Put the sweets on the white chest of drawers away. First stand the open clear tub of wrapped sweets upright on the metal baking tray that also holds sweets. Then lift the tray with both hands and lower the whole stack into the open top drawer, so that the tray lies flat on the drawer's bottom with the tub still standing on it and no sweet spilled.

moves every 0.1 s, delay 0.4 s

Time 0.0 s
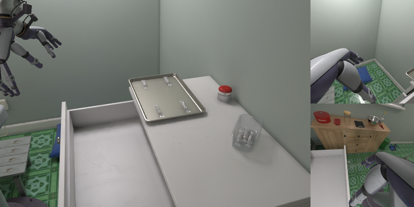C533 R399592425535593515469526409106t516488636i528615637m505616638r482616634 L384610528552585512516504401106t517512636i528385637m505384638r482384634

hold
Lm500501500
Lm500519500r501510502
Lm500542495r504541499
Lm500564476r506569479
Li500501500m500559461r505569459
Lr503541463
Lr501515479
Lr500505490
Lr500503492
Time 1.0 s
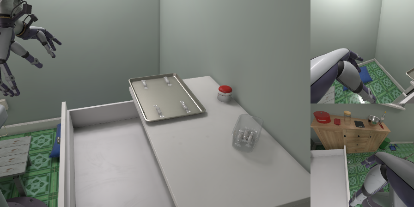C533 R399592425535593515469526409106t516488636i528615637m505616638r482616634 L384610528552585512516504401079t517512636i528385637m505450617r488452617

Rm500498500
Rm500480500r501490502
Rm500458495r504459498
Rm500436476r506431479
Rm500442461r505432459
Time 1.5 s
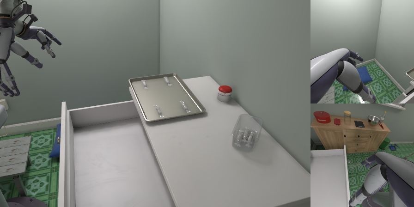C533 R399592425535593515469526409106t516488636i528615637m505615638r482616634 L384610528552585512516504401072t517512636i528386637m506463599r489469590

Rm500464467r503459464
Rr501483474
Rr500495488
Ri500499500m500499498r500497492 Li500501500
R502502499499498500500t500506501i499494501 L502501500501502500500t500494501i499509501
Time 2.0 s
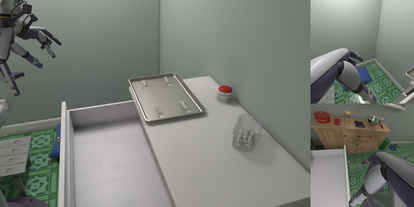C533 R399592425535593515469526409073t517488636i528615637m506540604r489537601 L384610528552585512516504401072t517512636i528386637m505463599r489469589

R504504497496496499500t500511501i499488501 L506503501503504500500t500489501i499515501
R506506495494493498500t500512501i499486501 L510505503506507500500t500488501i499514501
R508509494491491498500t500512500i499489500 L513507503508509500500t500488500i499512500
R510511493490489497500t500512500i499490500 L515508503510511500500t500488500i499511500
R512512492489488497500t500511500i499490500 L517509504511513500500t500489500i499510500
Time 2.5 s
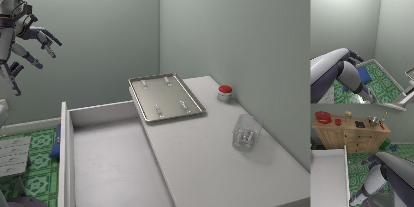C533 R400593424535593513471524407062t517494637i528608638m505536599r489531588 L386611528552584512513506401061t517507637i527395638m505463599r489469589

R512512491488487497500t500512500i499490500 L517509505511514500500t500488500i499511500
R512513492488487497500t500511500i499490500 L518509505511514500500t500489500i499512500
R512512491488487496500t500510500i499489500 L518508505512513499500t500490500i499511500
R512512491488487496500t500509500i499489500 L518509505512513499500t500491500
R512513491488487497500t500508500i500493500 L518509505511513500500t500502500
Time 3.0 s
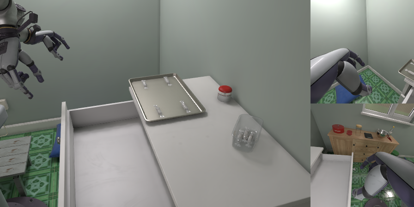C533 R406599420537593503493506400035t517512637i526590639m506536598r489531588 L394615531555582516491524403034t517488637i526413639m506463599r489469589

R512513492488487497500t500502500i500494499 L518509505511514500500t500492498i499512497m500501497r500501497
R512513491488488496500t501514497i499483495m500499496r500499496 L518510505511514500500t500498500i500501500m500500499r500500499
R511513491488487496500t500500499i500498500m500500501r500500501 L518509505511514499500t500496500i500498500
R512514491488487497500t499500500i500504501m500500501r500500501 L518509505512514499500t500496500i500501500
R512513491488488497500t499495501 L517509505512513500500t500498500i500498500m500500501r500500501
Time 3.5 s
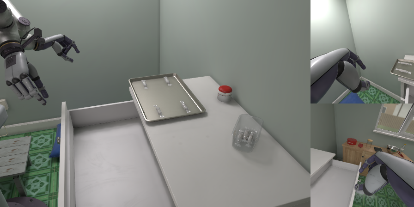C533 R413606415543590492517484403015t517525637i525577638m506536598r489531588 L405620534560578518468544416018t517479637i525426638m505463598r489469588

R512514490488487496500 L519509506511513500500i500498500
R511513491488487496500 L518509506511513500500
R511512491488487497500 L518509506511513499500
R512513491488487497500 L518509506511513499500
R512514490488487497500 L518509505512514500500
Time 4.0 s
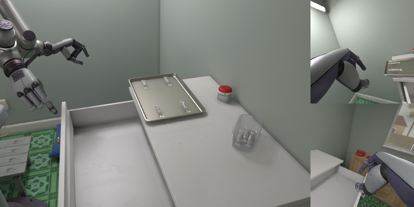C533 R420614409552584484538461416013t516526637i525576638m506536598r489530588 L415625536564574518448559438013t517473637i525426638m506463598r489469588

R511514491489488497500 L518508506512513500500
R511514490489488496500 L518508506511513499500
R512514490488487496500 L518509506511514499500
R511513490488487497500 L518509506511514500500
R511513491488487497500 L518508506511513500500
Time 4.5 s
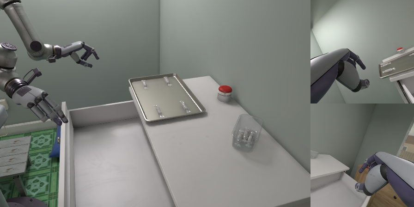C533 R427620404561577479553442439013t516526637i525576638m506536598r489530588 L425630539569571516436570467014t517474637i525424638m505463599r489469588

R510513491489488497500 L518509506511513500500
R509511492491490497500 L519509506511513499500
R508509493492491497500 L519509506511514499500
R507508494493492498500 L518508506511514500500
R506507496494494498500 L518509507511514500500
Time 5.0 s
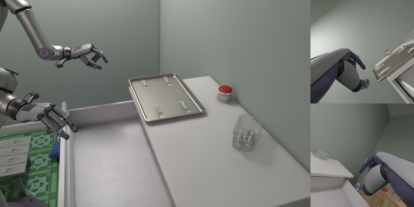C533 R433627399570569479561428467013t516526637i525576638m506536598r489530588 L436634542572568512432573499014t517474637i525424638m506463599r489469588

R504505497496496498500 L518509506511513500500
R503503498498497499500 L519509507511514500500
R501501498 L519508506511514500500
L519509507511513500500
L518508506511513499500
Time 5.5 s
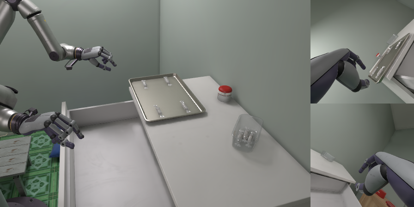C533 R437631396575563480561423485013t516526637i525576638m505536598r489530588 L446640545575566507436570532014t517474637i525424638m505463599r489469588

L519509506511514499500
L519508506511514500500
L519508507511513500500
L518508506511513500500
L516508506510512500500
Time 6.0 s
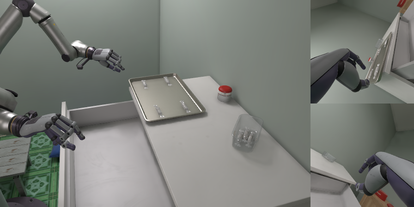C533 R437631396575563481561422486013t516526637i525576638m506536598r489530588 L457644547577564501449560561014t517474637i525424638m506463599r489469588

L515506505509511500500
L513505504507509500500
L512505503506508499500
L509504503505506499500
L507504503504505500500
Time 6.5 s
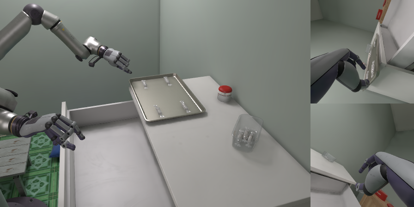C533 R437631396575563481561422486013t516526637i525576638m505536598r489530588 L466649550576565496465546582014t517474637i525424638m506463599r489469588

L504502501502503500500
hold
L500499500
hold
L500500500
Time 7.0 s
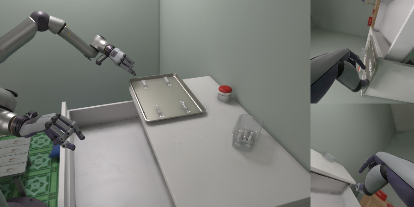C533 R437631396575563481561422486013t516526637i525576638m506536598r489530588 L470651551575565493475538589014t517474637i525424638m505463599r489469588

L497503497
L492507493
L492510493
L496512496
L499510499
hold
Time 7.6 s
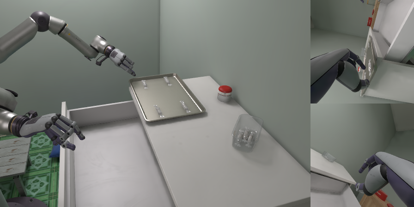C533 R437631396575563481561422486013t516526637i525576638m505536598r489530588 L469652550576565493475539589014t517474637i525424638m505463599r489469588

hold
L500500500
L500502500
L500504500
L500505500
L500506500
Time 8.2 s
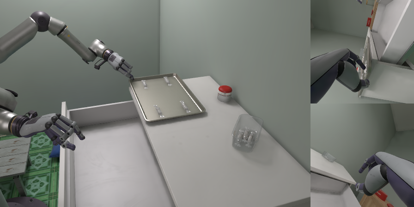C533 R437631396575563481561422486013t516526637i525576638m505536598r489530588 L468656549576565493475539589014t517474637i525424638m505463599r489469588

L500506500
L500505500
L500505500
L500506500
L500506500
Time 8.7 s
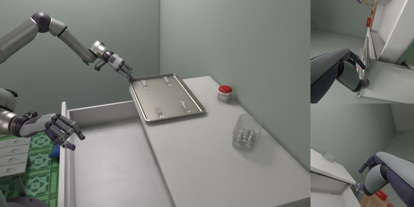C533 R437631396575563481561422486013t516526637i525576638m505536598r489530588 L468659549575565493475539589014t517474637i525424638m505463599r489469588

L500500500
hold
hold
Li500501500
hold
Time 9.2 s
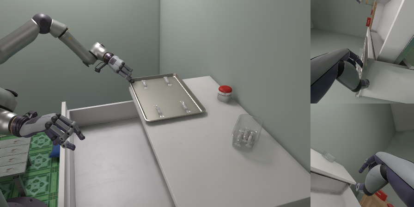C533 R437631396575563481561422486013t516526637i525576638m506536598r489530588 L468660549576565493475539589014t517474637i525423638m505463599r489469588

Li500501500
L500500500t500498500i500503500
L500498500t500496500i500505500
L500497500t500496500
Lt500496500i500505500
L500499500t500496500i500505500
L500499500i500501500
Lt499497500i500499500
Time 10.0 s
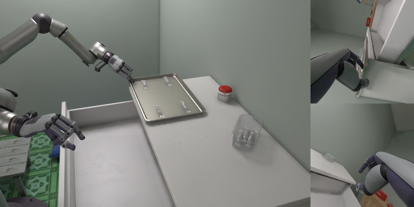C533 R437631396575563481561422486013t516526637i525576638m506536598r489530588 L468659549575565493475539589009t517470637i524427638m505463599r489469588

Lt499496500
Lt500496500
Lt500496500
Lt500496500
Lt500496500
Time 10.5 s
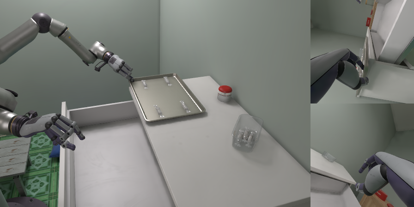C533 R437631396575563481561422486013t516526637i525576638m505536598r489530588 L468659549575565493475539589003t516465637i524428638m506463599r489469588

Lt500496500
Lt500495500
Lt500495500
Lt499494500
Lt499493499
Lt499496498i500503499
Lt499494498i499507499m500502496r500501497
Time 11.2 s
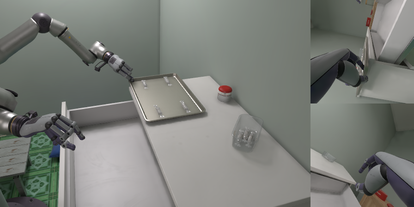C533 R437631396575563481561422486013t516526637i525576638m506536598r489530588 L468659549576565493475539589000t517461638i524428639m505463599r489469588

Lt500488495i499513496m500502495r500501495
Lt501478491i498522492m500502495r500502495
Lt501477491i498521492m500502495r500501495
Lt500476489i498523490m500502495r500501495
Lt500473488i498525489m500502495r500501495
Lt501470485i498528486m500502495r500501495
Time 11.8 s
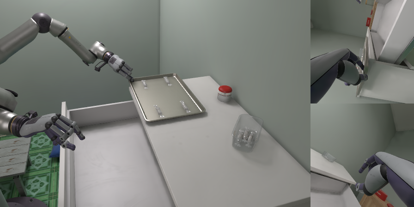C533 R437631396575563481561422486013t516526637i525576638m505536598r489530588 L468659549576565493475539589000t518456637i524432638m505463598r489470585

Lt501468483i498531484m500502495r500501495
Lm500502495r500501495
Lt499468483i498528485m500501495r500500495
L499499500501501500500m500501495r500500496
Lt498469483m500501495r500500497
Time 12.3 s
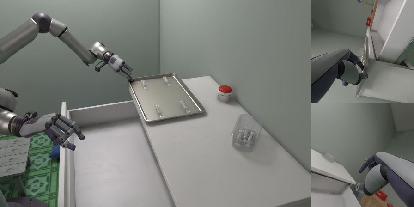C533 R437631396575563481561422486013t516526637i525576638m505536598r489530588 L468659549575565493474539589000t521453636i524436636m505465591r489472577

R499499499 L499497498501500500500i498528486m500501495
R497499497 L498494495501499500500m500501495
R494498495500499500500 L495493489500497500500m500501495
R493497494 L491496481500495500500
R492496493500499500500 L488497473501494500500
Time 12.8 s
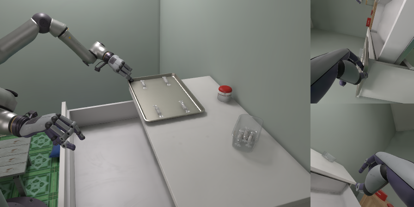C533 R437631396575563481561422486013t516526637i525576638m505536598r489530588 L468659549575565493475539589000t521453636i524436636m505467584r489472571

R491497492500499500500 L486498468501492500500
R490496490500499500500 L485498466501491501500
R489495489500498500500 L485500464501491501500t497469483m500500497
R488495489 L487500464501492501500
R487495489500498500500 L488500464501492501500
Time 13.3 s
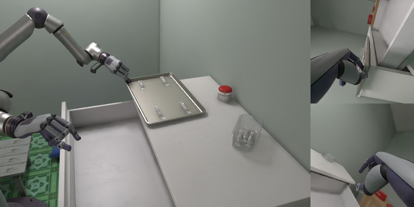C533 R434630393575563482562422487013t516526637i525576638m506536598r489530588 L464657540576565499467540586000t521453636i524437636m506468581r489472570

R487494488 L488500463501491501500
R488495488500499500500 L489499462501491500500
R489495490500498500500 L491499464500491500500t496469484i498526487
R489496490 L492500463500491501500
R489496491500499500500 L492500462501491501500
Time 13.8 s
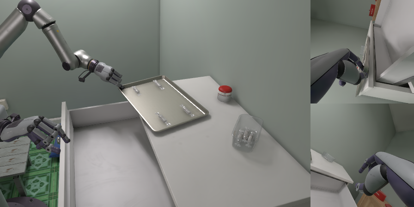C533 R427627387576563484562422489013t516526637i525576638m506536598r489530588 L456657522575565513453539579000t521453636i524437636m505468581r489472570

R491496492500499500500 L493499462501491500500
R491496492500499500500 L494499461501490500500t496468483
R492497493500499500500 L496499462500490501500
R493497493500499500500 L497499462500491501500
R494497494500499500500 L497499463501491500500
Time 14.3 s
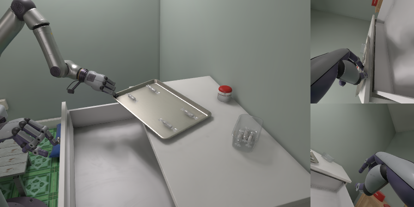C533 R421625382577563486562422490013t516526637i525576638m506536598r489530588 L451657503571565526439539569000t520453636i524437636m506468581r489472570

R494498495500499500500 L498500462501491500500
R495498495 L498500462500491501500
R496498496500499500500 L499499462500491501500t495468483
R496498496 L500499462501491501500
R497499497 L501499462501491501500
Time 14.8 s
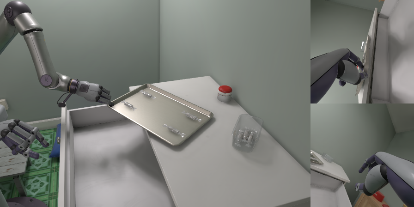C533 R417623378577563488562422491013t516526637i525576638m506536598r489530588 L448656483565565539428539557000t520453636i524437636m506468581r489472570

L502499463500491500500
L503500463500491500500
L504500463500491501500
L504499465501492501500
L504501468501493501500t494469483
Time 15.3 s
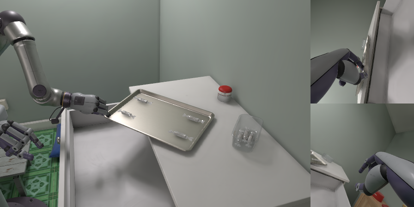C533 R415622377577563488562422492013t516526637i525576638m506536598r489530588 L447656464557565550418539543000t520453636i524437636m506468581r489472570

L504503472500494501500
L503503476500495501500
L503503481501496501500
L503503485501497501500
L502502490
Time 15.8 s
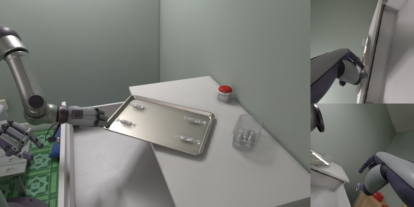C533 R415622377577563488562422492013t516526637i525576638m505536598r489530588 L448657445548565559412539528000t520453636i524437636m505468581r489472570

L500500495500500501500
hold
hold
L500501500500500500500t495476489i498520491m500500498
L500502500t497492497i499507498m500500499
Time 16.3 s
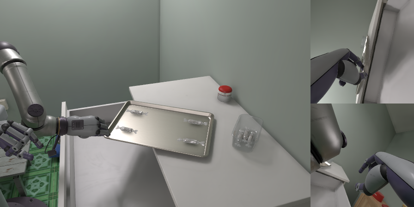C533 R415622377577563488562422492013t516526637i525576638m506536598r489530588 L449659437543565562410538522000t520454636i524436636m506468581r489472570

L500502500t500501500i500499500m500500499
Lt500501500i500498500m500500499
Lt499501500i500498500m500500499
Lt499502500i500498500m500500499
Lt498507499i500494500m500500503r500500503
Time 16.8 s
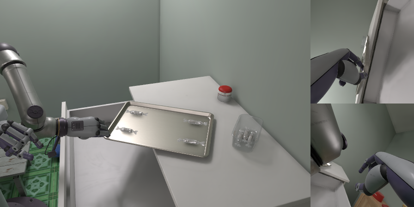C533 R415622377577563488562422492013t516526637i525576638m506536598r489530588 L449659437544565562411539522000t520455636i524436637m505468581r489472570

L500499500t497519500i501487501m500499509r500499510
L500491500t497517500i501489501m500497510r500499512
R500500501 L500482502499500500500t498511501i501494501m500497510r500498510
R503502508 L501479509495503500500t499503500i500500501m500498509r500498508
R506505518500501500500 L502483518492506500500i500503500m500499507
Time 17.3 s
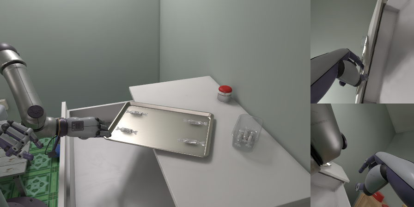C533 R415622377577563488562422492013t516526637i525576638m506536598r489530588 L449659437543565562410539522000t519463636i524428637m506468584r489472574

R510508527 L503489527488507500500m500499504r500499504
R512511534500502500500 L503495530486508500500m500499502
R515513540500502500500 L503497533485509499500
R516514543500502500500 L503498533485510499500
R517514545500502500500 L504498533485510500500
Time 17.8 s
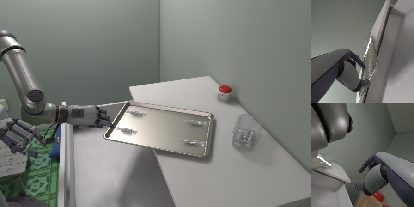C533 R418624383577563488562422491013t516526637i525576638m506536598r489530588 L450651444548571551412541524014t517474636i525424638m505464597r489470587

R516514544500502500500 L503498531485509500500
R516514545500502500500 L503498532485509500500
R516514545500502500500 L504498533485509499500
R517514545500502500500 L504499534485509499500
R516514544500502500500 L504499533485509500500
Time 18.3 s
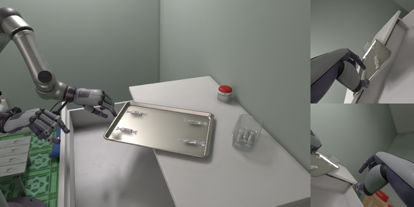C533 R426632406576563485562422489013t516526637i525576638m506536598r489530588 L453650460555581520417550526014t517474636i525424638m505464598r489470588

R516514544500502500500 L505499532486508500500
R516514544500502500500 L505499532486508499500
R516514542500502500500 L505499531485509498500
R515513542 L505499531485509499500
R514512538500501500500 L505500527487508499500
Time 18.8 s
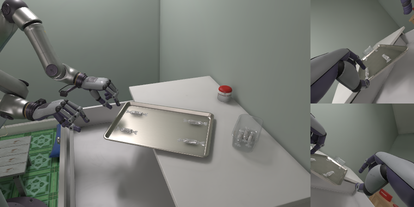C533 R435639431576563482561422486013t516526637i525576638m505536598r489530588 L455649476556582487422557525014t517474636i525424638m505464598r489470588

R512510533500502500500 L504499523489507499500
R510509529 L503500521490506499500
R508507523 L503500517491505499500
R507506517500500500500 L503500512493504499500
R505505514 L502500510495503499500
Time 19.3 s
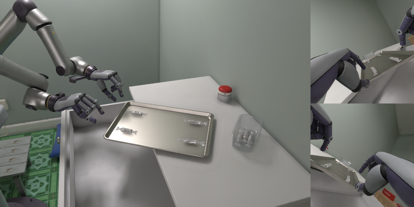C533 R443646452575563479561422484013t516526637i525576638m505536598r489530588 L458648490553575460426564522014t517474636i525424638m505464598r489470588

R503502507 L501500505497502500500
R501501502500500500500 L500500502
hold
hold
R504504498 L503505496
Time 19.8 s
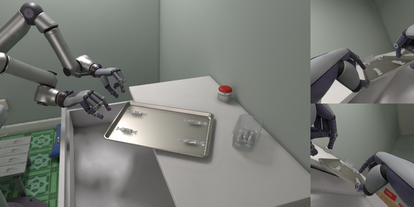C533 R447649461574563478561422483013t516526637i525576638m506536598r489530588 L459648496550569447428567519014t517474636i525424638m506464598r489470588

R508509496 L505510492
R510512495 L506513490
R510513495 L507512490
R511512495 L507513489
R511513496 L507513490
R511512496 L507513491
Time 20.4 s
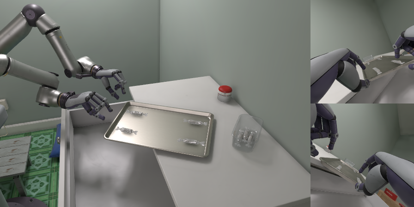C533 R449652459574563478561422483013t516526637i525576638m506536598r489530588 L460651494550569447428567519014t517474636i525424638m505464598r489470588

R510510497 L507511492
R508508498 L506509493
R506506498 L505507496
L502503498
hold
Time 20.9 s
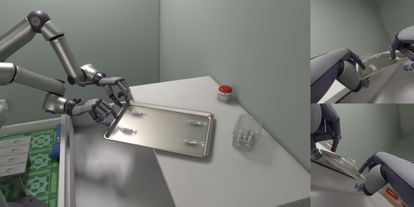C533 R455658457574563478561422483013t516526637i525576638m506536598r489530588 L464658489550569447428567519014t517474636i525424638m505464598r489470588

L500500500
hold
R500500500t500503500i500497500 Lt499498500i500501500
Rt500505500i499495500 Lt500496500i500504500
Ri499495500 Lt500496500
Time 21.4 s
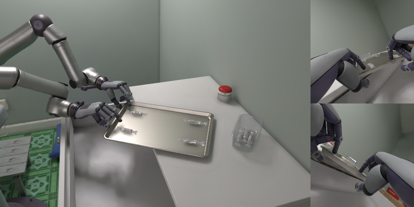C533 R457660456574563478561422483013t516526637i525576638m505536598r489530588 L465660487550569447428567519014t517474636i525424638m506464598r489470588

Rt500504500i499495500 Lt500497500i500503500
Rt500503500i499495500 Lt500497500i500503500
Rt500503500i499495500 Lt500497500i500503500
Rt500503500i499494500 Lt500497500i500503500
Rt500504500i500494500 Lt500497500i500504500
Rt500504500i500494500 Lt500497500
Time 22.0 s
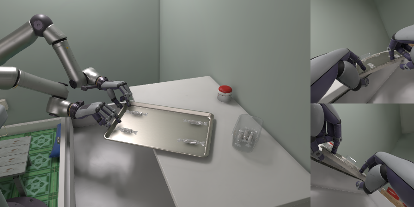C533 R457660456574563478561422483004t517532637i524569638m505536598r489530588 L465660487550569447428567519007t517469636i524429638m506464598r489470588

Rt500504500i500499499 Lt500497500i500504500
R500501500t500504500i500500499 Lt499497500i499504500
Rt500505500 Lt499497500
Rt500505500 Lt500497500i500504500
Rt499506500 Lt500496500i500504500
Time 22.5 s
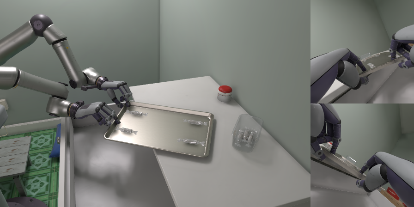C533 R457660456575563478561422483000t517537637i523563639m505536599r489530588 L465660487550569447428567519000t517465636i524434638m506464598r489470588

Rt499506500 Lt500496500i500504500
Rt499507499 Lt499496500i500499500
Rt499504499i500498500 Lt499495500
Rt499505498i500496499m500498496r500500497 Lt499494500
Rt500517493i498484493m500498495r500499496 Lt499493500
Rt502529486i498472485m500498495r500499495 Lt499494499i500501500
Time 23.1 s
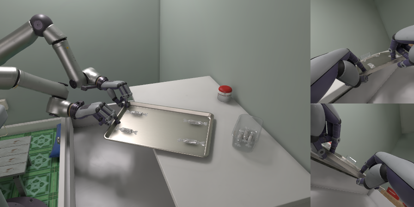C533 R457660456574563478561422483000t518541638i524564638m506537599r489530588 L465660487550569447428567519000t517461637i523439638m506463599r489470588

Rt503534482i497467481m500498495r500499495 Lt500493498i500505499m500502497r500500498
Rt503533483m500498495r500499495 Lt501481492i499518493m500502495r500501496
Rm500498495r500499495 Lt502469486i497529485r500502495
Rm500498495r500499495 Lt503464482i497534480m500502495r500501495
Rt503531484m500498495r500499495 Lt502466482m500502495r500501495
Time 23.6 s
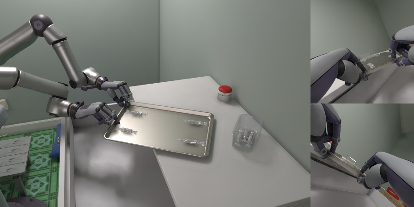C533 R457660456574563478561423483000t518545636i523561637m505537597r489529583 L465660487550569447428567519000t518458638i523438638m505463599r489470588

Rm500498495r500499495 Lm500502495r500501495
Rm500498495r500500495 Lm500502495r500501495
Lt502467483m500502495r500501495
Lm500502495r500501495
Rm500498495r500500498 Lm500502495r500500495
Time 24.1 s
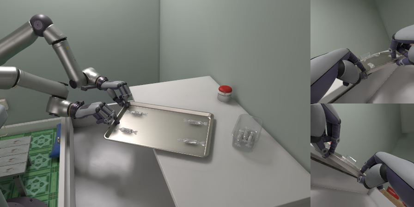C533 R457660456574564478561423483000t518546636i523561637m506536594r489528575 L465660487550569448428567519000t518454636i523440638m506463595r489472580

hold
Lm500502495r500499497
Rm500498495
hold
Lm500502495
Rm500499495
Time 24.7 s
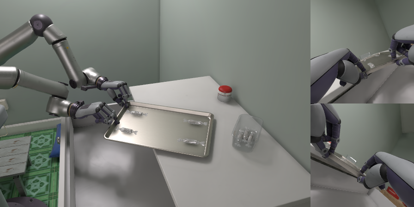C533 R457660456574564478561423483000t518546636i523561637m505534590r489528570 L465660487550569448428567519000t518454636i523440638m506465591r489472571

hold
Lm500501495
Rm500499495
hold
Lm500501495
Rm500499495
hold
Lt502468484i497534480m500501495
Rt502530485m500499495
R500499498 L500497498
R499496494 L499495494m500501496
R498494487 L498493487500500499500
R498494481 L498494481
R498496475 L499495475
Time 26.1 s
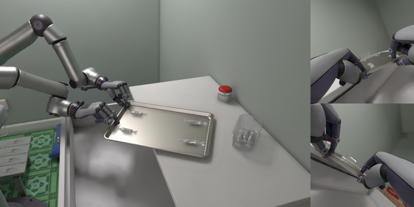C533 R457660456574564478561423483000t518546636i523561637m506533582r489528570 L465660487550569448428567519000t518454636i523441638m506467582r489472571

R498497470 L499497470
R498497467500499499500 L498497467
R498497465 L498498465500500499500
R498497466 L499498465
R499498465499499499500 L499498465
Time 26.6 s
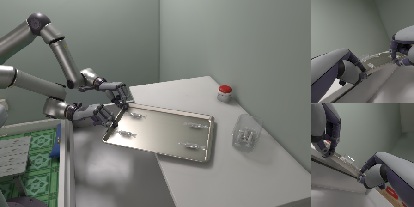C533 R456658447574564478562423483000t518546636i523561637m506532582r489528570 L464658477550569448428567519000t518455637i523441638m505468582r489472571

R500498466 L500498466
R503498466 L503497466500500499500
R505499467 L505497466500499499500
R506498466499499498500 L506499466
R507499466 L507499466
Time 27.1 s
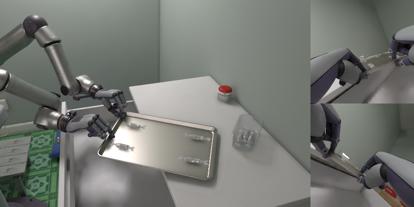C533 R455657428574564479562423483000t518546636i523561637m505532582r489528570 L463657459550569448428567519000t518455637i523441638m505468582r489472571

R507500466 L507499466
R508499466500499499500 L508499466
R508499467 L508499467500499498500t501467483
R513499468499498498500 L512499468
R520499473 L518498473499499499500
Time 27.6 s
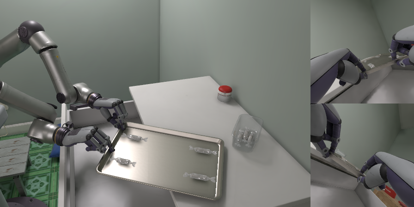C533 R459657409574564480562423484000t518546636i523561637m505532582r489528570 L466657440551569449428567518000t518455637i523441638m505468582r489472571

R526499478499497499500 L524499478499498499500
R528499482499497499500 L526499482500498499500
R530499485 L528499485500498499500
R530499490500498498500 L528498491
R529499494 L527499494500499499500
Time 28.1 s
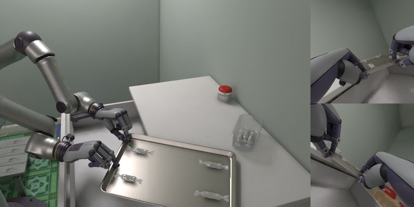C533 R466657393574564481562423485000t518546636i523561637m505532581r489528570 L474657424552569449427567516000t518455636i523441638m505468582r489472571

R527499497499498498500 L526499497
R523498498 L522499499500499498500
R519498498 L518499499500499498500
R516499499499499498500 L515500499t501468484i497534479
R513499499 L512500499
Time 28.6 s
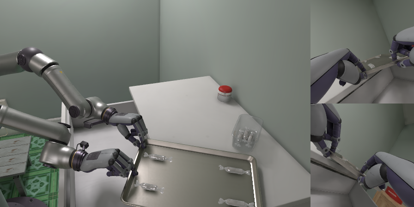C533 R482657386575564484563424487000t518546636i523561637m505532581r489528570 L489657417553569451427566514000t518454636i523441638m506468582r489472571

R509498499 L508499500
R504498500 L504498500
hold
hold
hold
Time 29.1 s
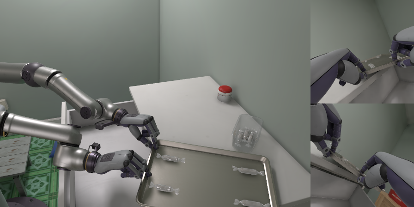C533 R491657385575564484563423488000t518546636i523561637m505532581r489528570 L497657416554569452427567514000t518454636i523441638m505468582r489472571

R502498496500497498500 L499499498500498499500
R503498493500495498500 L497499494500496499500
R503498489499494498500 L495499490500494499500
R503499489499493498500i497467481 L494498489500494499500
R503499487500492498500 L494497487500494499500
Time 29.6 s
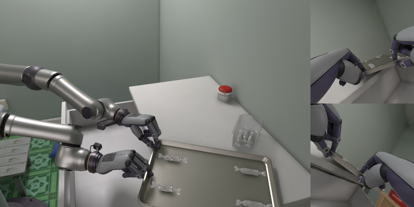C533 R491657385575564486563423488000t518546636i523561637m506532581r489528570 L498657416555569452427567512000t518454636i523441638m506468582r489472571

R503499489500492499500 L494498488500493499500
R502499491499493499500 L493499490500494499500
R501498492499493498500 L493499491500494499500
R500499492500492497500 L492498490500493499500
R498500492500492498500 L490499490500493500500
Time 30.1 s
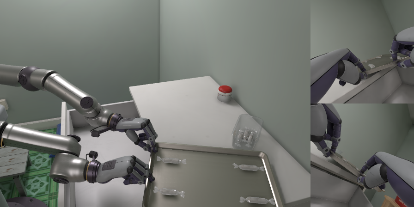C533 R492657379576564495564424496000t518546636i523561637m505532581r489528570 L494657411561569460426567503000t518454636i523441638m505468582r489472571

R496500492500492498500 L488499490500493500500
R494499493500492498500 L486498490500493499500
R492500495500492498500 L484499492500494499500
R491498497500493498500 L484499494500495499500
R489500502500494498500 L484499498501496499500
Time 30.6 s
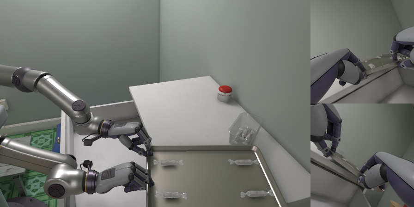C533 R492657375577564505564423505000t518546636i523561637m506532581r489528570 L489657407565569469426567492000t517454636i523441638m505468582r489472571

R488499506500496498500 L485499502501497499500
R489499507500497499500 L486498504500498499500
R490499507500497499500 L487499504500499500500t501469485i497535478
R491500506499497498500 L489499503500499500500
R493499505 L491499502500499499500
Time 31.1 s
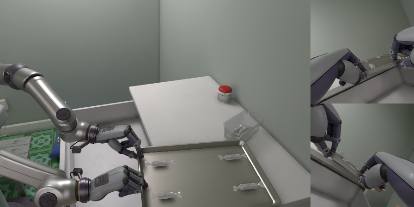C533 R487657375576564513563423511000t518546636i523561637m506532581r489528570 L481657406569569475427567485000t517454636i523441638m506468582r489472571

R496499503500498499500 L495499500
hold
hold
hold
R494500500 L493499497
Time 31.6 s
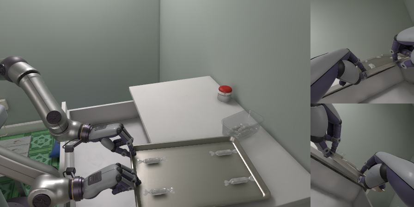C533 R482657377575564515563423513000t518546636i523561637m505532581r489528570 L476657409569569477428567483000t517455637i523441638m505468582r489472571

R487500500 L486499496501500499500
R481499501500499498500 L479498498
R478500507500498499500 L477499504500499499500
R481499518499497499500 L479499514
R488499528499497499500 L486499524500499500500
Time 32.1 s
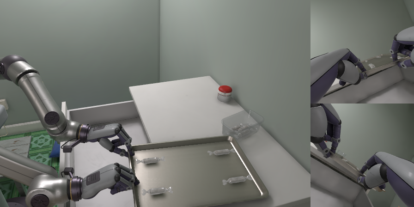C533 R480657376575564515563423513000t518546636i523561637m506532581r489528570 L473657408569569478428567483000t517455637i523441638m506468582r489472571

R491499534500497498500 L489499531500498500500
R492500534500497498500 L489499530
R492500534499497499500 L489500530501499499500
R492499535499497499500 L489500531501498499500
R492499534 L489500530
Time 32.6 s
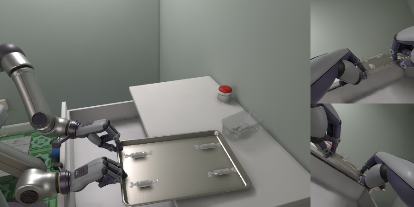C533 R471657387575564518562423515000t518546636i523561637m506532581r489528570 L464657418570569480428567480000t517455637i523441638m506468582r489472571

R492499534500497498500 L489499531500499500500
R492499534500497498500 L490499530500498500500
R492500534500497499500 L490500530
R492499534500497499500 L490500530500499499500
R493500534500497499500t503530486i497467480 L490500530500498499500
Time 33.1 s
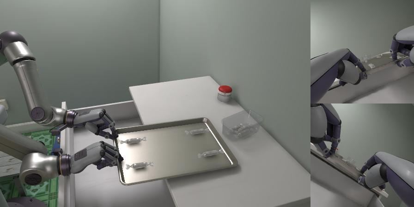C533 R466657404574564521561423518000t518546636i523561637m506532581r489528570 L458657435570569482429567478000t517455637i523441638m506468582r489472571

R494500534500497498500 L490499530501498499500
R494500534499497498500 L491500530501498499500
R494499533499497498500 L492499529500498499500
R495499534500496499500 L492500530500498500500
R495500535500496499500 L492499531500498499500
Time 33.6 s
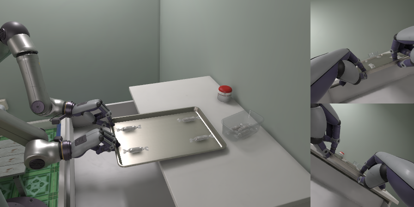C533 R462657422573564524561423520000t517545636i523560637m506532581r489528570 L452657452571569485430567475000t517455637i523441638m505468582r489472571

R498500533500497498500 L494500529501498499500
R508500530500496498500 L504500526501497499500
R520500525500495499500 L516500521500496500500
R528499520500495499500 L524499516500496499500
R531499516500495498500 L527498512501497499500
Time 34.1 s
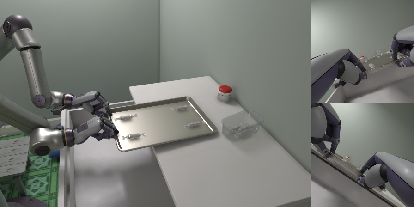C533 R460657439572564527560423523000t517544636i523560637m506532581r489528570 L448656469572568489432567471000t517455637i523441638m506468582r489472571

R532500513500496498500 L529499509501498499500
R529500509500497498500 L528499505500498499500
R525499503 L525499499
R521500497 L521499494
R514500493501499498500 L515499490
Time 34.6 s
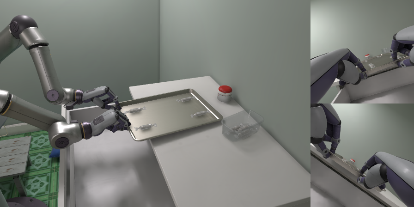C533 R474657449569564533558424528000t517545636i523560637m505532581r489528570 L460657478573569494434567466000t517455637i523441638m505468581r489472571

R508500491 L509499489
R504499494 L505498491
Lt502469485i497535477
hold
hold
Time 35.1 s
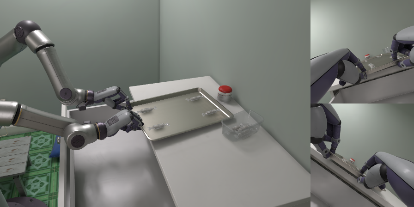C533 R484657447569564534558423529000t517545636i523560637m505532581r489528570 L469657476572569495434567465000t517455637i523441638m505468581r489472571

R504500499 L507499497
R509500497500500498500 L512499495
R512500495 L514499493501502499500
R511498494500501498500 L514499492501503499500
R508500492500502498500 L512499491500503499500
R504499491500503498500 L508499490500504499500
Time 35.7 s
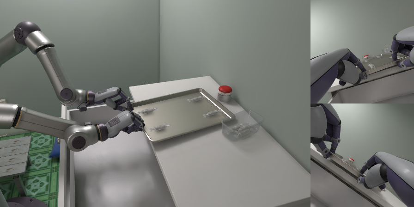C533 R486657446569564534558423528000t517545636i523560637m506532581r489528570 L471657475572569495434567465000t517455637i523441637m505468581r489472571

R502499491500503498500 L507499490501505499500
R500498491500504498500 L506499491501505499500
R500500491500504498500 L506499491500505499500
R500499490500503498500 L506498490500505499500
R501499490500503498500 L506499490500505499500
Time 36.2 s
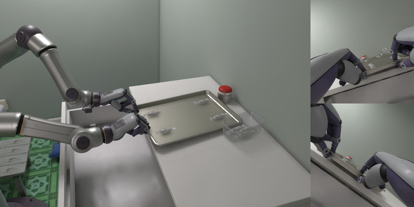C533 R490657441570564531559424526000t517545636i523560637m506532581r489528570 L477657470572569493433567468000t517455637i523441637m505468581r489472571

R501499492500504498500 L507499492500505498500
R501500495500504499500 L507499495501505499500
R501499497500504499500 L507499497501505499500
L505499498500504499500
R500499500500501498500
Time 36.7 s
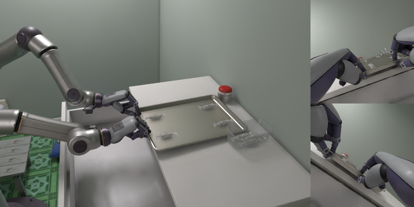C533 R490657435573564526560423522000t517545636i523560637m505532581r489528570 L479657466571569487431567473000t517455637i523441637m506468581r489472571

hold
hold
R500500501t503524489i498474486m500500498
Rt501508497i499491496m500500499
Rt500499500i500501500m500499500
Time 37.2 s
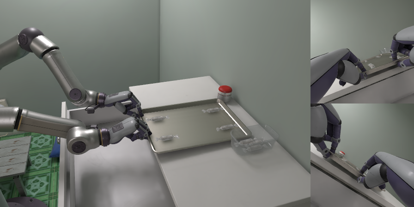C533 R491657434574564522561423519000t517545636i523560637m505532581r489528570 L481657465570569484429567476000t517455637i523441637m505468581r489472571

Rt500499500i500501500m500500499
R499500501t500499500i500501500m500500499
Rt500499500i500502500
Rt500494500i501506500m500501503r500500503
Rt499486499i501513500r500501510
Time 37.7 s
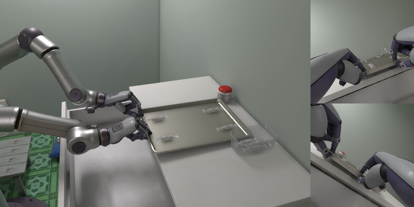C533 R491657434574564522561423519000t518543637i523562638m506532582r489528570 L481657465571569484429567476000t517455637i523441637m506468581r489472571

Rt499483499i501513500m500500509r500501512
Rt499489500i500507500m500503513r500502511
Rt500496501m500503512r500502508
Rr500502505
Rm500501503r500501503
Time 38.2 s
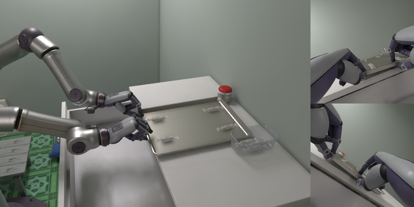C533 R491657434574563522560422519003t517533636i524572638m506533584r489528577 L482657464571569483429567477000t517455637i523441637m505468581r489472571

Rr500500502
Rm500501501
Rr500500501
R499499500
R494495498
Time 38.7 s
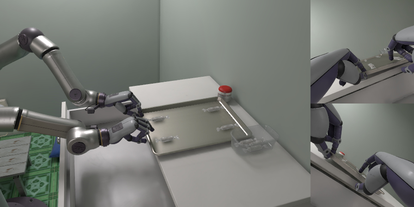C533 R491657434574563522560422519014t517526637i525576638m505536598r489530588 L482657464571569484429567477000t517455637i523441637m505468581r489472571

R488490496
R483492494499500502500
R480499494498501504500
R480508494497502506500
R482514495496502507500
R483516495496502507500
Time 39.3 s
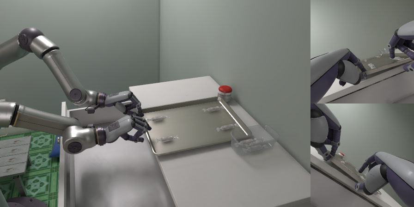C533 R486654433574564522561423519014t517526637i525576638m506537598r489531588 L482657464571569483429567477000t517455637i523441637m506468581r489472571

R485515495497502507500
R488512495498502506500
R491509497498502504500
R495505499 Lt502470486i497536477
R499501499499500501500
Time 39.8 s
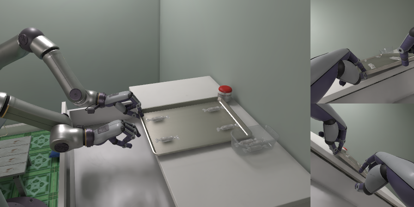C533 R476661429567572515570431521014t517526637i525576638m505537598r489531588 L482657464571569483429567477000t517455637i523441637m506468581r489472571

hold
R500500500
Rt499492499i501509500m500498503r500499505
Rt496476499i501515501m500506510r500506511
Rt496478501i502515501m500507511r500506511
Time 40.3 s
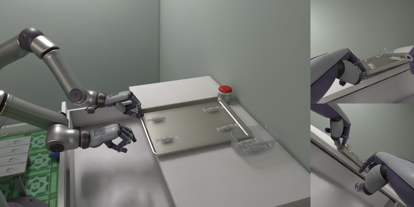C533 R473664428565575512572434521014t517526637i525576638m506537598r489531588 L482657464571569484429567477000t517455637i523441637m506468581r489472571

Ri501513500m500508511r500507511
Rt498489500i501510500m500509510r500508510
Rt498487498i501508500m500510510r499508510
Rt498488497m500510509r499509509
Ri500505500m500511509r499510509
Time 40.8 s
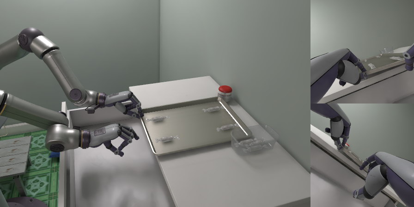C533 R473664428565575512572434521048t513503638i526593639m505543610r489536601 L482657464571569484429567477000t517455637i523441637m505468581r489472571

Ri500504500m500512508r499510508
Ri501504500m500512507r499511508
Rt500499500i501504500m500513507r499511507
Ri500504500m500513506r499512507
Ri500504500m500514505r499512506
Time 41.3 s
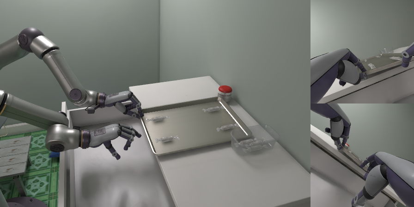C533 R473664428565575512572434521075t510489635i527603639m506559625r488551616 L482657464571569484429567477000t517455637i523441637m506468581r489472571

Rm500498503r501494501
Rm500513504r499509504
Rm500515503r499514504
Rm500515503r499514505
Rm500515502r499514503
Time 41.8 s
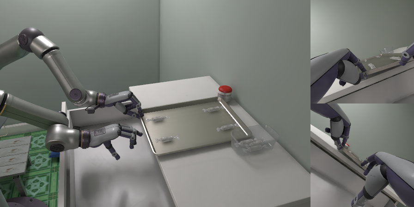C533 R473664428565575512572434521088t510488635i528609639m505577634r487565626 L482657464571569484429567477000t517455637i523441637m506468581r489472571

Rm500516501r499514502
Rm500516500r499515502
Rm500516499r499515501
Rm500516498r499512501
Rm500516497r499510501
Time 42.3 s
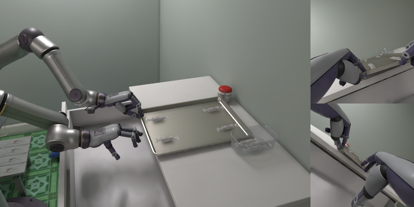C533 R473664428565575512572434521099t510488635i528609639m506599639r485584631 L482657464571569484429567477000t517455637i523441637m505468581r489472571

Rm500516496r499507501
Rm500516495r499506501
Rm500512496r499506500
Rm500504500r499506500
Rm500506499
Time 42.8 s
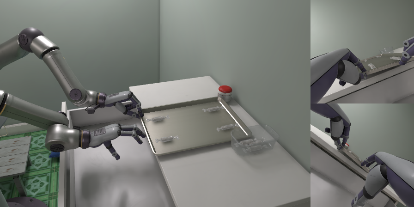C533 R473664428565575512572434521106t510489635i528609639m506624635r484603633 L482657464571569484429567477000t517455637i523441637m506468581r489472571

Rm500506499
Rm500507497
Rm500507498
Rm500506498
Rm500505498
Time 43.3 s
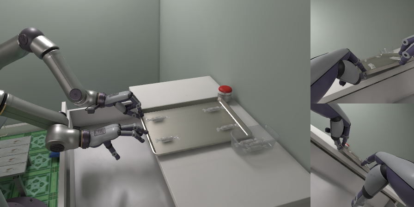C533 R473664428565575512572434521106t510488635i528609639m505639632r483610634 L482657464571569484429567477000t517455637i523441637m506468581r489472571

Rm500506497
hold
Rm500503499
hold
hold
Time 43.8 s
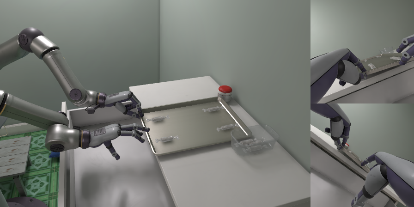C533 R473664428565575512572434521106t510488635i528609639m505648628r483610634 L482657464571569484429567477000t517455637i523441637m506468581r489472571

R501505501
R503509503
R504511504
R505511504500501500500
R508508504
R510503504
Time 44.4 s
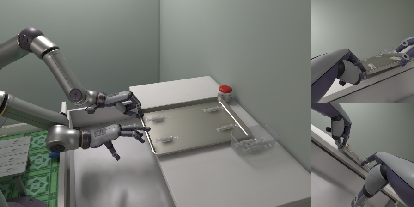C533 R474666429565575512573434521106t510488635i528609639m505651627r483610634 L482657464571569484429567477000t517455637i523442637m505468581r489472571

R508497503
R504493502
hold
Rr500502500 Lt502470486i497536476
Rr500503500 L499499500501501499500
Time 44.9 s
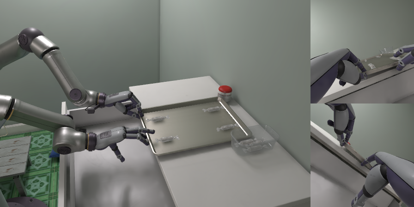C533 R478669431564576512573435520106t510488635i528609639m506651627r483610634 L482657464571569484429567477000t517455637i523442637m505468581r489472571

R500499500r500504500
Rr500505500
Rm500492504 L500499500
Rm500486508r500505499
Rm500486508r500504498
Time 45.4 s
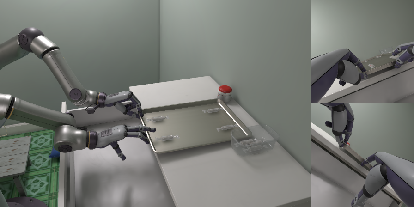C533 R478667431565575511573434520106t510488635i528609639m505651627r483610634 L482657464571569484429567477000t518455637i523441637m506468581r489472571

Rm500488505r500502498
Rr500502497
Rm500493502r500501498
Rm500491502r500502499
Rm500490503r500503500
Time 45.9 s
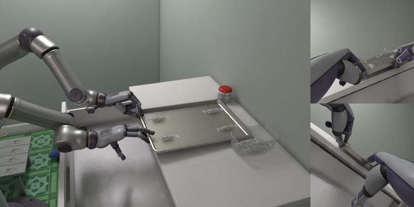C533 R478667431565575511573434520106t510488635i528609639m506637635r483611634 L482657464570569484429567477000t518455637i523441637m505468581r489472571

Ri500501499m500488503r500501501
Ri501504498m500486504r500500502
Ri501506497m500485504
Ri501509497m500484504r500504501
Ri501510497r499509499 L500499500
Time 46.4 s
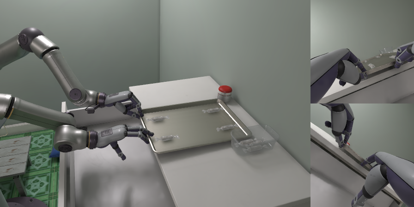C533 R479667431565576511573435520106t510489635i528608639m505631636r483607633 L481657464570569484429567477000t518455637i523442637m506468581r489472571

Ri501506499m500486503r499515497 L501499501
R501498502500502499500i500502500 L504499502500503499500
R502497504500504499500i500498501m500486503r499513497 L508499504500505499500
R502499506500505500500i500495502r499512496 L509498506500505499500
R502500505500505500500m500485504r499511496 L508498505500505499500
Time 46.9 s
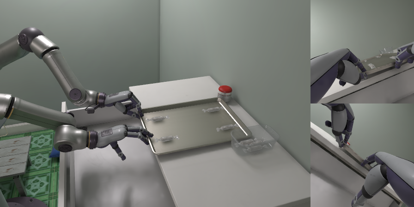C533 R478667431564576511573435521106t510488635i528607638m506629637r483605636 L482657464571569484429567478000t518455637i523442637m505468581r489472571

R501500503i500503500 L505499503
Ri501506499m500484504r499514496
Rr499515496
Ri501505498m500485504
R501499501i501507497 L501498501
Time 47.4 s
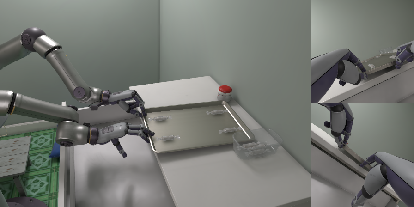C533 R480667433565576507574435515106t510488635i527604640m505629637r483606634 L485657466569569478428567483000t518456637i523442637m505468581r489472571

R504500506500502500500i501508497r499515496 L506499507500502499500
R507500513500503500500i501511497 L511499514500504499500
R508500516500504500500i501509498m500484504 L513499517500505499500t500470486
R509500515500504500500i501506499m500484504 L512499516501504499500
R508500513500504499500i500504499m500484504r499512497 L511499514501504499500
R507499511500503499500i500503500r499511498 L510499512500503499500
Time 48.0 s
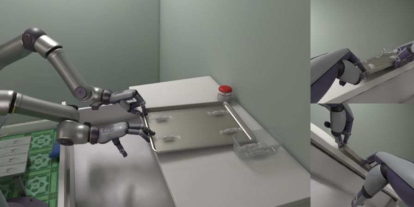C533 R481667435565576506575435513106t510488635i528608638m506630636r483607634 L487657468569569477427567484000t518456637i523442637m506468581r489472571

R506499509500502500500i500502500r499510498 L508499511500503499500
R506499508500502500500 L507499509500503499500
R506499506500503499500i501505499m500484504r499510498 L507499507500503499500
R504499505500503500500i501507498m500484504 L507499506500503499500
R502499503500504500500i501509497 L507499503500505499500
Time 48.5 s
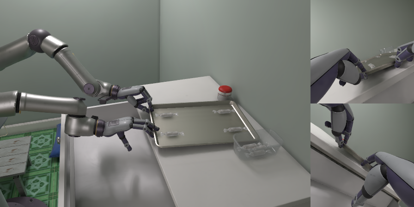C533 R485667443566575501575435508106t510488635i528608639m506631636r483608633 L493657475567569473426567489000t518456637i523442637m505468581r489472571

R501499500500506499500 L507498499500507498500
R500500498500507499500i501510497 L507499497500507498500
R500500496500506500500i501511496 L506500496500506499500
R500499495500506499500i501513496 L505499495500505499500
R499499494500506499500 L504500494500505499500
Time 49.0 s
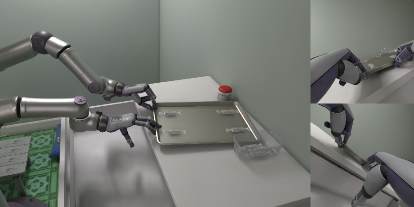C533 R486667446565576497576435504106t510488635i528608639m506631636r483608634 L497657477565569468426567494000t518456637i523442637m506468581r489472571

R499499495500505499500i501509498m500484504r499510498 L504499495500505499500
R500499495500504499500i501507498 L503500496500504499500
Ri501507498
L501499500
Ri501505499
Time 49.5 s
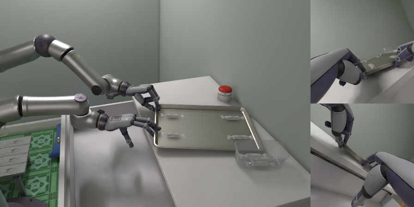C533 R486667444564576490576435496106t510488635i528609638m505631636r483608634 L500657474561569461426567502000t518456637i523442637m506468581r489472571

Ri501504499 L500499501500501499500
Ri501503499
hold
Ri500502500
R499500497500502500500i500500501r499511498 L500499499
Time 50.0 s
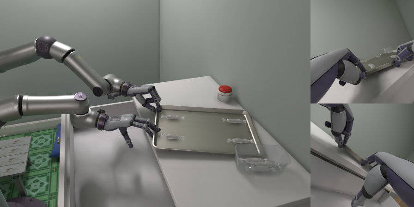C533 R485667443564576488576435494106t510488635i528608638m505631636r483608634 L500657473560569460426567504000t518456637i523442637m506468581r489472571

R499500495i500499501 L500498496500501499500
R498499493500503499500i500502500r499512498 L500498495500502499500
R497500494i501504499m500484504r499514497 L499499496500503499500
R494499500r499515496 L495499502
R489500505500501500500i501506497 L489499507
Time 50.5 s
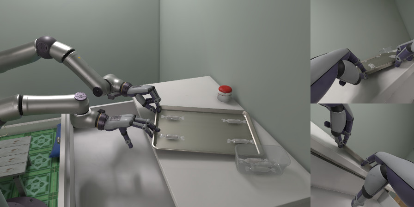C533 R485667442564576487576435493106t510488635i528607639m505630636r483608634 L500657472559569459426567505000t518456637i523442637m506468581r489472571

R482499511r499515496 L482498513
R475500513 L475499515
R470500509i501508498 L470499511
R467500501i501506499 L467499503t499470486
R465499497i500502500m500484504r499515496 L465499499
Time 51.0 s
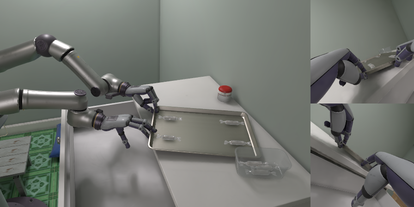C533 R480667444564576486575435491106t510488635i528608638m506631636r483608634 L495657473559569458426567507000t518456637i523442637m506468581r489472571

R466499495i500500501 L465499497
R466500492i500499501 L465499494
R470501489 L469499490
R480501479i500503499 L480499480500501499500
R490500471500501500500i500502499 L491499471
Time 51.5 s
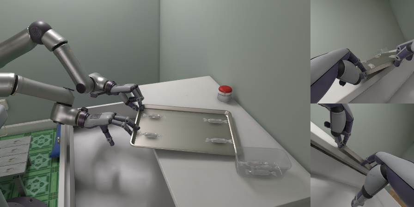C533 R462666446565575486575434492106t510488635i528608638m506631636r483609634 L478657475559569458426567506000t518456637i523442637m505468581r489472571

R495500466500502501500i500503499 L497499466500502499500
R496498466i501504499 L499497466
R497497466500502501500i501506498 L499497466500502500500
R497496466i501507498 L499496466
R498496466500501501500i501508498 L499495467500501500500
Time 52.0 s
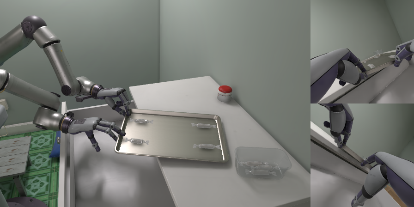C533 R453666434564576486575435491106t510488635i528608638m506631636r483609634 L468656463559569457426567507000t518456637i523442637m506468581r489472571

R498496466500501501500i501507498 L499495466500502501500
R497495467500502500500m500484504r499515496 L499495467
R497495467500502501500 L499495467500502500500
R496495469500503501500i501504499r499514496 L499495469500502500500
R495495472500503501500i500502500r499513496 L499495471500503500500
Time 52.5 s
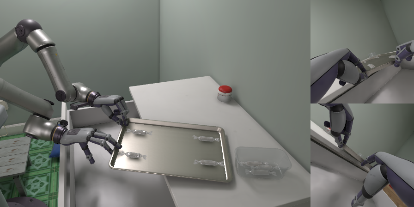C533 R451665416562577485576436489106t510488635i528609638m506632636r483610634 L468655445556570456425565509000t518456637i523442637m505468581r489472571

R494494474500504501500i500499501r499512496 L499494472500504500500
R495494474500504501500 L499494472500505500500
R495494474500504501500i500501500r499512496 L500494472500505500500
R494495474500504501500i500502499 L500494472500505500500
R494496474500505500500i501503499r499513496 L500495472500505500500
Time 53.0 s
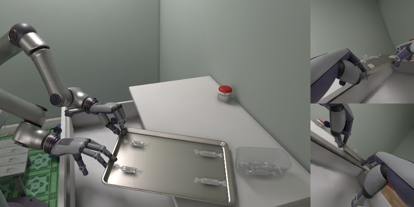C533 R449662400559579482577438485106t510489635i528609638m505632635r483610634 L467653428553572454424564512000t518456637i523442637m506468581r489472571

R496498475500505500500i501505498 L501497472500505500500
R501499477500505500500i501506498r499513497 L506498474500505499500
R506500478500506500500i501507498r499512497 L512499475500506499500
R514500480499505499500i501508498r499511498 L520499478500505499500t498470486
R522500482499503499500i501506499 L525500481500503498500
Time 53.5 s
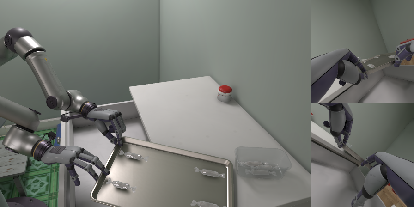C533 R446660386556580478577440478106t510488635i528608638m505632635r483609633 L467651412547573450424562519000t518456637i523442637m506468581r489472571

R527504484499502498500i501505499r499511498 L527505485499501497500
R527509487499501496500r499512497 L527510489498500496500
R524511489499500495500i501507498r499513497 L524511492498500496500
R521509491499500496500i501508498r499515496 L521510493499500496500
R518507492498500496500i501509497 L518509495499499496500
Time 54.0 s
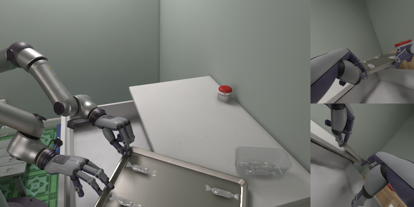C533 R455661375554580474575440473106t510488635i528608639m505631635r483609634 L477651400544573447426563524000t518456637i523441637m506468581r489472571

R513505494i501510497 L513508497
R508502496499500497500 L507504499499500497500
Ri501510496
hold
Ri501509497
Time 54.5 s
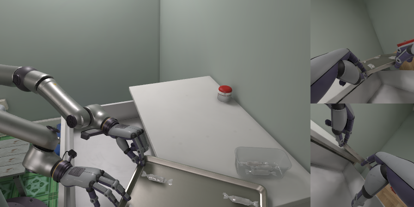C533 R465667371558577473573436475106t510488635i528609638m505632635r483609634 L487656396547570446428566523000t518456637i523441637m506468581r489472571

R501497499i501508498 L501501501
R504497497500498499500i500503500 L503501501498499499500
R508497495500496499500i500501500 L504501501496498498500
R510498495500495498500i500499501 L505502501495498497500
R510498495500495499500 L505501502495498497500
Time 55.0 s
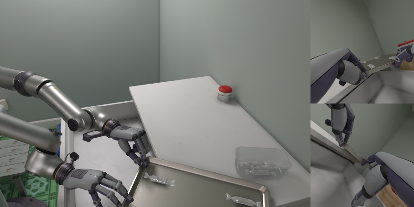C533 R466667370559576473572435475106t510488635i528609638m505632635r483609634 L487656395548569446429567523000t518456637i523441637m505468581r489472571

R510498494500494499500 L505500501495498497500
R510498496500495499500i500502500 L506501502495499497500
R507499504499499499500i500503499 L508501508496501498500
R505498512499502499500m500484504 L509500515497503498500
R504498516500503499500i501506497 L508500517498504498500
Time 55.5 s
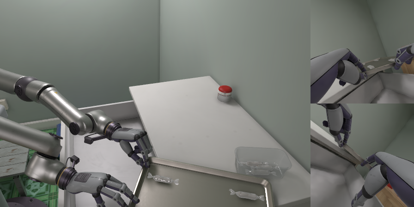C533 R471667368561576479574435482106t510488635i528608639m505631636r483608634 L490657395552563442430570515000t518456637i523441638m506468581r489472571

R504498514500503499500 L507500515499504498500
R505498506500500499500i501507497 L505499510499500498500
R506498497500496499500i501508498 L502500503499496498500
R506498494500494499500i500504499 L500499501499495498500
R506499496500495499500i500499501 L500500502499496499500i497537475
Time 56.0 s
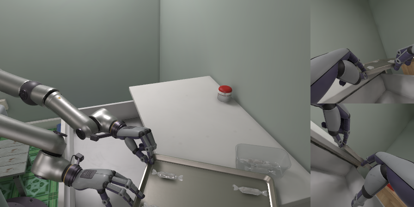C533 R474667374561576477573435481106t510488635i528609638m506631636r483608634 L493657400550561438432571516000t518456637i523441638m506468581r489472571

R506498497500495499500i500496502 L501499503499496499500
R506498498500495499500i500494502 L501499503500495499500
R506498498500495499500i500499500 L501498503500495498500
R505499498500495500500i501503499 L501498502499496498500
R505499498500495500500i501505499 L500498502499496499500
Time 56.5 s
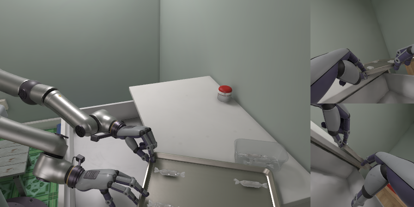C533 R477667373563576482575435487106t510488635i528608638m505631636r483608634 L494657401554560442431572510000t518456637i523441638m505468581r489472571

R505499498500496499500 L500498502500496499500
R506499499500496499500i500502500 L501498502500496498500
R506499499500495500500i500504499 L502498501500495498500
R506499499500495500500i501506498 L501498501500495499500
R505499499501495499500i501507498 L501498501500496499500
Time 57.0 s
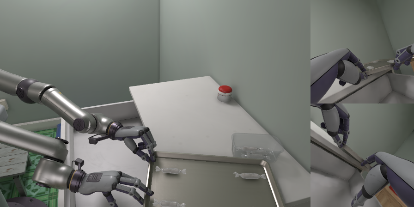C533 R479667372564576488575435494106t510488635i528608639m506630636r483608634 L494657402559560447430572503000t518456637i523441638m505468581r489472571

R503499500i501508497
R501500500500499500500i501510497
R501499500i501511497
Ri501508498
Ri501507498
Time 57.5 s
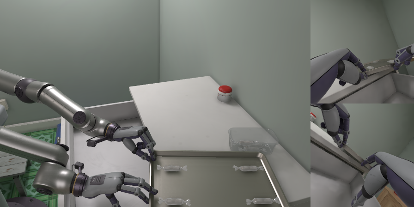C533 R482667372565576493576435499106t510488635i528608638m506631636r483608634 L494657403563561452430572498000t518456637i523441638m505468581r489472571

Ri501508498
R501499501i501507498 L502499501
R503499504499502499500i501506498 L505499504499502498500
R504500508499504499500i501508498 L508499507498504498500
R505500506498502500500i501507498 L507499507497502498500
R505500502497499500500i501505499 L503499504497499498500
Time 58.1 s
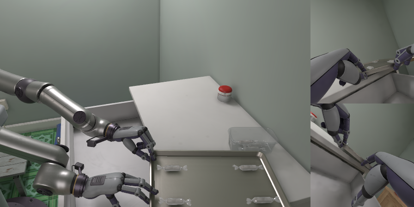C533 R482667372565576493576435499106t510489635i528609638m505631635r483609634 L494657403563561452430572498000t518456637i523441638m506468581r489472571

R505500500498498500500i501507498 L501499502497498498500
R506500500498498500500 L501498502497498498500
R507500499498498499500i501508498 L501498501497498498500
R506501499497498499500i501509497r499514496 L501498501497498497500
R506501500497498500500i501510497r499513496 L501498501
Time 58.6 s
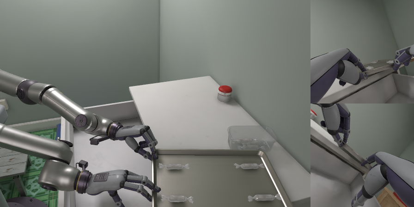C533 R484667374565575489576435501106t510489635i528609638m506632635r483609634 L495657405563558449431572496000t518456637i523441638m505468581r489472571

R506500500498498500500i501511496 L501498501498499498500
R505501500499497500500 L501498501498497498500
R505500500499496499500i501511497 L500498501499496498500
R506500500500496499500i501508498 L500497501499496498500
R505500501500496500500i501505499r499513496 L500497501499496498500
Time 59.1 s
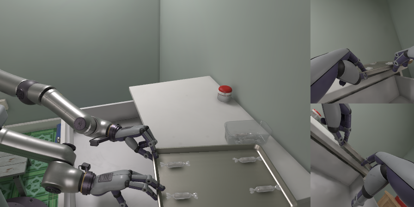C533 R487667373566575489575435507106t510489635i528609638m505632635r483610634 L496658406566555449432572491000t518456637i523440638m506468581r489472571

R504500502500496500500i501507498 L499498502500497498500
R503500504500497500500r499514496 L498498504500497498500
R502500505500497500500 L498497505500497498500
R501500506500497500500i501507498r499513497 L498497506500497499500
R501501506500497500500 L498498505500497499500
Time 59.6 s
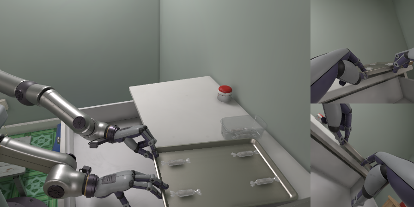C533 R490667374567574494574434513106t510489635i528608638m506632635r483610634 L495658407570555454433573485000t518456637i523440638m505468581r489472571

R501500506500497500500 L498498505500497498500
Ri501506499 L498499503
R501500502i501505499
R501500501501499500500i501506498
R500501501i501507498r499514496
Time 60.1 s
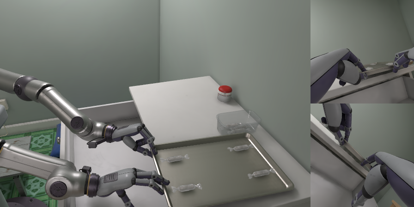C533 R490667376567574497574435517106t510489635i528609638m505632635r483610634 L494657410573555459434573481000t518456637i523440638m506468581r489472571

Ri501509497
Ri501510497
L501498500
R501500503499501500500i501511496 L503498503500502498500
R503500506499502500500i501512496 L505498506
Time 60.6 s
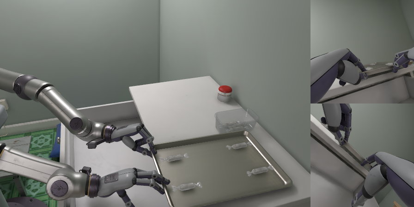C533 R491667377567574498573434517106t510489635i528609638m505632635r483610634 L494657410573555459434573480000t518456637i523440638m505468581r489472571

R502499507500501500500i501510497 L504498506
R500500506501499500500i501506498 L499498505500499499500
R499499506500497500500i501504499 L497498505499498499500
R499500505500497500500i500502500 L496499504499498498500
R499500505500496500500i500498501 L494499504500497498500
R498500506500495500500i500496501m500483505r499513497 L493498506500496498500
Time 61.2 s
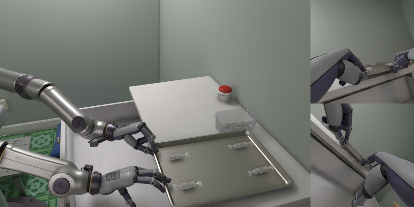C533 R491667379567574497574434517106t510489635i528609638m505633635r483611634 L495657412572555458434573481000t518456637i523440638m506468581r489472571

R497501507500495500500i500498501 L492498506500496498500
R497501507500495500500i500501500 L492499506500496499500
R497501504i500503499 L495498503
R498501502i500503499
Ri500503499
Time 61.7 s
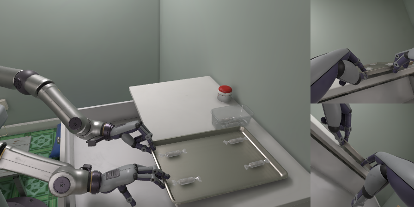C533 R491667382567574502572434521106t510489635i528606639m506631636r483609634 L492657415575554462436573476000t517456637i523440638m506468581r489472571

Ri501505499
R500500502i501507498r499514496 L501499501
R502500506499501500500i501507498 L504499505501502498500
R504500510499502500500i501508498r499513496 L507499509501503498500
R503499510499500500500i501507498 L504498509500501498500
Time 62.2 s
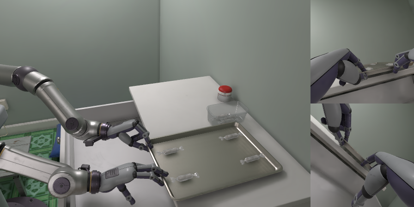C533 R490667383567574504572434523106t510488635i528608638m506631636r483609634 L491657417576555465436572474000t517456637i523441638m505468581r489472571

R500500506499498500500 L497498505500499499500
R498500505500497500500i501508498r499514496 L494498504500498499500
R498500505500496500500i501507498 L494499504500497498500
R498500504r499515496 L494499502500497498500
R498500503500497500500i501508498 L494499502500498498500
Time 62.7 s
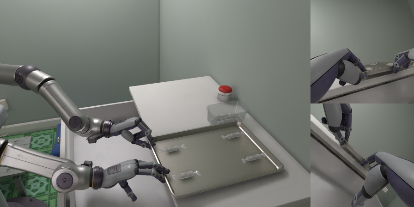C533 R491667386567574503572434523106t510488635i528608638m505631636r483609634 L492657420576555464436573475000t517456637i523440638m506468581r489472571

R498499504500496500500 L495498502500498499500
R498501503499497500500i501508498 L495499501500498499500
Ri501509497 L496498501
R499500502500499500500i501509497
Ri501510496
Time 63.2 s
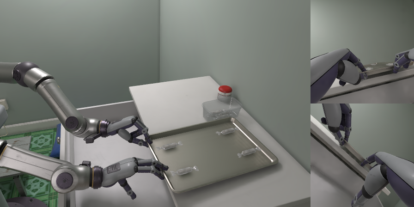C533 R490667389566574507571434527106t510488635i528609639m505632635r483610634 L490657422578555468437573472000t517456637i523441638m505468581r489472571

hold
R500500501i501511497 L500499500
R502499504499500500500i501506499 L503499503
R503499507499501500500i500503500 L505499506500502499500
R501499507499500500500i501505499 L502498506500501499500
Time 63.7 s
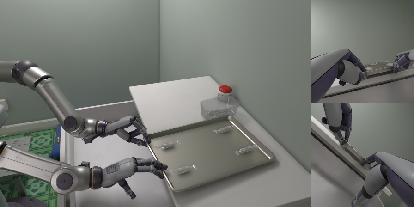C533 R490667389567574508570434527106t510489635i528609638m505632635r483610634 L489657423578555469438573471000t517456637i523440638m505468581r489472571

R499498505499498500500 L497497504500499498500
R498498504500497500500 L494497502500498498500
R498499504500497501500i501506498r499513496 L494497502500498499500
R498499503499497501500i501507497 L495497502500498499500
R498499503499496500500i501506497 L495498502500498499500
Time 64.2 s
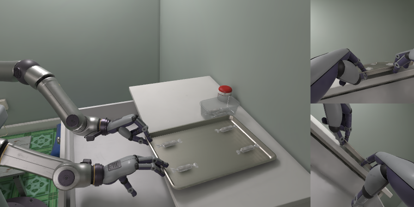C533 R490667391566574507570435528106t510489635i528609639m505633635r483610634 L489657425578555469438572471000t517456637i523440638m505468581r489472571

R498499503 L494498501501498499500
R497500503500497500500i501507498m500483505 L494498501501498498500
R498499503i500503500m500484505 L496498501500498498500
Ri500498501
Ri500495502
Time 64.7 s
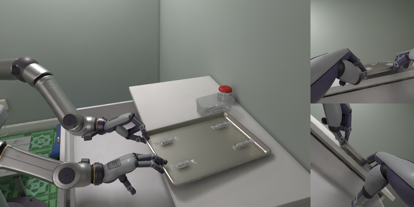C533 R490666393565575510570435531106t510489635i528609637m506632635r483610634 L487656427579555473438572468000t517456637i523440638m505468581r489472571

Ri500495502
R500500502i500500501r499513497 L501499501
R502500505499500500500i500504499 L504499505500502498500
R503500509499501500500 L506499508500503498500
R501501509499500500500r499514496 L502499508501501498500
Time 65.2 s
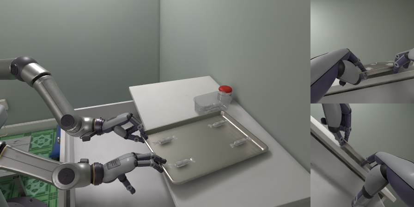C533 R489666393565575512569435531106t510489635i527605639m505632636r483610634 L486656427579555474439572466000t517456637i523441638m506468581r489472571

R499500506499498500500i500503499m500484504r499515496 L497498505501499498500
R497501504499496500500i501505498 L494498503500498499500
R497501504499496500500i501506498 L493499503500497499500
R497500504499497500500i501508497 L494499502500497498500
R497500504499497500500i501508498 L494499502500498498500t500471486i497538474
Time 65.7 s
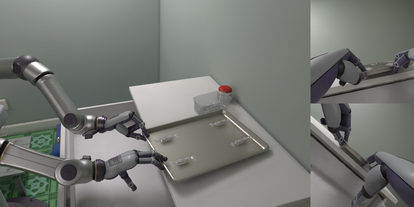C533 R490666397565575511569435531106t510488635i528608639m505631636r483609634 L487656430579555474439572467000t517456637i523440638m505468581r489472571

R497499504499496500500i501506499 L493499502501498498500
R497499504500496500500i500502500 L494499502501498499500
Ri500501500 L496499501
R499500502i500502500r499514496
L499499500500500498500
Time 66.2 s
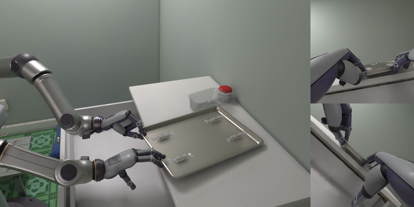C533 R489666399564575514567435536106t510488635i528609638m506632635r483610634 L484656432581555478441572464000t517456637i523441638m505468581r489472571

Ri501504499r499513496 L500498500
R500500502i501505498 L501498500
R502500507499501500500i501506498 L504498506501502499500
R504500512i501508497 L507499511
R502500512i501509497 L503499511
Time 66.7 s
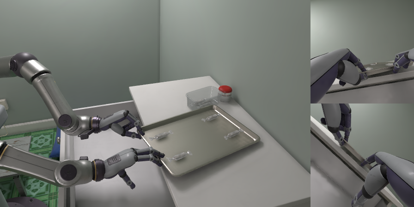C533 R488666399564575516567435536106t510489635i528608639m506632635r483610634 L483656433581555479442572463000t517456637i523441638m506468581r489472571

R498501508499498499500i501510497r499514496 L496499506500499498500
R497498508499496499500i501506499 L492499506500497498500
R497500508499495500500i500503500 L492500505500497499500
R497500507500496500500i500502500 L492499505500497499500
R496500507500496500500i501504499 L492499504501497498500
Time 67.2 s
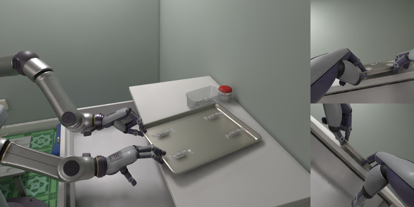C533 R489666403565575515567435536106t510489635i528609638m505632635r483610634 L484656437581555479442572463000t517456637i523441638m506468581r489472571

R496500507499496500500 L492499504501497498500
R497500507499496500500i501506498 L493499504500497499500
R497500507500496500500i501507498 L493499504500497499500
R496501506500496500500i501508498 L492499503501497499500
R496500506499496499500 L492499503501497499500
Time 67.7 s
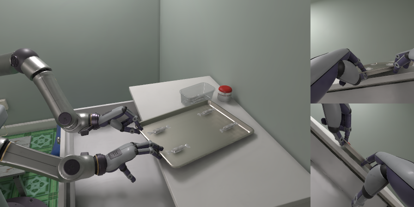C533 R488666407563575519565435540106t510489635i528609639m505632635r483610634 L480656440582555484444572459000t517456637i523441638m505468581r489472571

R496499507499496499500i501509497r499513497 L494499504
R499500510499498500500i501510497 L498500507
R502500512499500500500 L503500509501501498500
R501500511500499500500i501510496m500484505 L501499509500500498500
R497499509500497500500i501507497 L495499506500498499500
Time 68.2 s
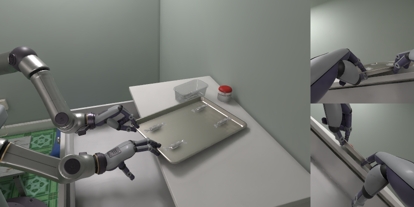C533 R486666410562575523562435544106t510489635i528609639m506632635r483610634 L477656443583555489446572456000t517456637i523441638m505468581r489472571

R495499508499496499500i501506497m500483505 L491499504501497499500
R496499508499495499500i501506498 L491500504501497499500
R496500508500495500500i501504499r499512496 L491500504501497499500
R495500507500496500500i500498501m500484505r499511496 L492499503501497498500
R495499507500496499500i500494502 L492499503501497498500
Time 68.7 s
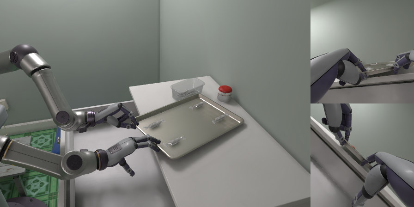C533 R486666415562575524561435545106t510489635i528610637m505633635r483611634 L476656448583555491448572454000t517456637i523441638m505468581r489472571

R495500507499495500500i500494502 L492500503501497499500
R495501507499495500500m500485504 L491499503501497499500
R495500508499495500500i501504500r499513497 L491498503500497499500
R494501508499495500500i501506499m500485504 L491499503500497499500
R494501507499496499500r499513497 L492499503501497498500
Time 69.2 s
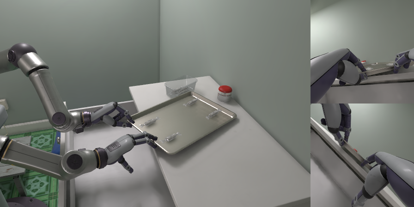C533 R484666419560575529558435549106t510488635i527604639m506631636r483608634 L472656450584555497451572451000t517456637i523441638m505468581r489472571

R496500505499497499500i500503499m500485504 L495499501
Ri501506498
Ri501508497m500484504 L499498498501500499500
Ri501509497r499512497
Ri501511496
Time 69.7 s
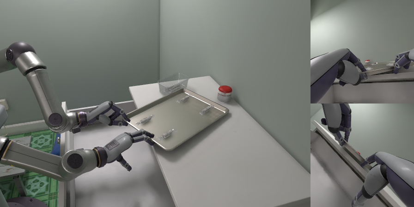C533 R482666422558575532555435552106t510488635i528607639m505630636r483608634 L468656453584554501454572448000t517456637i523441638m506468581r489472571

Ri501511497
R498499499i501508498r499512498 L499500497
R494499496500500500500i500503500r499511498 L496500493500502499500
R490499490500501500500i500500501 L492499488
R488499485i500498501r499512498 L490499484501502499500
R488501481i500500501r499512497 L490500479
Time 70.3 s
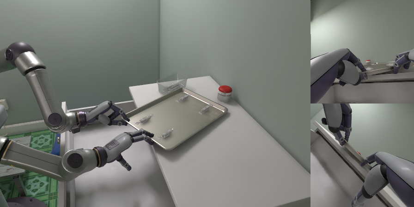C533 R481666422558575532555435553106t510488635i528608638m506631636r483608633 L467656453584555502454572448000t517456637i523441638m505468581r489472571

R489501478498498500500i501504499r499513497 L490501476501499498500
R490502476497497501500r499515496 L489502474501498497500
R490503475497496501500i501506497 L489504472502498498500
R490504478498495501500i501507497 L489504474502497498500
R491504481498495501500i501509497 L490505477502497497500
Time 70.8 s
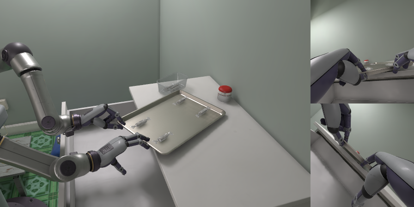C533 R476666414558575532556435552106t510488635i528607639m506630636r483608634 L463656445584555500453572449000t517456637i523441637m506468581r489472571

R493504485497496501500i501509498r499515496 L491505481502498497500
R494502488497496501500i500504499 L493503484502498498500
R496501492i500500501 L495501489
Ri500498501 L498500494
Ri500496502
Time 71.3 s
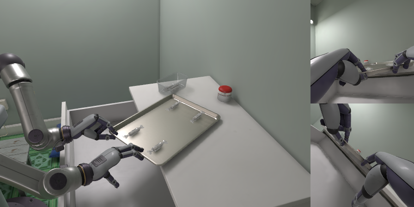C533 R472668402554578532555439557106t510488635i528609637m506631636r483609634 L457659433585553507458574447000t517456637i523441637m506468581r489472571

R499501501i500499501
Ri500501500
Ri500503499
Ri501506498m500511496r500497499
Ri500503498m500515493
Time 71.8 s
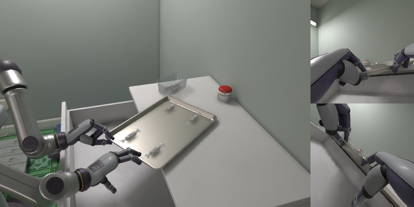C533 R471669399552579532555440559106t510489635i528607639m505631636r483610634 L455660430585552509459574447000t517457637i523441637m506468581r489472571

Ri501505498m500515492
Ri501506497m500514491
Ri501505497m500507496
Rm500503499
Ri500503499m500501501
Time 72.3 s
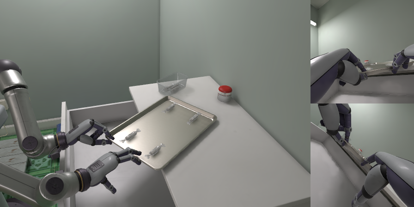C533 R470669399552579532554440560106t510488635i528610638m506642631r483607633 L455659430585552508459574447000t517456637i523441637m506468581r489472571

Rm500502500
hold
hold
R497501497 L500502499501500500500t500477491i498530483m500500498
R494502493 L500503499t500492498i499511496m500500499
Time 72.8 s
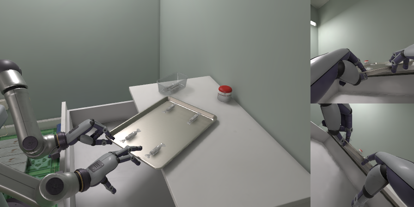C533 R470669399552579532553440560106t510488635i528611636m505652626r483607633 L455659430585552508459574447000t517456637i523441637m506468581r489472571

R491499489 L500502500t500501500i500499500m500501500
R490495488i500501499 Lt500501500i500499500m500500499
R492486489m500501499 L500501501t499501499i500498499m500500499
R494478493 Lt499501499i500498499
R496471496 Lt499506500i500495500m500499503r500500503
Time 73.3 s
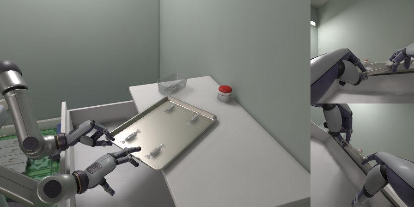C533 R468669397552579532553440560106t510488635i528614636m505654626r483607633 L455660429584553509459574447000t518458637i523440638m506468581r489472571

R497468497 L499500500t498513500i501488501m500498506r500499509
R496467496500501500500 L491495499t498516500i501487501m500499507r500499512
R494468494500503500500 L483489498t499510500i501491500m500497510r500498512
R491471491500506500500 L475481500t500504500m500497510r500498508
R488476489500509500500 L471476505m500497509r500499505
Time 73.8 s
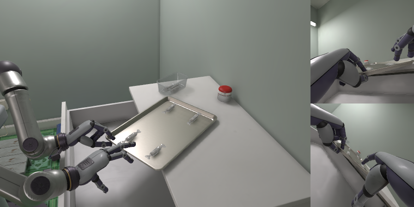C533 R465657393552579532553440560106t510488635i528615635m505654625r483607633 L455661430585552509459575448000t517465637i524433638m505468584r489472574

R487479489500510500500 L471472509t500499500
R488481490500509501500 L475473512
R490485492500507501500 L479476511m500500501
R492487493499506500500 L482479510m500500501
R494490495499505500500 L487484508
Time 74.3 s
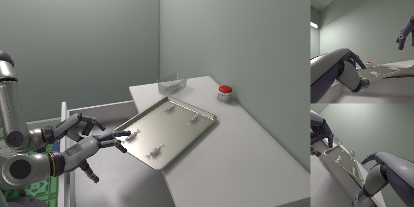C533 R460642388556579525560440552106t510488635i528615635m505655625r483607633 L442650431585552508459575448014t516474637i525424638m505464597r489470587

R495491496500504500500 L490488506
L495494503
hold
R500500500
hold
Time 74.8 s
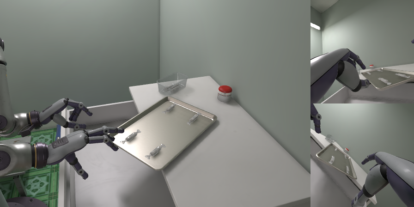C533 R456635384559579519566440545106t510488635i528615635m506655625r483607633 L433640436585552509459575448014t516474637i525424638m505464598r489470588

hold
hold
hold
L500501499
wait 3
Lt500501500i500498501m500499501
Lt500509502i501489503m500493511r500498507
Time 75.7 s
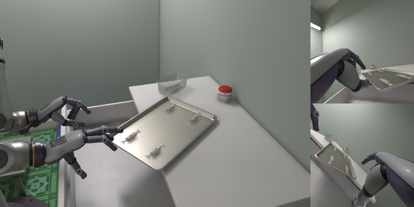C533 R456635384559579519566440545106t510488635i528615635m505655625r483607633 L433639436585552509459575448014t516474637i525424638m505464598r489470588

Lt500523502i502475502m500470531r499486526
Lt500531500i503471500m500450536r497456544
Lt500529497i503474497m500435526r494424538
Li502484497m500455511r494431519
Lm500474501r496458502
Lm500487499r498484498
hold
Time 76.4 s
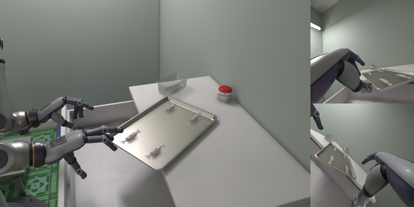C533 R456635384559579519566440545106t510488635i528615635m505655625r483607633 L433639436585552509459575448073t516500639i527396640m505426633r488443625

L503500504t500495501i499506501m500506500r500505499
L509499511500500501500t500489501i499511501m500512500r501511499
L517499519500499502500t500485501i499513501r501511500
L523499525500499503500t500488500i499511500m500511500r501511500
L528499530500500503500t500490500i499510500m500512500r501512500
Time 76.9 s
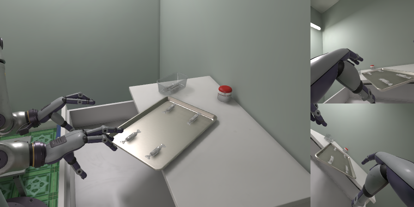C533 R456635384559579519566440545106t510488635i528615635m506655625r483607633 L433639436585552509459575448106t516512636i528385637m506385638r482385634

L531499534501500503500t500489500i499509500m500512500r501511500
L534499536501499504500t500488500i499510500m500512500r501512500
L534499536500499504500t500490500i499509500m500512500r501512500
L533498536500499504500t500491500i499510500m500506500r501511500
L534498537500499504500t500492500i499506500m500506500r500505500
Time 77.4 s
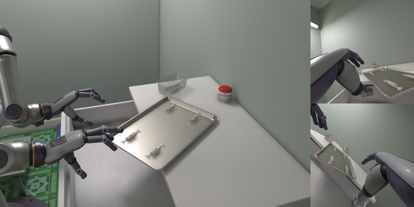C533 R456635384559579519566440545106t510488635i528615635m505655625r483607633 L445639449582556510456573448073t516494637i527403639m506405638r484404634

L534498537500499503500t501493499i500506499m500504499r500503500
L534499537501499503500t500501500m500502500
L534499536501499504500t500498499i500504499m500502499
L534498536500499504500t501487498i499509499m500504499
L534498537500500504500t500499500i500501500m500499500
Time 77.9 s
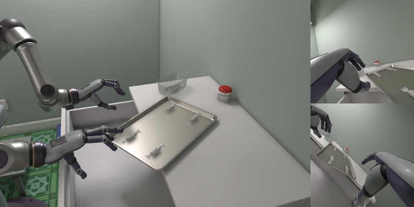C533 R456635384559579519566440545106t510488635i528615635m505655625r483607633 L464639469577562512452570447044t516478637i525417639m506419638r485418634

L533498536500500503500m500498501
L534499536500499503500
L533499534500499503500
L531499533501499503500
L527499528501500503500
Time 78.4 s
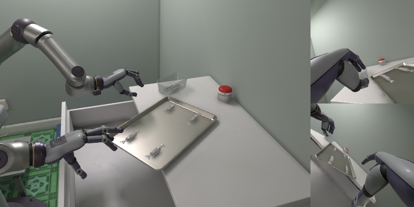C533 R456635384559579519566440545106t510488635i528615635m506655625r483607633 L482638489572568514447567447033t517472636i525423637m505422637r486419634

L524498524500500502500
L521499521500500502500
L517500516
L513500513500500501500
L508499508
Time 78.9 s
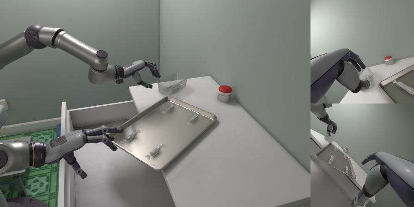C533 R456635384559579519566440545106t510488635i528615635m505655625r483607633 L499638506567572515444564447040t516477637i525421638m505420638r486419634

hold
hold
hold
L500509496
L501518493
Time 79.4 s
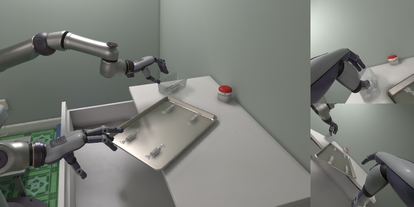C533 R456635384559579519566440545106t510488635i528615635m506655625r483607633 L506638514565574516443562446040t516477637i525421638m506420638r486419634

L501525494
L500524499
L500522500
L500516500
L500509499
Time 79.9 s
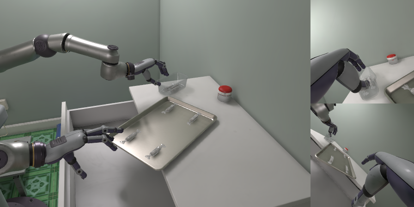C533 R456635384559579519566440545106t510488635i528615635m505655625r483607633 L506643512566574515443562446040t516477637i525421638m506420638r486419634

hold
hold
hold
Lt500497500i500501500m500504499r500503500
Lt500495500i500504500m500506499r500505500
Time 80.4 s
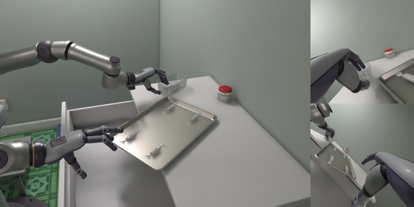C533 R456635384559579519566440545106t510488635i528615635m506655625r483607633 L506652512566574516443562447040t516477637i525421638m505420638r486419634

Lr500505500
Lt500496500i500504500m500504500r500505500
Lt500496500i500503500m500504500r500505500
Li500504500m500504500r500505500
Lt500496500m500504500r500505500
Lt500496500i500504500m500504500r500505500
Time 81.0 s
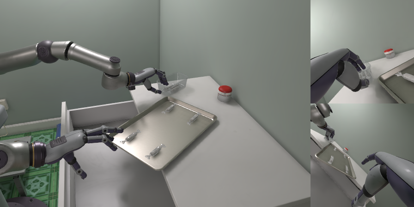C533 R456635384559579519566440545106t510488635i528615635m506655625r483607633 L506652512566574516443562446030t517472637i525425638m506426637r486425634

Lt500496500i500504500m500504500r500505500
Lt500496500m500504500r500501500
Lt500496500i500504500m500504500
Lt500496500i500504500m500504500
Lt500496500i500504500m500504500
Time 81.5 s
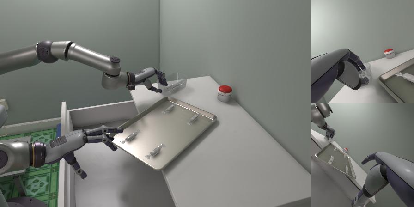C533 R456635384559579519566440545106t510488635i528615635m505655625r483607633 L506652512566574516443562447018t517466637i524431638m506432637r487432634

Lt500496500i500499500m500504500
Lt500496500m500504500
Lt500496500m500504500
Lt499496500m500504500
Lt500498499i500501500m500500499r500501500
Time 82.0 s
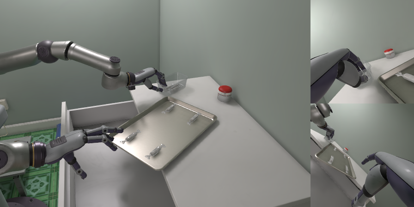C533 R456635384559579519566440545106t510488635i528615635m506655625r483607633 L506652512566574516443562446007t517460637i524435638m506438637r487432634

Lt500494498i500504499m500501499r500502499
Lt501490496i500506498m500502498
L500499501t501490496m500504498r500502499
L500493501i500505498
L500486500
L500482499
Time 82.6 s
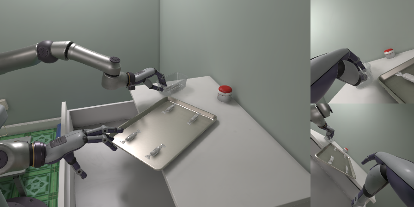C533 R456635384559579519566440545106t510488635i528615635m505655625r483607633 L506652512566574515443562447003t517457636i524435637m506440638r487433633

L500482500t500491497
L500483500i500505499
L500487500
hold
hold
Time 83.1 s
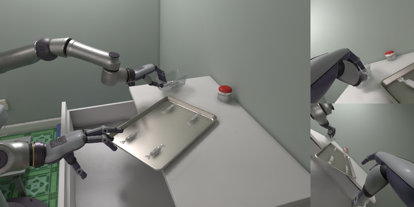C533 R456635384559579519566440545106t510488635i528615635m505655625r483607633 L506645512566574515443562446002t517456636i524435637m506441637r487434633

hold
L499497492
L497496483500501500500
L494494475500503500500
L493493471500503500500
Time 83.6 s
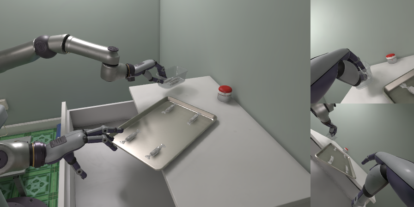C533 R456635384559579519566440545106t510488635i528615635m506655625r483607633 L506642512566574515443562446002t517456636i524435637m505441637r487434633

L492493465501503500500
L491495460501504500500
L491495457500505500500
L491498456500505500500
L490499456500504500500
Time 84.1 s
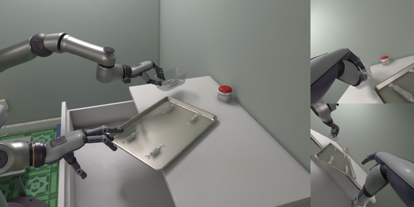C533 R456635384559579519566440545106t510488635i528615635m505655625r483607633 L503639498566574513440562449002t517456636i524435637m506441637r487434633

L490500457500504500500
L491499457500505500500
L491499456500505500500
L491499457500504500500
L491500457500504500500
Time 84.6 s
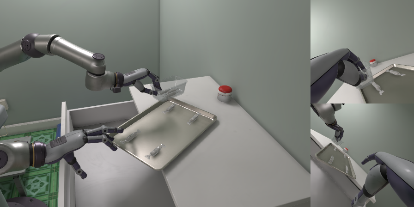C533 R456635384559579519566440545106t510488635i528615635m505655625r483607633 L497638474567574507436562454002t517456636i524435637m506441637r487434633

L491499458500505500500
L491500459500505499500
L492503463500504499500t499492497
L493507469500503500500
L496515481500502500500
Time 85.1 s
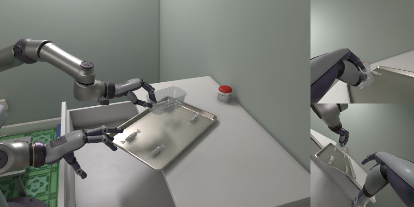C533 R456635384559579519566440545106t510488635i528615635m505655625r483607633 L492637450567574501432562460002t517456636i524435637m505441637r487434633

L499521492
L500522498
L500519499
L500514501
L500510501
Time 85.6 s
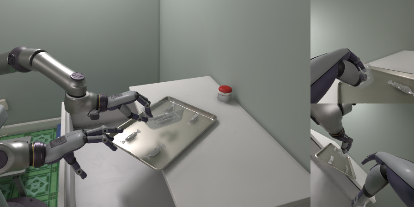C533 R456635384559579519566440545106t510488635i528615635m506655625r483607633 L489643437567574498431562463002t517456636i524435637m506441637r487434633

L500506500
hold
hold
Rt506505502i499494503m500467515r503471498
Rt507500501i500498503m500404502r506429467
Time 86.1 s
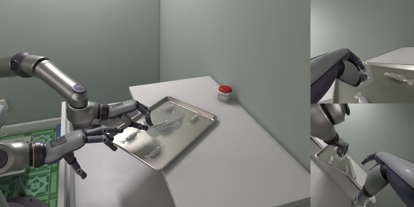C533 R456635384559579519566440545106t510488635i528615635m506655625r483607633 L489651437567574498431562463002t517456636i524435637m505441637r487434633

Rt505498500i500497503m500389471r505431457
Rm500422459
Ri500502500r501491486
Ri500503499m500494489r500497493
hold
hold
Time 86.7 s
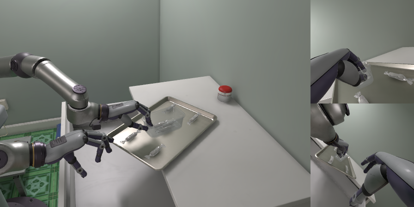C533 R456635384559579519566440545076t517488636i528611638m506550619r489536600 L489651437567574498431562463002t517456636i524436637m505441637r487434633

hold
R500500497501503500500t500508502i500497501 L500501500t500494498i500503499
R500501494503506501500t500513502i499492501 Lt500498500i500501500m500501500
R499501495505508501500t500516501i499489500 Lt500501500i500499500m500499500r500499500
R499501496506511501500t500511500i499489500 Lt500501500i500499500m500498500r500498500
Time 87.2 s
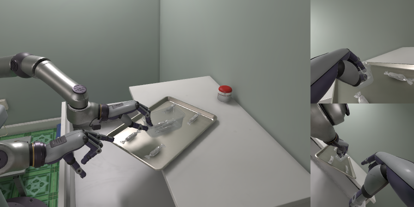C533 R456635384559579519566440545072t516487635i528614638m506537599r489531589 L489651437567574498431562463002t517456636i524436637m506441637r487434633

R498502498507513501500t500509499i499490499 Lt500502500i500498500m500498500r500497500
R497503500507514501500t500510500i499489500 Lt500502500i500497500m500497500r500497500
R496503501507515501500t500513500i499488500 Lt500507500i501494500m500493500r499494500
R496502502507515501500t500512500i499488500 Lt500513500i501489500m500486500r499489500
R496502502507515501500t500510500i499488500 Lt500513500i501490500m500487500
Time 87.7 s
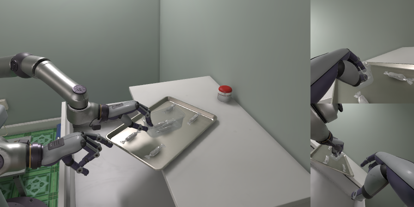C533 R455635382560578517572438530048t517504637i527601638m506537599r489531589 L489651437567574498431562463005t517458636i524434637m505439637r487433633

R495502503508515501500t500508500i499488500 L500499500i501494500r500495500
R495502503508515502500t500500499i500497500 L500492500t500505500i500499500r500500501
R496502504507515502500t501513498i499486497m500499497r500499496 L500482500m500499500
R496502505507515501500t500501500i500497500m500499500r500500499 L500472500r500501500
R496502505507514501500t500502500m500500501r500500501 L499468501501501500500
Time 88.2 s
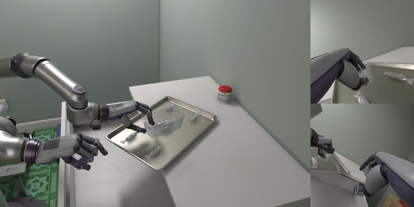C533 R453637382564576512577436500023t517521637i525583638m506537599r489531589 L489651437568574498431562463031t517471636i525422638m506425637r486421633

R495502505508514502500t500506499i500494499m500499500r500500501 L495474503503506499500
R495502506508515502500t500500501i500501500m500501501r500500501 L491486505505511497500
R495502507508515501500 L490495507505514497500
R495502507508515501500 L490498508505516497500
R495502507507514501500 L490499509504516498500
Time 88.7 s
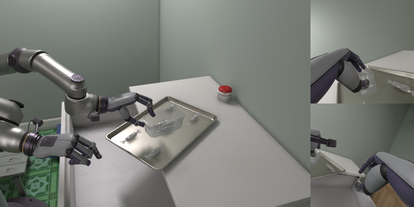C533 R451638384565576505574440470013t517526636i525575638m505536598r489530588 L489638437568573498431563465035t517474636i525422638m506423637r486422634

R495502507507515502500 L489500509502516499500
R494501509508515502500 L489500508501516500500
R494502509508515501500 L490501509501516501500
R494502510508515501500 L490501509500516502500
R494502510508514501500 L491502509500516503500
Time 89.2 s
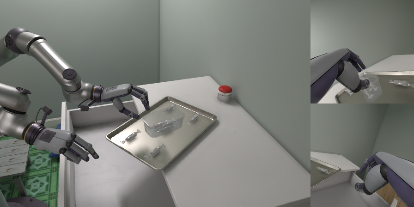C533 R448639387564577499562448442013t517526637i525575638m505537599r489530588 L483635440569570485428569490035t517474636i525422638m505423637r486422633

R494501511508514501500 L490503509500516504500
R494502511508515501500 L491504509501516505500
R494502512507514501500 L491504509501515506500
R494502512507514502500 L491506509502514507500
R494502513508515502500 L492507508503514508500
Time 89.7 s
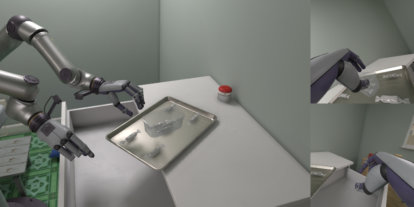C533 R445640392562579494544460420013t517526637i525575638m505537599r489530588 L478636444559572465427567513035t517474636i525422638m506423637r486422633

R494501513508515501500 L493509508504513508500
R493502514508514501500 L493512507505512508500
R493501513507513501500 L494513506505511508500
R494502512506512501500 L495514504506509507500
R495501512506510501500 L497514503506507506500
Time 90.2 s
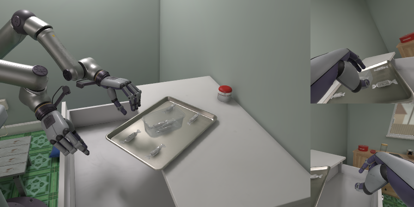C533 R441641399557581489520473406013t517526637i525575638m506537599r489530588 L472640448538581455425556537035t517474636i525422638m505423637r486422633

R496501510505509501500 L498513501506506505500
R497501508504508500500 L499512501505505504500
R497501507503506500500 L499509501504503503500
R497501505502504501500 L500508501503502502500
R499500503 L500504500502501501500
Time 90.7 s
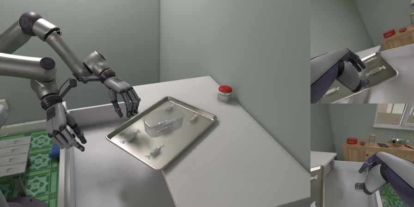C533 R437642406554583487498486401013t517526637i525575638m506537599r489530588 L468648450519590460427540555035t517474636i525422638m505423637r486422633

hold
hold
hold
hold
L499502499
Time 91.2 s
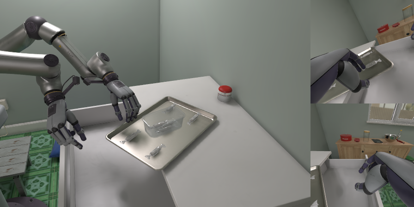C533 R436642408552584486490490401013t517526637i525575638m506537599r489530588 L467652451513593466428533561035t517474636i525422638m505423637r486422633

L498504499
L497506500
L498506500
L499505500
L499506500
L500506500
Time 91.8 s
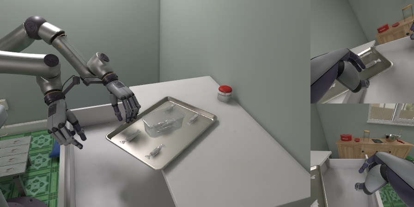C533 R436642408552584486490490401013t517526637i525575638m505537599r489530588 L467653451513593465428533561035t517474636i525422638m505423637r486422633

L500506500
L500506500
L500506500
L500506500
L500506500
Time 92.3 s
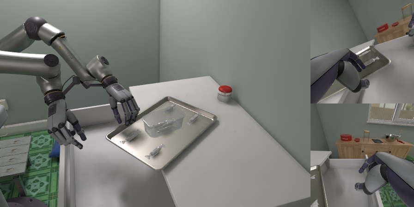C533 R436642408552584486490490401013t517526637i525575638m506537599r489530588 L466656451513593465428533561035t517474636i525422638m505423637r486422633

L500506500
L500506500
L500506500500501500500
L500500500500500500500
Lm500499501
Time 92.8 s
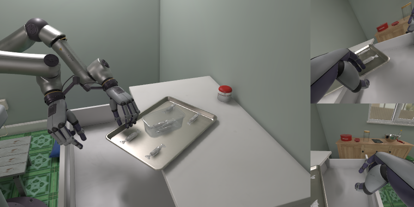C533 R436642408552584486490490401013t517526637i525575638m506537599r489530588 L466659451513593465428533561035t517474636i525422638m505423637r486422633

hold
hold
hold
hold
Li500499500m500501500
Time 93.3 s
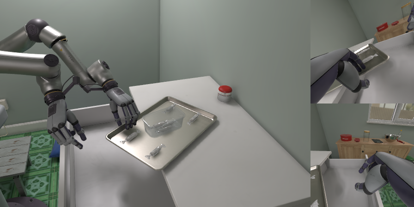C533 R436642408552584486490490401013t517526637i525575638m506537599r489530588 L466660451513593465428533561035t517474636i525422638m505423638r486422633

L500498500t500496500i500503500m500505500r500504500
L500497500
L500497500m500505500r500504500
Lt500497501i500503501m500505500r500504500
Li500503501m500505500r500504500
Lt500497500i500504500m500505500r500504500
Lt500495500i499506500m500505500r500504500
Lt499495500i499506500m500505500r500504500
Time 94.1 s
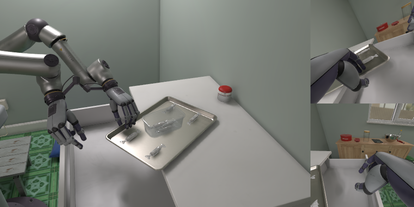C533 R436642408552584486490490401013t517526637i525575638m505537599r489530588 L466659451513593465428533561027t517470636i525425638m505428638r486426633

Lt499495500i499506500m500505500r500504500
Lt500495500i499506500m500506500r500504500
Lt500495500i499506500m500506500r500504500
Lt500495500i499506500m500506500r500504500
Lt500499500i499507500m500503499r500504500
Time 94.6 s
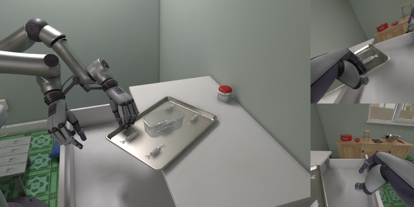C533 R436642408552584486490490401013t517526637i525575638m506537599r489530588 L466659451513593465428533561014t517465637i524433638m505435638r487433633

Lt501492497i500505498m500505497r501508500
Lt502478491i499512494m500508495
Lt504466484i499518490m500511494r500505498
Lt505464482i498520490m500512494r501507497
L499502501500500501500t505464483i498519491
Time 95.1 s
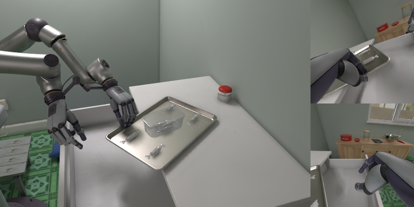C533 R436642408552584486490490401013t517526637i525575638m505537599r489530588 L466658451514593465428534561006t516462638i523440639m505439639r487439634

Lm500511495
hold
hold
R499501501501502500500 L496499502
R498502502502504500500 L491497504500501501500
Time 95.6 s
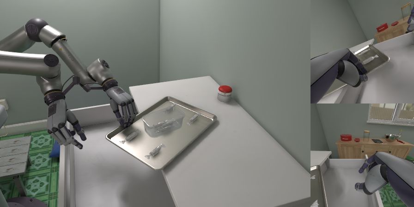C533 R436642408552584486490490401013t517526637i525575638m506537599r489530588 L466659451514593465428534561003t516460637i523441637m506440638r487441634

R498503503503506501500 L484497506500502501500
R498504503504508501500 L479497508500502501500
R497505504505510500500 L474498509500502501500m500510496r501507497
R496506505506511500500 L470499508
R496506505506511501500 L468500506501501502500
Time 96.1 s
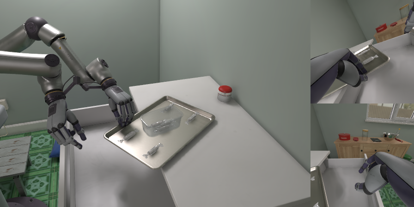C533 R436643409551585486485492401013t517526637i525575638m505537599r489530588 L463658452513593465430534562003t516460637i523441638m506441638r488441634

R496505505506511501500 L467499504501501502500
R496505505506511501500 L467499502
R496506505507511501500 L466499499500499502500
R497506504506510500500 L467500497500498502500
R497505504505510500500 L467500496500498501500m500508496r501507497
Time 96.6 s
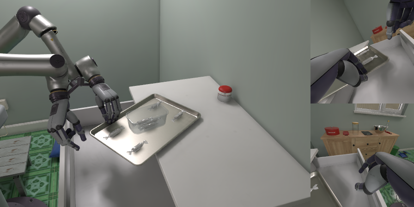C533 R434646412547587485465503406013t517526637i525575638m505537599r489530588 L448658457513593465431534564003t517460637i523441638m506441638r488442634

R497504504505509501500 L469500493500498501500
R498504503504507501500 L473500492500497502500
R498503502503506500500 L477500492501497502500
R498503503503505500500 L480501493501497502500
R499502502502504500500 L484501494500498502500
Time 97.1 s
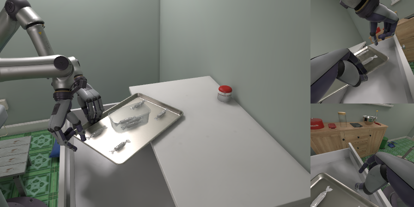C533 R431649414543589486448512415013t517526637i525575638m506537599r489530588 L430658455514592465429535561003t517460637i523441638m506441637r488442634

R499502501502503500500 L488501495500498501500
R499501501 L493500497500499501500
L497500498500500502500
Lt504464482i499518491m500507497
hold
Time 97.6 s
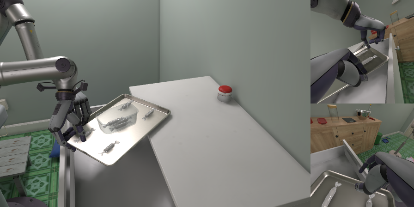C533 R431650416542590487441516421013t517526637i525575638m505537599r489530588 L421658452516593466425534557003t517460637i523441638m506441637r488443634

R501501500
R504505500500497500500
R507511500500494500500
R505513499500495500500 Lt503464483m500506498r501507496
R502512500
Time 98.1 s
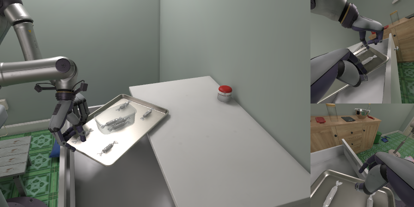C533 R431650416542590487441516421013t517526637i525575638m505537599r489530588 L420658452515593466425533558003t517460637i523441637m505441637r488443634

R501506500
R500502500
hold
hold
R500501500
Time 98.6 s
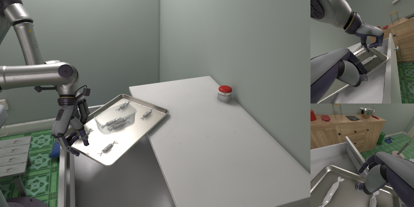C533 R433656416542590489446516418013t517526637i525575638m506537599r489530588 L420658452515593466425533558003t517460637i523441637m506441637r488443633

R500503500
R500505500
R500505500
R500505500
R500506500
R500506500
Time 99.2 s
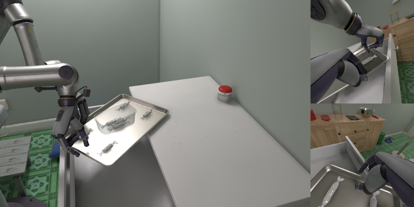C533 R433656416542590489445516418013t517526637i525575638m506537599r489530588 L420658452515593466425533558003t517460637i523441637m506441637r488443633

R500506500t500500499
R500500500 L500499500
Lt503464482i499518492m500505498
Rt499500500
Rt499500500
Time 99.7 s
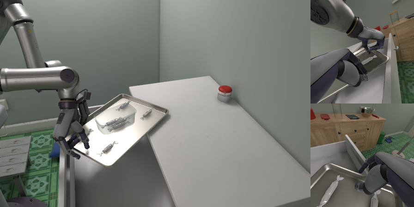C533 R433659416542590490446516418013t517526637i525575638m506537599r489530588 L420659452515593466425533558003t517460637i523441637m506441637r488443633

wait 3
Rt500504500i500496500
hold
Lm500504499
Rt499504500i499496500
Rt499504500
Rt499504500i500496500
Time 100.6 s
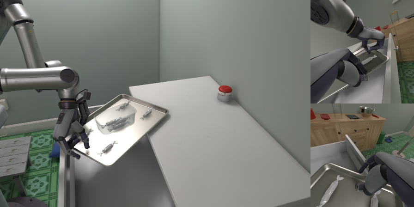C533 R433659416542590490446516418012t517527637i524573638m505537599r489530588 L420659452515593466425533558003t517460637i523441638m506441637r488443633

Rt499505500i499496500
Rt499505500i500501500
Rt499506500
Rt499506500
Rt499506500
Rt499507499
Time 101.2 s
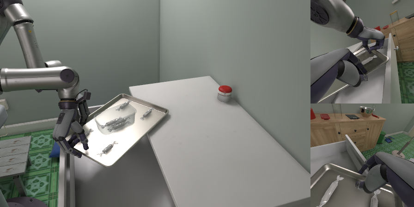C533 R433659416542590490445516418004t517533637i524569638m506537599r489530588 L420659452515593466425533558003t517460637i523441638m505441638r488443633

Rt499507499
Rt499507499
Rt499506499
Rt499506499
Rt499507499
Lt502464482m500503500r501508495
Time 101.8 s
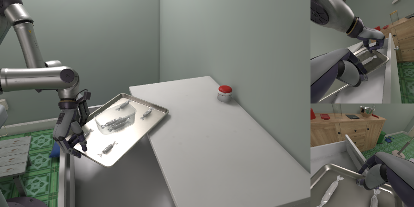C533 R433659416542590490446516418000t518540638i524570638m506537600r489530588 L420659452515593466425533558003t517460637i523441638m505441637r488443633

Rt499509497i499492498m500498498r500500499
Rt501522491i498478492m500498495r500499496
Rt502533483i497467484r500498495
Rt502533483i497468483m500498495r500499495 Lr500507496
Rm500498495r500499495
Rm500498495r500499495
Rt503532483m500498495r500499495
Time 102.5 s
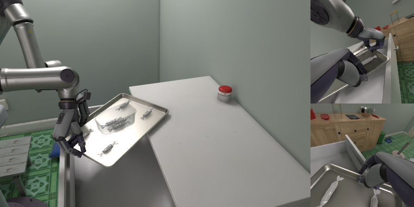C533 R433659416542590489445516418000t519546636i524566637m506537598r489530586 L420659452515593466425533558003t517460637i523441638m506441638r488443633

Rm500498495r500499495
Rm500498495r500499495
Rm500498495r500500495
hold
Rm500498495r500501497
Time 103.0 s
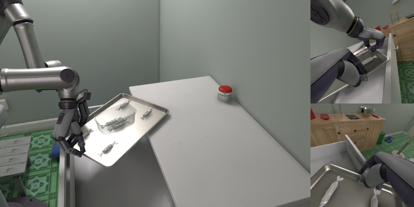C533 R433659416542590489445516418000t518547636i524566637m506537595r489528578 L420659452515593466425533558003t517460637i523441638m506441638r488443632

hold
hold
Rm500498495r500500499
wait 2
R500499500m500499495 L500500500500500500500t501475490i499512495m500501500r500504498
R500498500 Lt500494498i500503499r500501500
R500497500 Lt500501500i500499500m500499500r500499500
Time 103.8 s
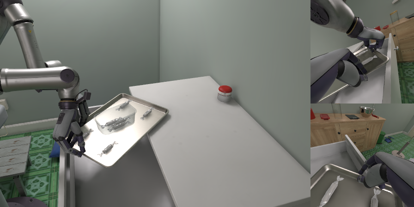C533 R433659416542590489445516418000t518547636i524566637m505534590r489528571 L420659452515593466425533558003t517460637i523441638m505441638r488443632

Rm500499495 Lt500501500i500499500m500498500r500498500
Lt500501500i500498500m500497500r500498500
Lt500501500i500497500m500497500r500497500
Rm500499495 Lt500505499i501493500m500493500r499492500
L500499500t500510499i501488500m500488500r499487501
R500498500 L499492501t500512499i501488500m500487500
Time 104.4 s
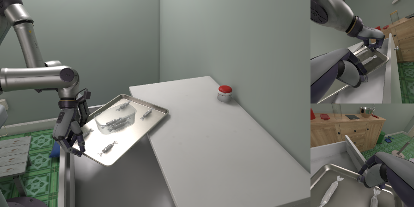C533 R433658416542590489445516418000t518547636i524566637m505534586r489528571 L420659452515593466425533557008t517463637i523439638m505440638r487441633

Rm500499495 L498483503t500507500i501491500r499490501
L498478511501499499500t500502500
L500479522501496497500
L505483534500491495500
L511490541500488494500
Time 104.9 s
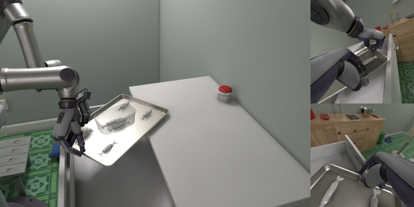C533 R433658416542590489445516418000t518547636i524566637m505533583r489528571 L420656452515593466425533558032t517474636i525426638m506426638r486428634

L514493542500485495500
L516495539499483496500
L518496532498482498500
L519497527497482499500
L520497523497482500500
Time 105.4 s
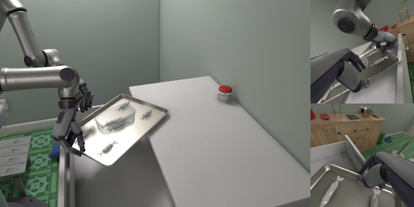C533 R433658416542590489445516418000t518547636i524566637m506533582r489528571 L424647468527591470420539546035t517474636i525423638m506423638r486423634

L522498521497483501500
L523499517496483501500
L524501515495483502500
L525501512495483503500
L526501510496483504500
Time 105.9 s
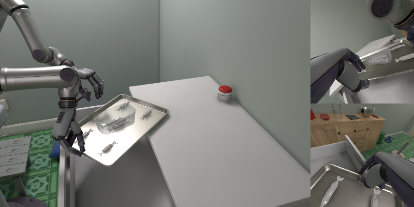C533 R433658416542590489445516418000t518547636i524566637m506533582r489528571 L434645485538589476411542516035t517474636i525423638m505423638r486423634

L526500507496483504500
L526501506495484505500
L527501505495484505500
L528501504495484505500
L528502503495484506500
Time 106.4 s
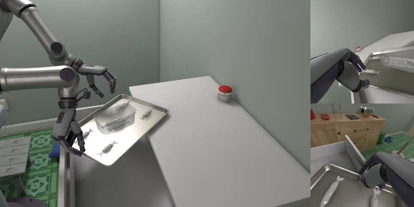C533 R433658416542590489445516418000t518547636i524566637m505533582r489528571 L448646492540590481409537483035t517474636i525423638m505423638r486423634

L528503502495484506500
L528503500495484506500
L527503500495484507500
L526503499496485507500
L525503498497485506500
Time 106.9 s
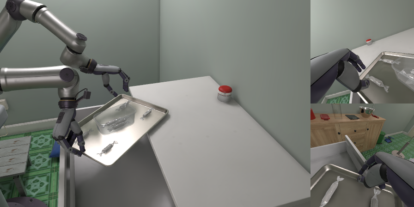C533 R433658416542590489445516418000t518547636i524566637m505533582r489528571 L463647495535592485415524453035t517474636i525423638m506423638r486423634

L523503497497486505500
L520503497497488505500
L517503497498490504500
L515503496499491504500
L512502497499493503500
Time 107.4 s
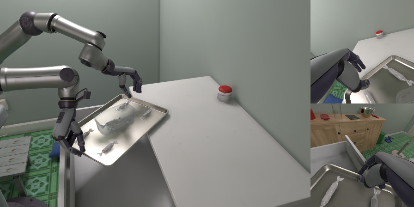C533 R433658416542590489445516418000t518547636i524566637m505533582r489528571 L476649494527595487431509428035t517474636i525423638m506423638r486423634

L508501498499496501500
L504500499500498500500
hold
hold
hold
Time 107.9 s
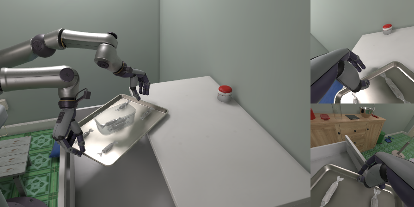C533 R433658416542590489445516418000t518547636i524566637m506533582r489528571 L484651492521597487443501418035t517474636i525423638m505423638r486423634

L500501500
L499503500500499500500
L499505501
L499506501
L499505501
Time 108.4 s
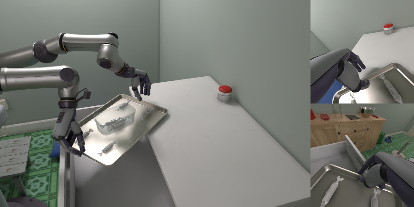C533 R433658416542590489445516418000t518547636i524566637m505533582r489528571 L484651492521597487444501417035t517474636i525423638m505423638r486423634

L499505500
L500506500
L500506500
L500506500
L500506500
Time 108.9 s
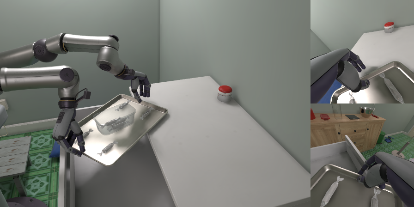C533 R433658416542590489445516418000t518547636i524566637m506533582r489528571 L484654492521597488445501417035t517474636i525423638m506423638r486423634

L500506500
L500506500
L500506500
L500506500
L500505500
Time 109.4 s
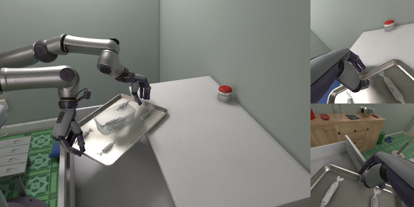C533 R433658416542590489445516418000t518547636i524566637m505533582r489528571 L484657492521597488445501417035t517474636i525423638m505423638r486423634

R500500500500500500500 L500500500
Lt500499501
hold
hold
hold
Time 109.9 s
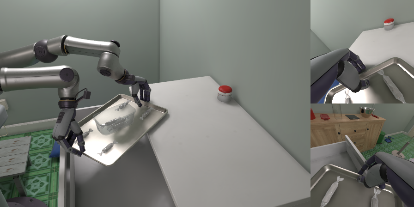C533 R433658416542590489445516418000t518547636i524566637m505533582r489528571 L484659492521597488445501417035t517474636i525423638m506423638r486423634

hold
Lt500497500i500501500m500502500r500502500
Lt500493500i500505500m500505500r501506500
Lm500505500
Lt500493499i500505500m500505500r501506500
Lt499494499i500505500m500505500r501506500
Lt499494500i500505500m500505500r501506500
Li500505500m500505500r501506500
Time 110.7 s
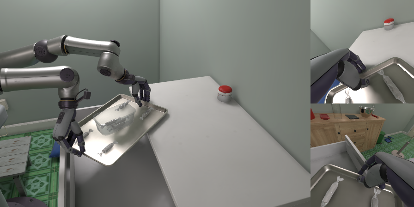C533 R433658416542590489445516418000t518547636i524566637m505533582r489528571 L484659492521597488445501417026t517469637i524427638m505427638r486428634

Lt500496500i500505500m500505500r501506500
Lt500494500i500505500m500506500r500501499
Rt504531484i497468483 Lt500494500i500500499m500500499r500500499
Lt500494500i500499500
Lt500496499i500503500m500503499r500501500
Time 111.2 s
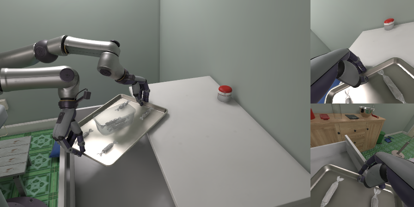C533 R433658416542590489445516418000t518547636i524566637m505533582r489528571 L484659492521597488445501417012t517462637i524434638m505434638r487436635

Lt501484493i499513496m500509497r500503499
Lt503472487i498520492m500513495r500505498
Lt504466482i498523490m500514494r500506498
Lt504467483i498521491
hold
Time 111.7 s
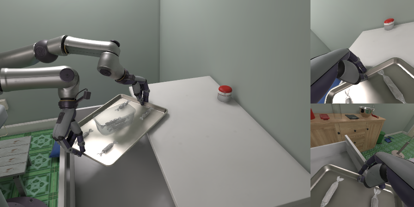C533 R433658415542590489445516418000t518547636i524566637m506533582r489528571 L484659492521597488445501417005t517457637i524435638m506436638r487436634

Lr500506498
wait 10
R500492500 L500494500
R500486500 L499489500500499500500
R502483498500497500500 L496484501500497500500
R504484496500495500500 L492483503500495500500
R508488493500492500500 L485487505500492500500
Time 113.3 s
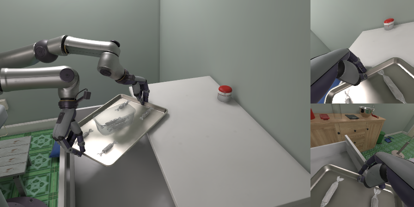C533 R433657415542590489445516418000t518547636i524566637m506533582r489528571 L484659492521597488444501417003t517456636i524436638m505437638r487437634

R511495491500489500500 L480493506500490500500
R512498489500488500500 L477497505500488500500
R513497490500487499500 L476497505500487500500t503469484i498522490m500513493
R514498492500487499500 L475498505500487501500
R514498492500487500500 L474498504500487501500
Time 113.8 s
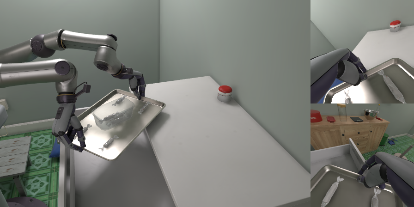C533 R436651412543590494454516413000t518547636i524566637m505533582r489528571 L478653494522597490454501411003t517456636i524436638m505437638r487437634

R515498493500486500500 L474498502500487500500
R516498494500486499500 L474498501500487500500
R516499496500486499500 L474499501500487501500
R516500497500486499500 L473500500500487501500
R516501498500487499500 L474501498500487501500
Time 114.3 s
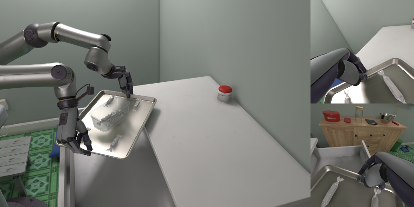C533 R443650407543590504476516404000t518547636i524566637m506533582r489528571 L465652497524597495476501403003t517456636i524436638m506437638r487437634

R516501498500487499500 L474501497500487501500
R515501500500487500500 L475501496499487500500
R514501501500488500500 L477501495499488500500
R513501501500489499500 L479501495500489501500
R512501502500490499500 L481501495500490501500
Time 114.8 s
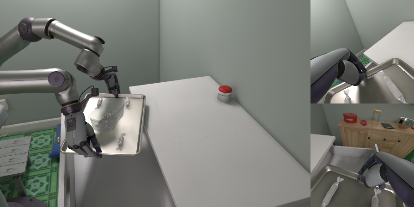C533 R452651405541590514499516401000t518547636i524566637m505533582r489528571 L451652498525597502500502400003t517456636i524436638m506437638r487437634

R510500503500491499500 L483501495500492501500
R509500504501492500500 L486500496500493501500
R507500503501493500500 L489499496500494500500
R506501503500495499500 L492500496500495500500
R504499503500497499500 L495499497
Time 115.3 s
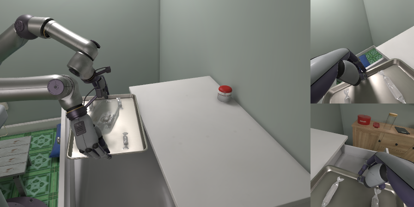C533 R458652405537590521518516403000t518547636i524566637m505533582r489528571 L440653497524597506519501402003t517456636i524436638m506437638r487438634

hold
hold
hold
R500506502 L500506498
R501514503t505530484i497467482 L501514499
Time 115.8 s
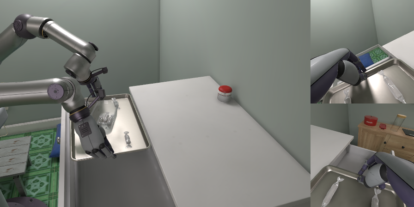C533 R461652406536590524524516404000t518547636i524566637m506533582r489528571 L436654496524597508525502403003t517456636i524436638m506437638r487438634

R501522503 L501522499
R501527503 L500526499499499500500
R500533502 L501533498t503470485r500506497
R500536503 L501536499
R500539502 L501539498
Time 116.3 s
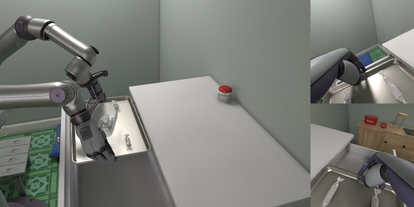C533 R461658406536590524524516404000t518547636i524566637m506533582r489528571 L436659496523597508526502403003t517456636i524436638m506437638r487438634

R499538502 L501537499
R499537503 L500536499
R500534503 L500533499
R500531502 L501530498
R500526503 L501526499
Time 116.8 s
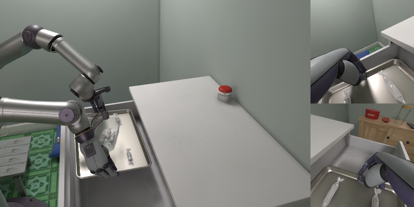C533 R461677406536590524525516404000t518547636i524566637m506533582r489528571 L436679496523597507526501403003t517456636i524436638m505437638r487438633

R500521503 L501521499
R499518503 L501517499
R499513502 L500513498
R500509502 L500509498
R500505502
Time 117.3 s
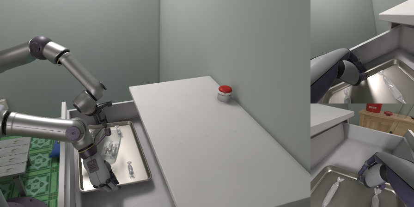C533 R462693406536590524524516404000t518547636i524566637m506533582r489528571 L436694496523597507526501403003t517456636i524436638m505437638r487438633

L501502498500500501500
hold
hold
R499500503t503523490i498474488m500499498 Lt502477490i499517493m500510495r500504498
R499499503t501508497i499491497m500500499 Lt501492497i500506498m500503498r500501499
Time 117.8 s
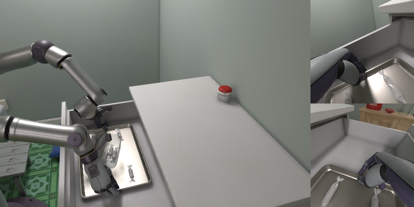C533 R462697406536590524525516404000t518547636i524566637m506533581r489528571 L436698496523597508526501404003t517456636i524436638m506437638r487437633

Rt500499500i500501500m500500499 L501501499t500501500i500499500m500499500r500499500
R500498502t500499500m500500499 L501500499t500501500i500499500m500499500r500499500
Rt500497500i500500499 Lt500502500i500499500m500499500r500499500
Rt500497500i500500499 Lt500502500i500499500m500498500r500498500
Rt499492500i500504499m500500502r500500503 Lt500507500i500495499m500495499r500495500
R500499501t498482501i501512500m500500507r500501509 L500498500t500513500i501489499m500490499r499489499
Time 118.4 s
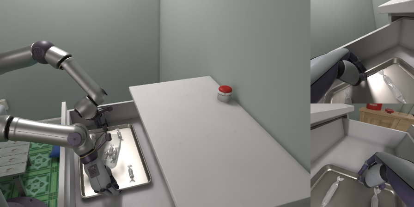C533 R462697406536590524525516404000t518547636i524569638m506533582r489528571 L436698496523597508526501404006t517457636i524434638m505435638r487435634

R500490500t498477501i502519500m500501506r500501512 L500490500t500517500i501485499m500484499r499490500
R500479500t499477501i502519501m500503512r500502512 L500479500t500519501i502484500m500484500r499485500
R500468500t500479500i502517500m500503510r500502508 L499468500t500519500i501484500m500484500r498483500
R499461500t500481500i502516501m500503508r500501505 L499460500t500518500i502484500m500484500r498481500
R500454500t500481500i502516500m500501504r500501503 L500455501t500518500i502483500m500479500r498482500
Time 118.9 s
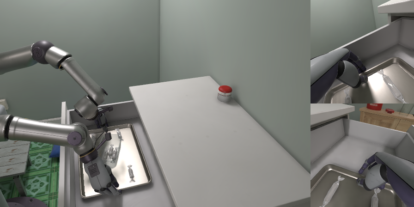C533 R462696407536590525525516405005t517534636i525578637m506533586r489528576 L437697495523597508526501404024t517467636i525425638m506427638r486427633

R500451500t500483500i501512500 L500451503t500518500i502483500m500474499r499484500
R500451500t500483498i501510499m500500501 L499451500t500518499i501486500m500481499r499485500
R498451500 L498451500t500514499m500489500r499486500
R491452500t500494499 L491452501
R482456500 L482456502i500496499
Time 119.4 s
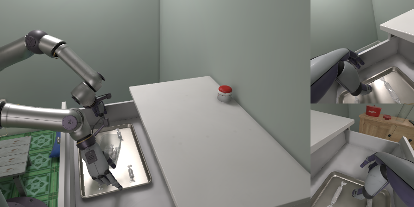C533 R462675407536590525525516404053t517501637i528607638m505536598r489530587 L437677495523597507526501404080t517495637i527399638m506399638r484401634

R473458500 L473459503
R468463500 L468464503
R469469499 L469469502
R471471500 L471472502
R475475499 L475476502
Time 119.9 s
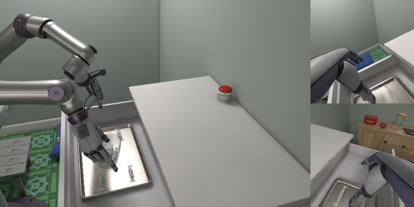C533 R456650407536590525525516404071t517487636i528614637m505536598r489531588 L431651496523597507526501404106t517512636i528386637m506384638r482384634

R480480500 L480480502
R485485500 L485484502
R488488500 L489489501
R494494500 L494495500
R498498500 L498498500
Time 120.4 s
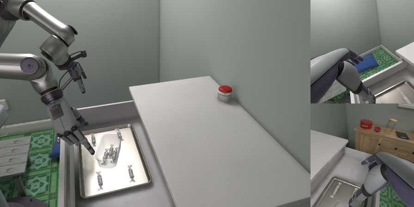C533 R441634406537590524525516404071t517488636i528614637m505536598r489531588 L416636497523597507526501403106t517512636i528385637m505384638r482384634

hold
hold
hold
hold
hold
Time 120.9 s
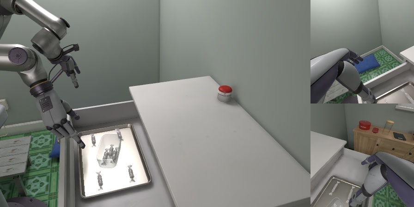C533 R436630406536590525525516405071t517488636i528614637m506536598r489531588 L412631498523597507526501403106t517512636i528385637m506384638r482384634

hold
hold
hold
hold
hold
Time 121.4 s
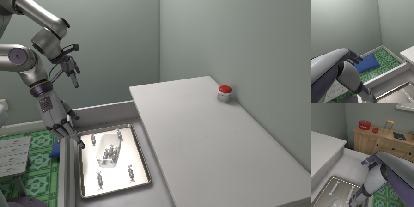C533 R436630406536590525525516405071t517488636i528614637m506536598r489531588 L412631498523597508526501404106t517512636i528385637m506384638r482384634

hold
hold
hold
hold
hold
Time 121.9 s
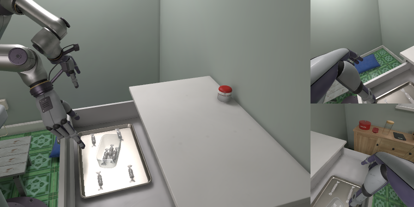C533 R436630406536590525525516405071t517488636i528614637m505536598r489531588 L412631498523597508526501404106t517512636i528385637m505384638r482384634

done
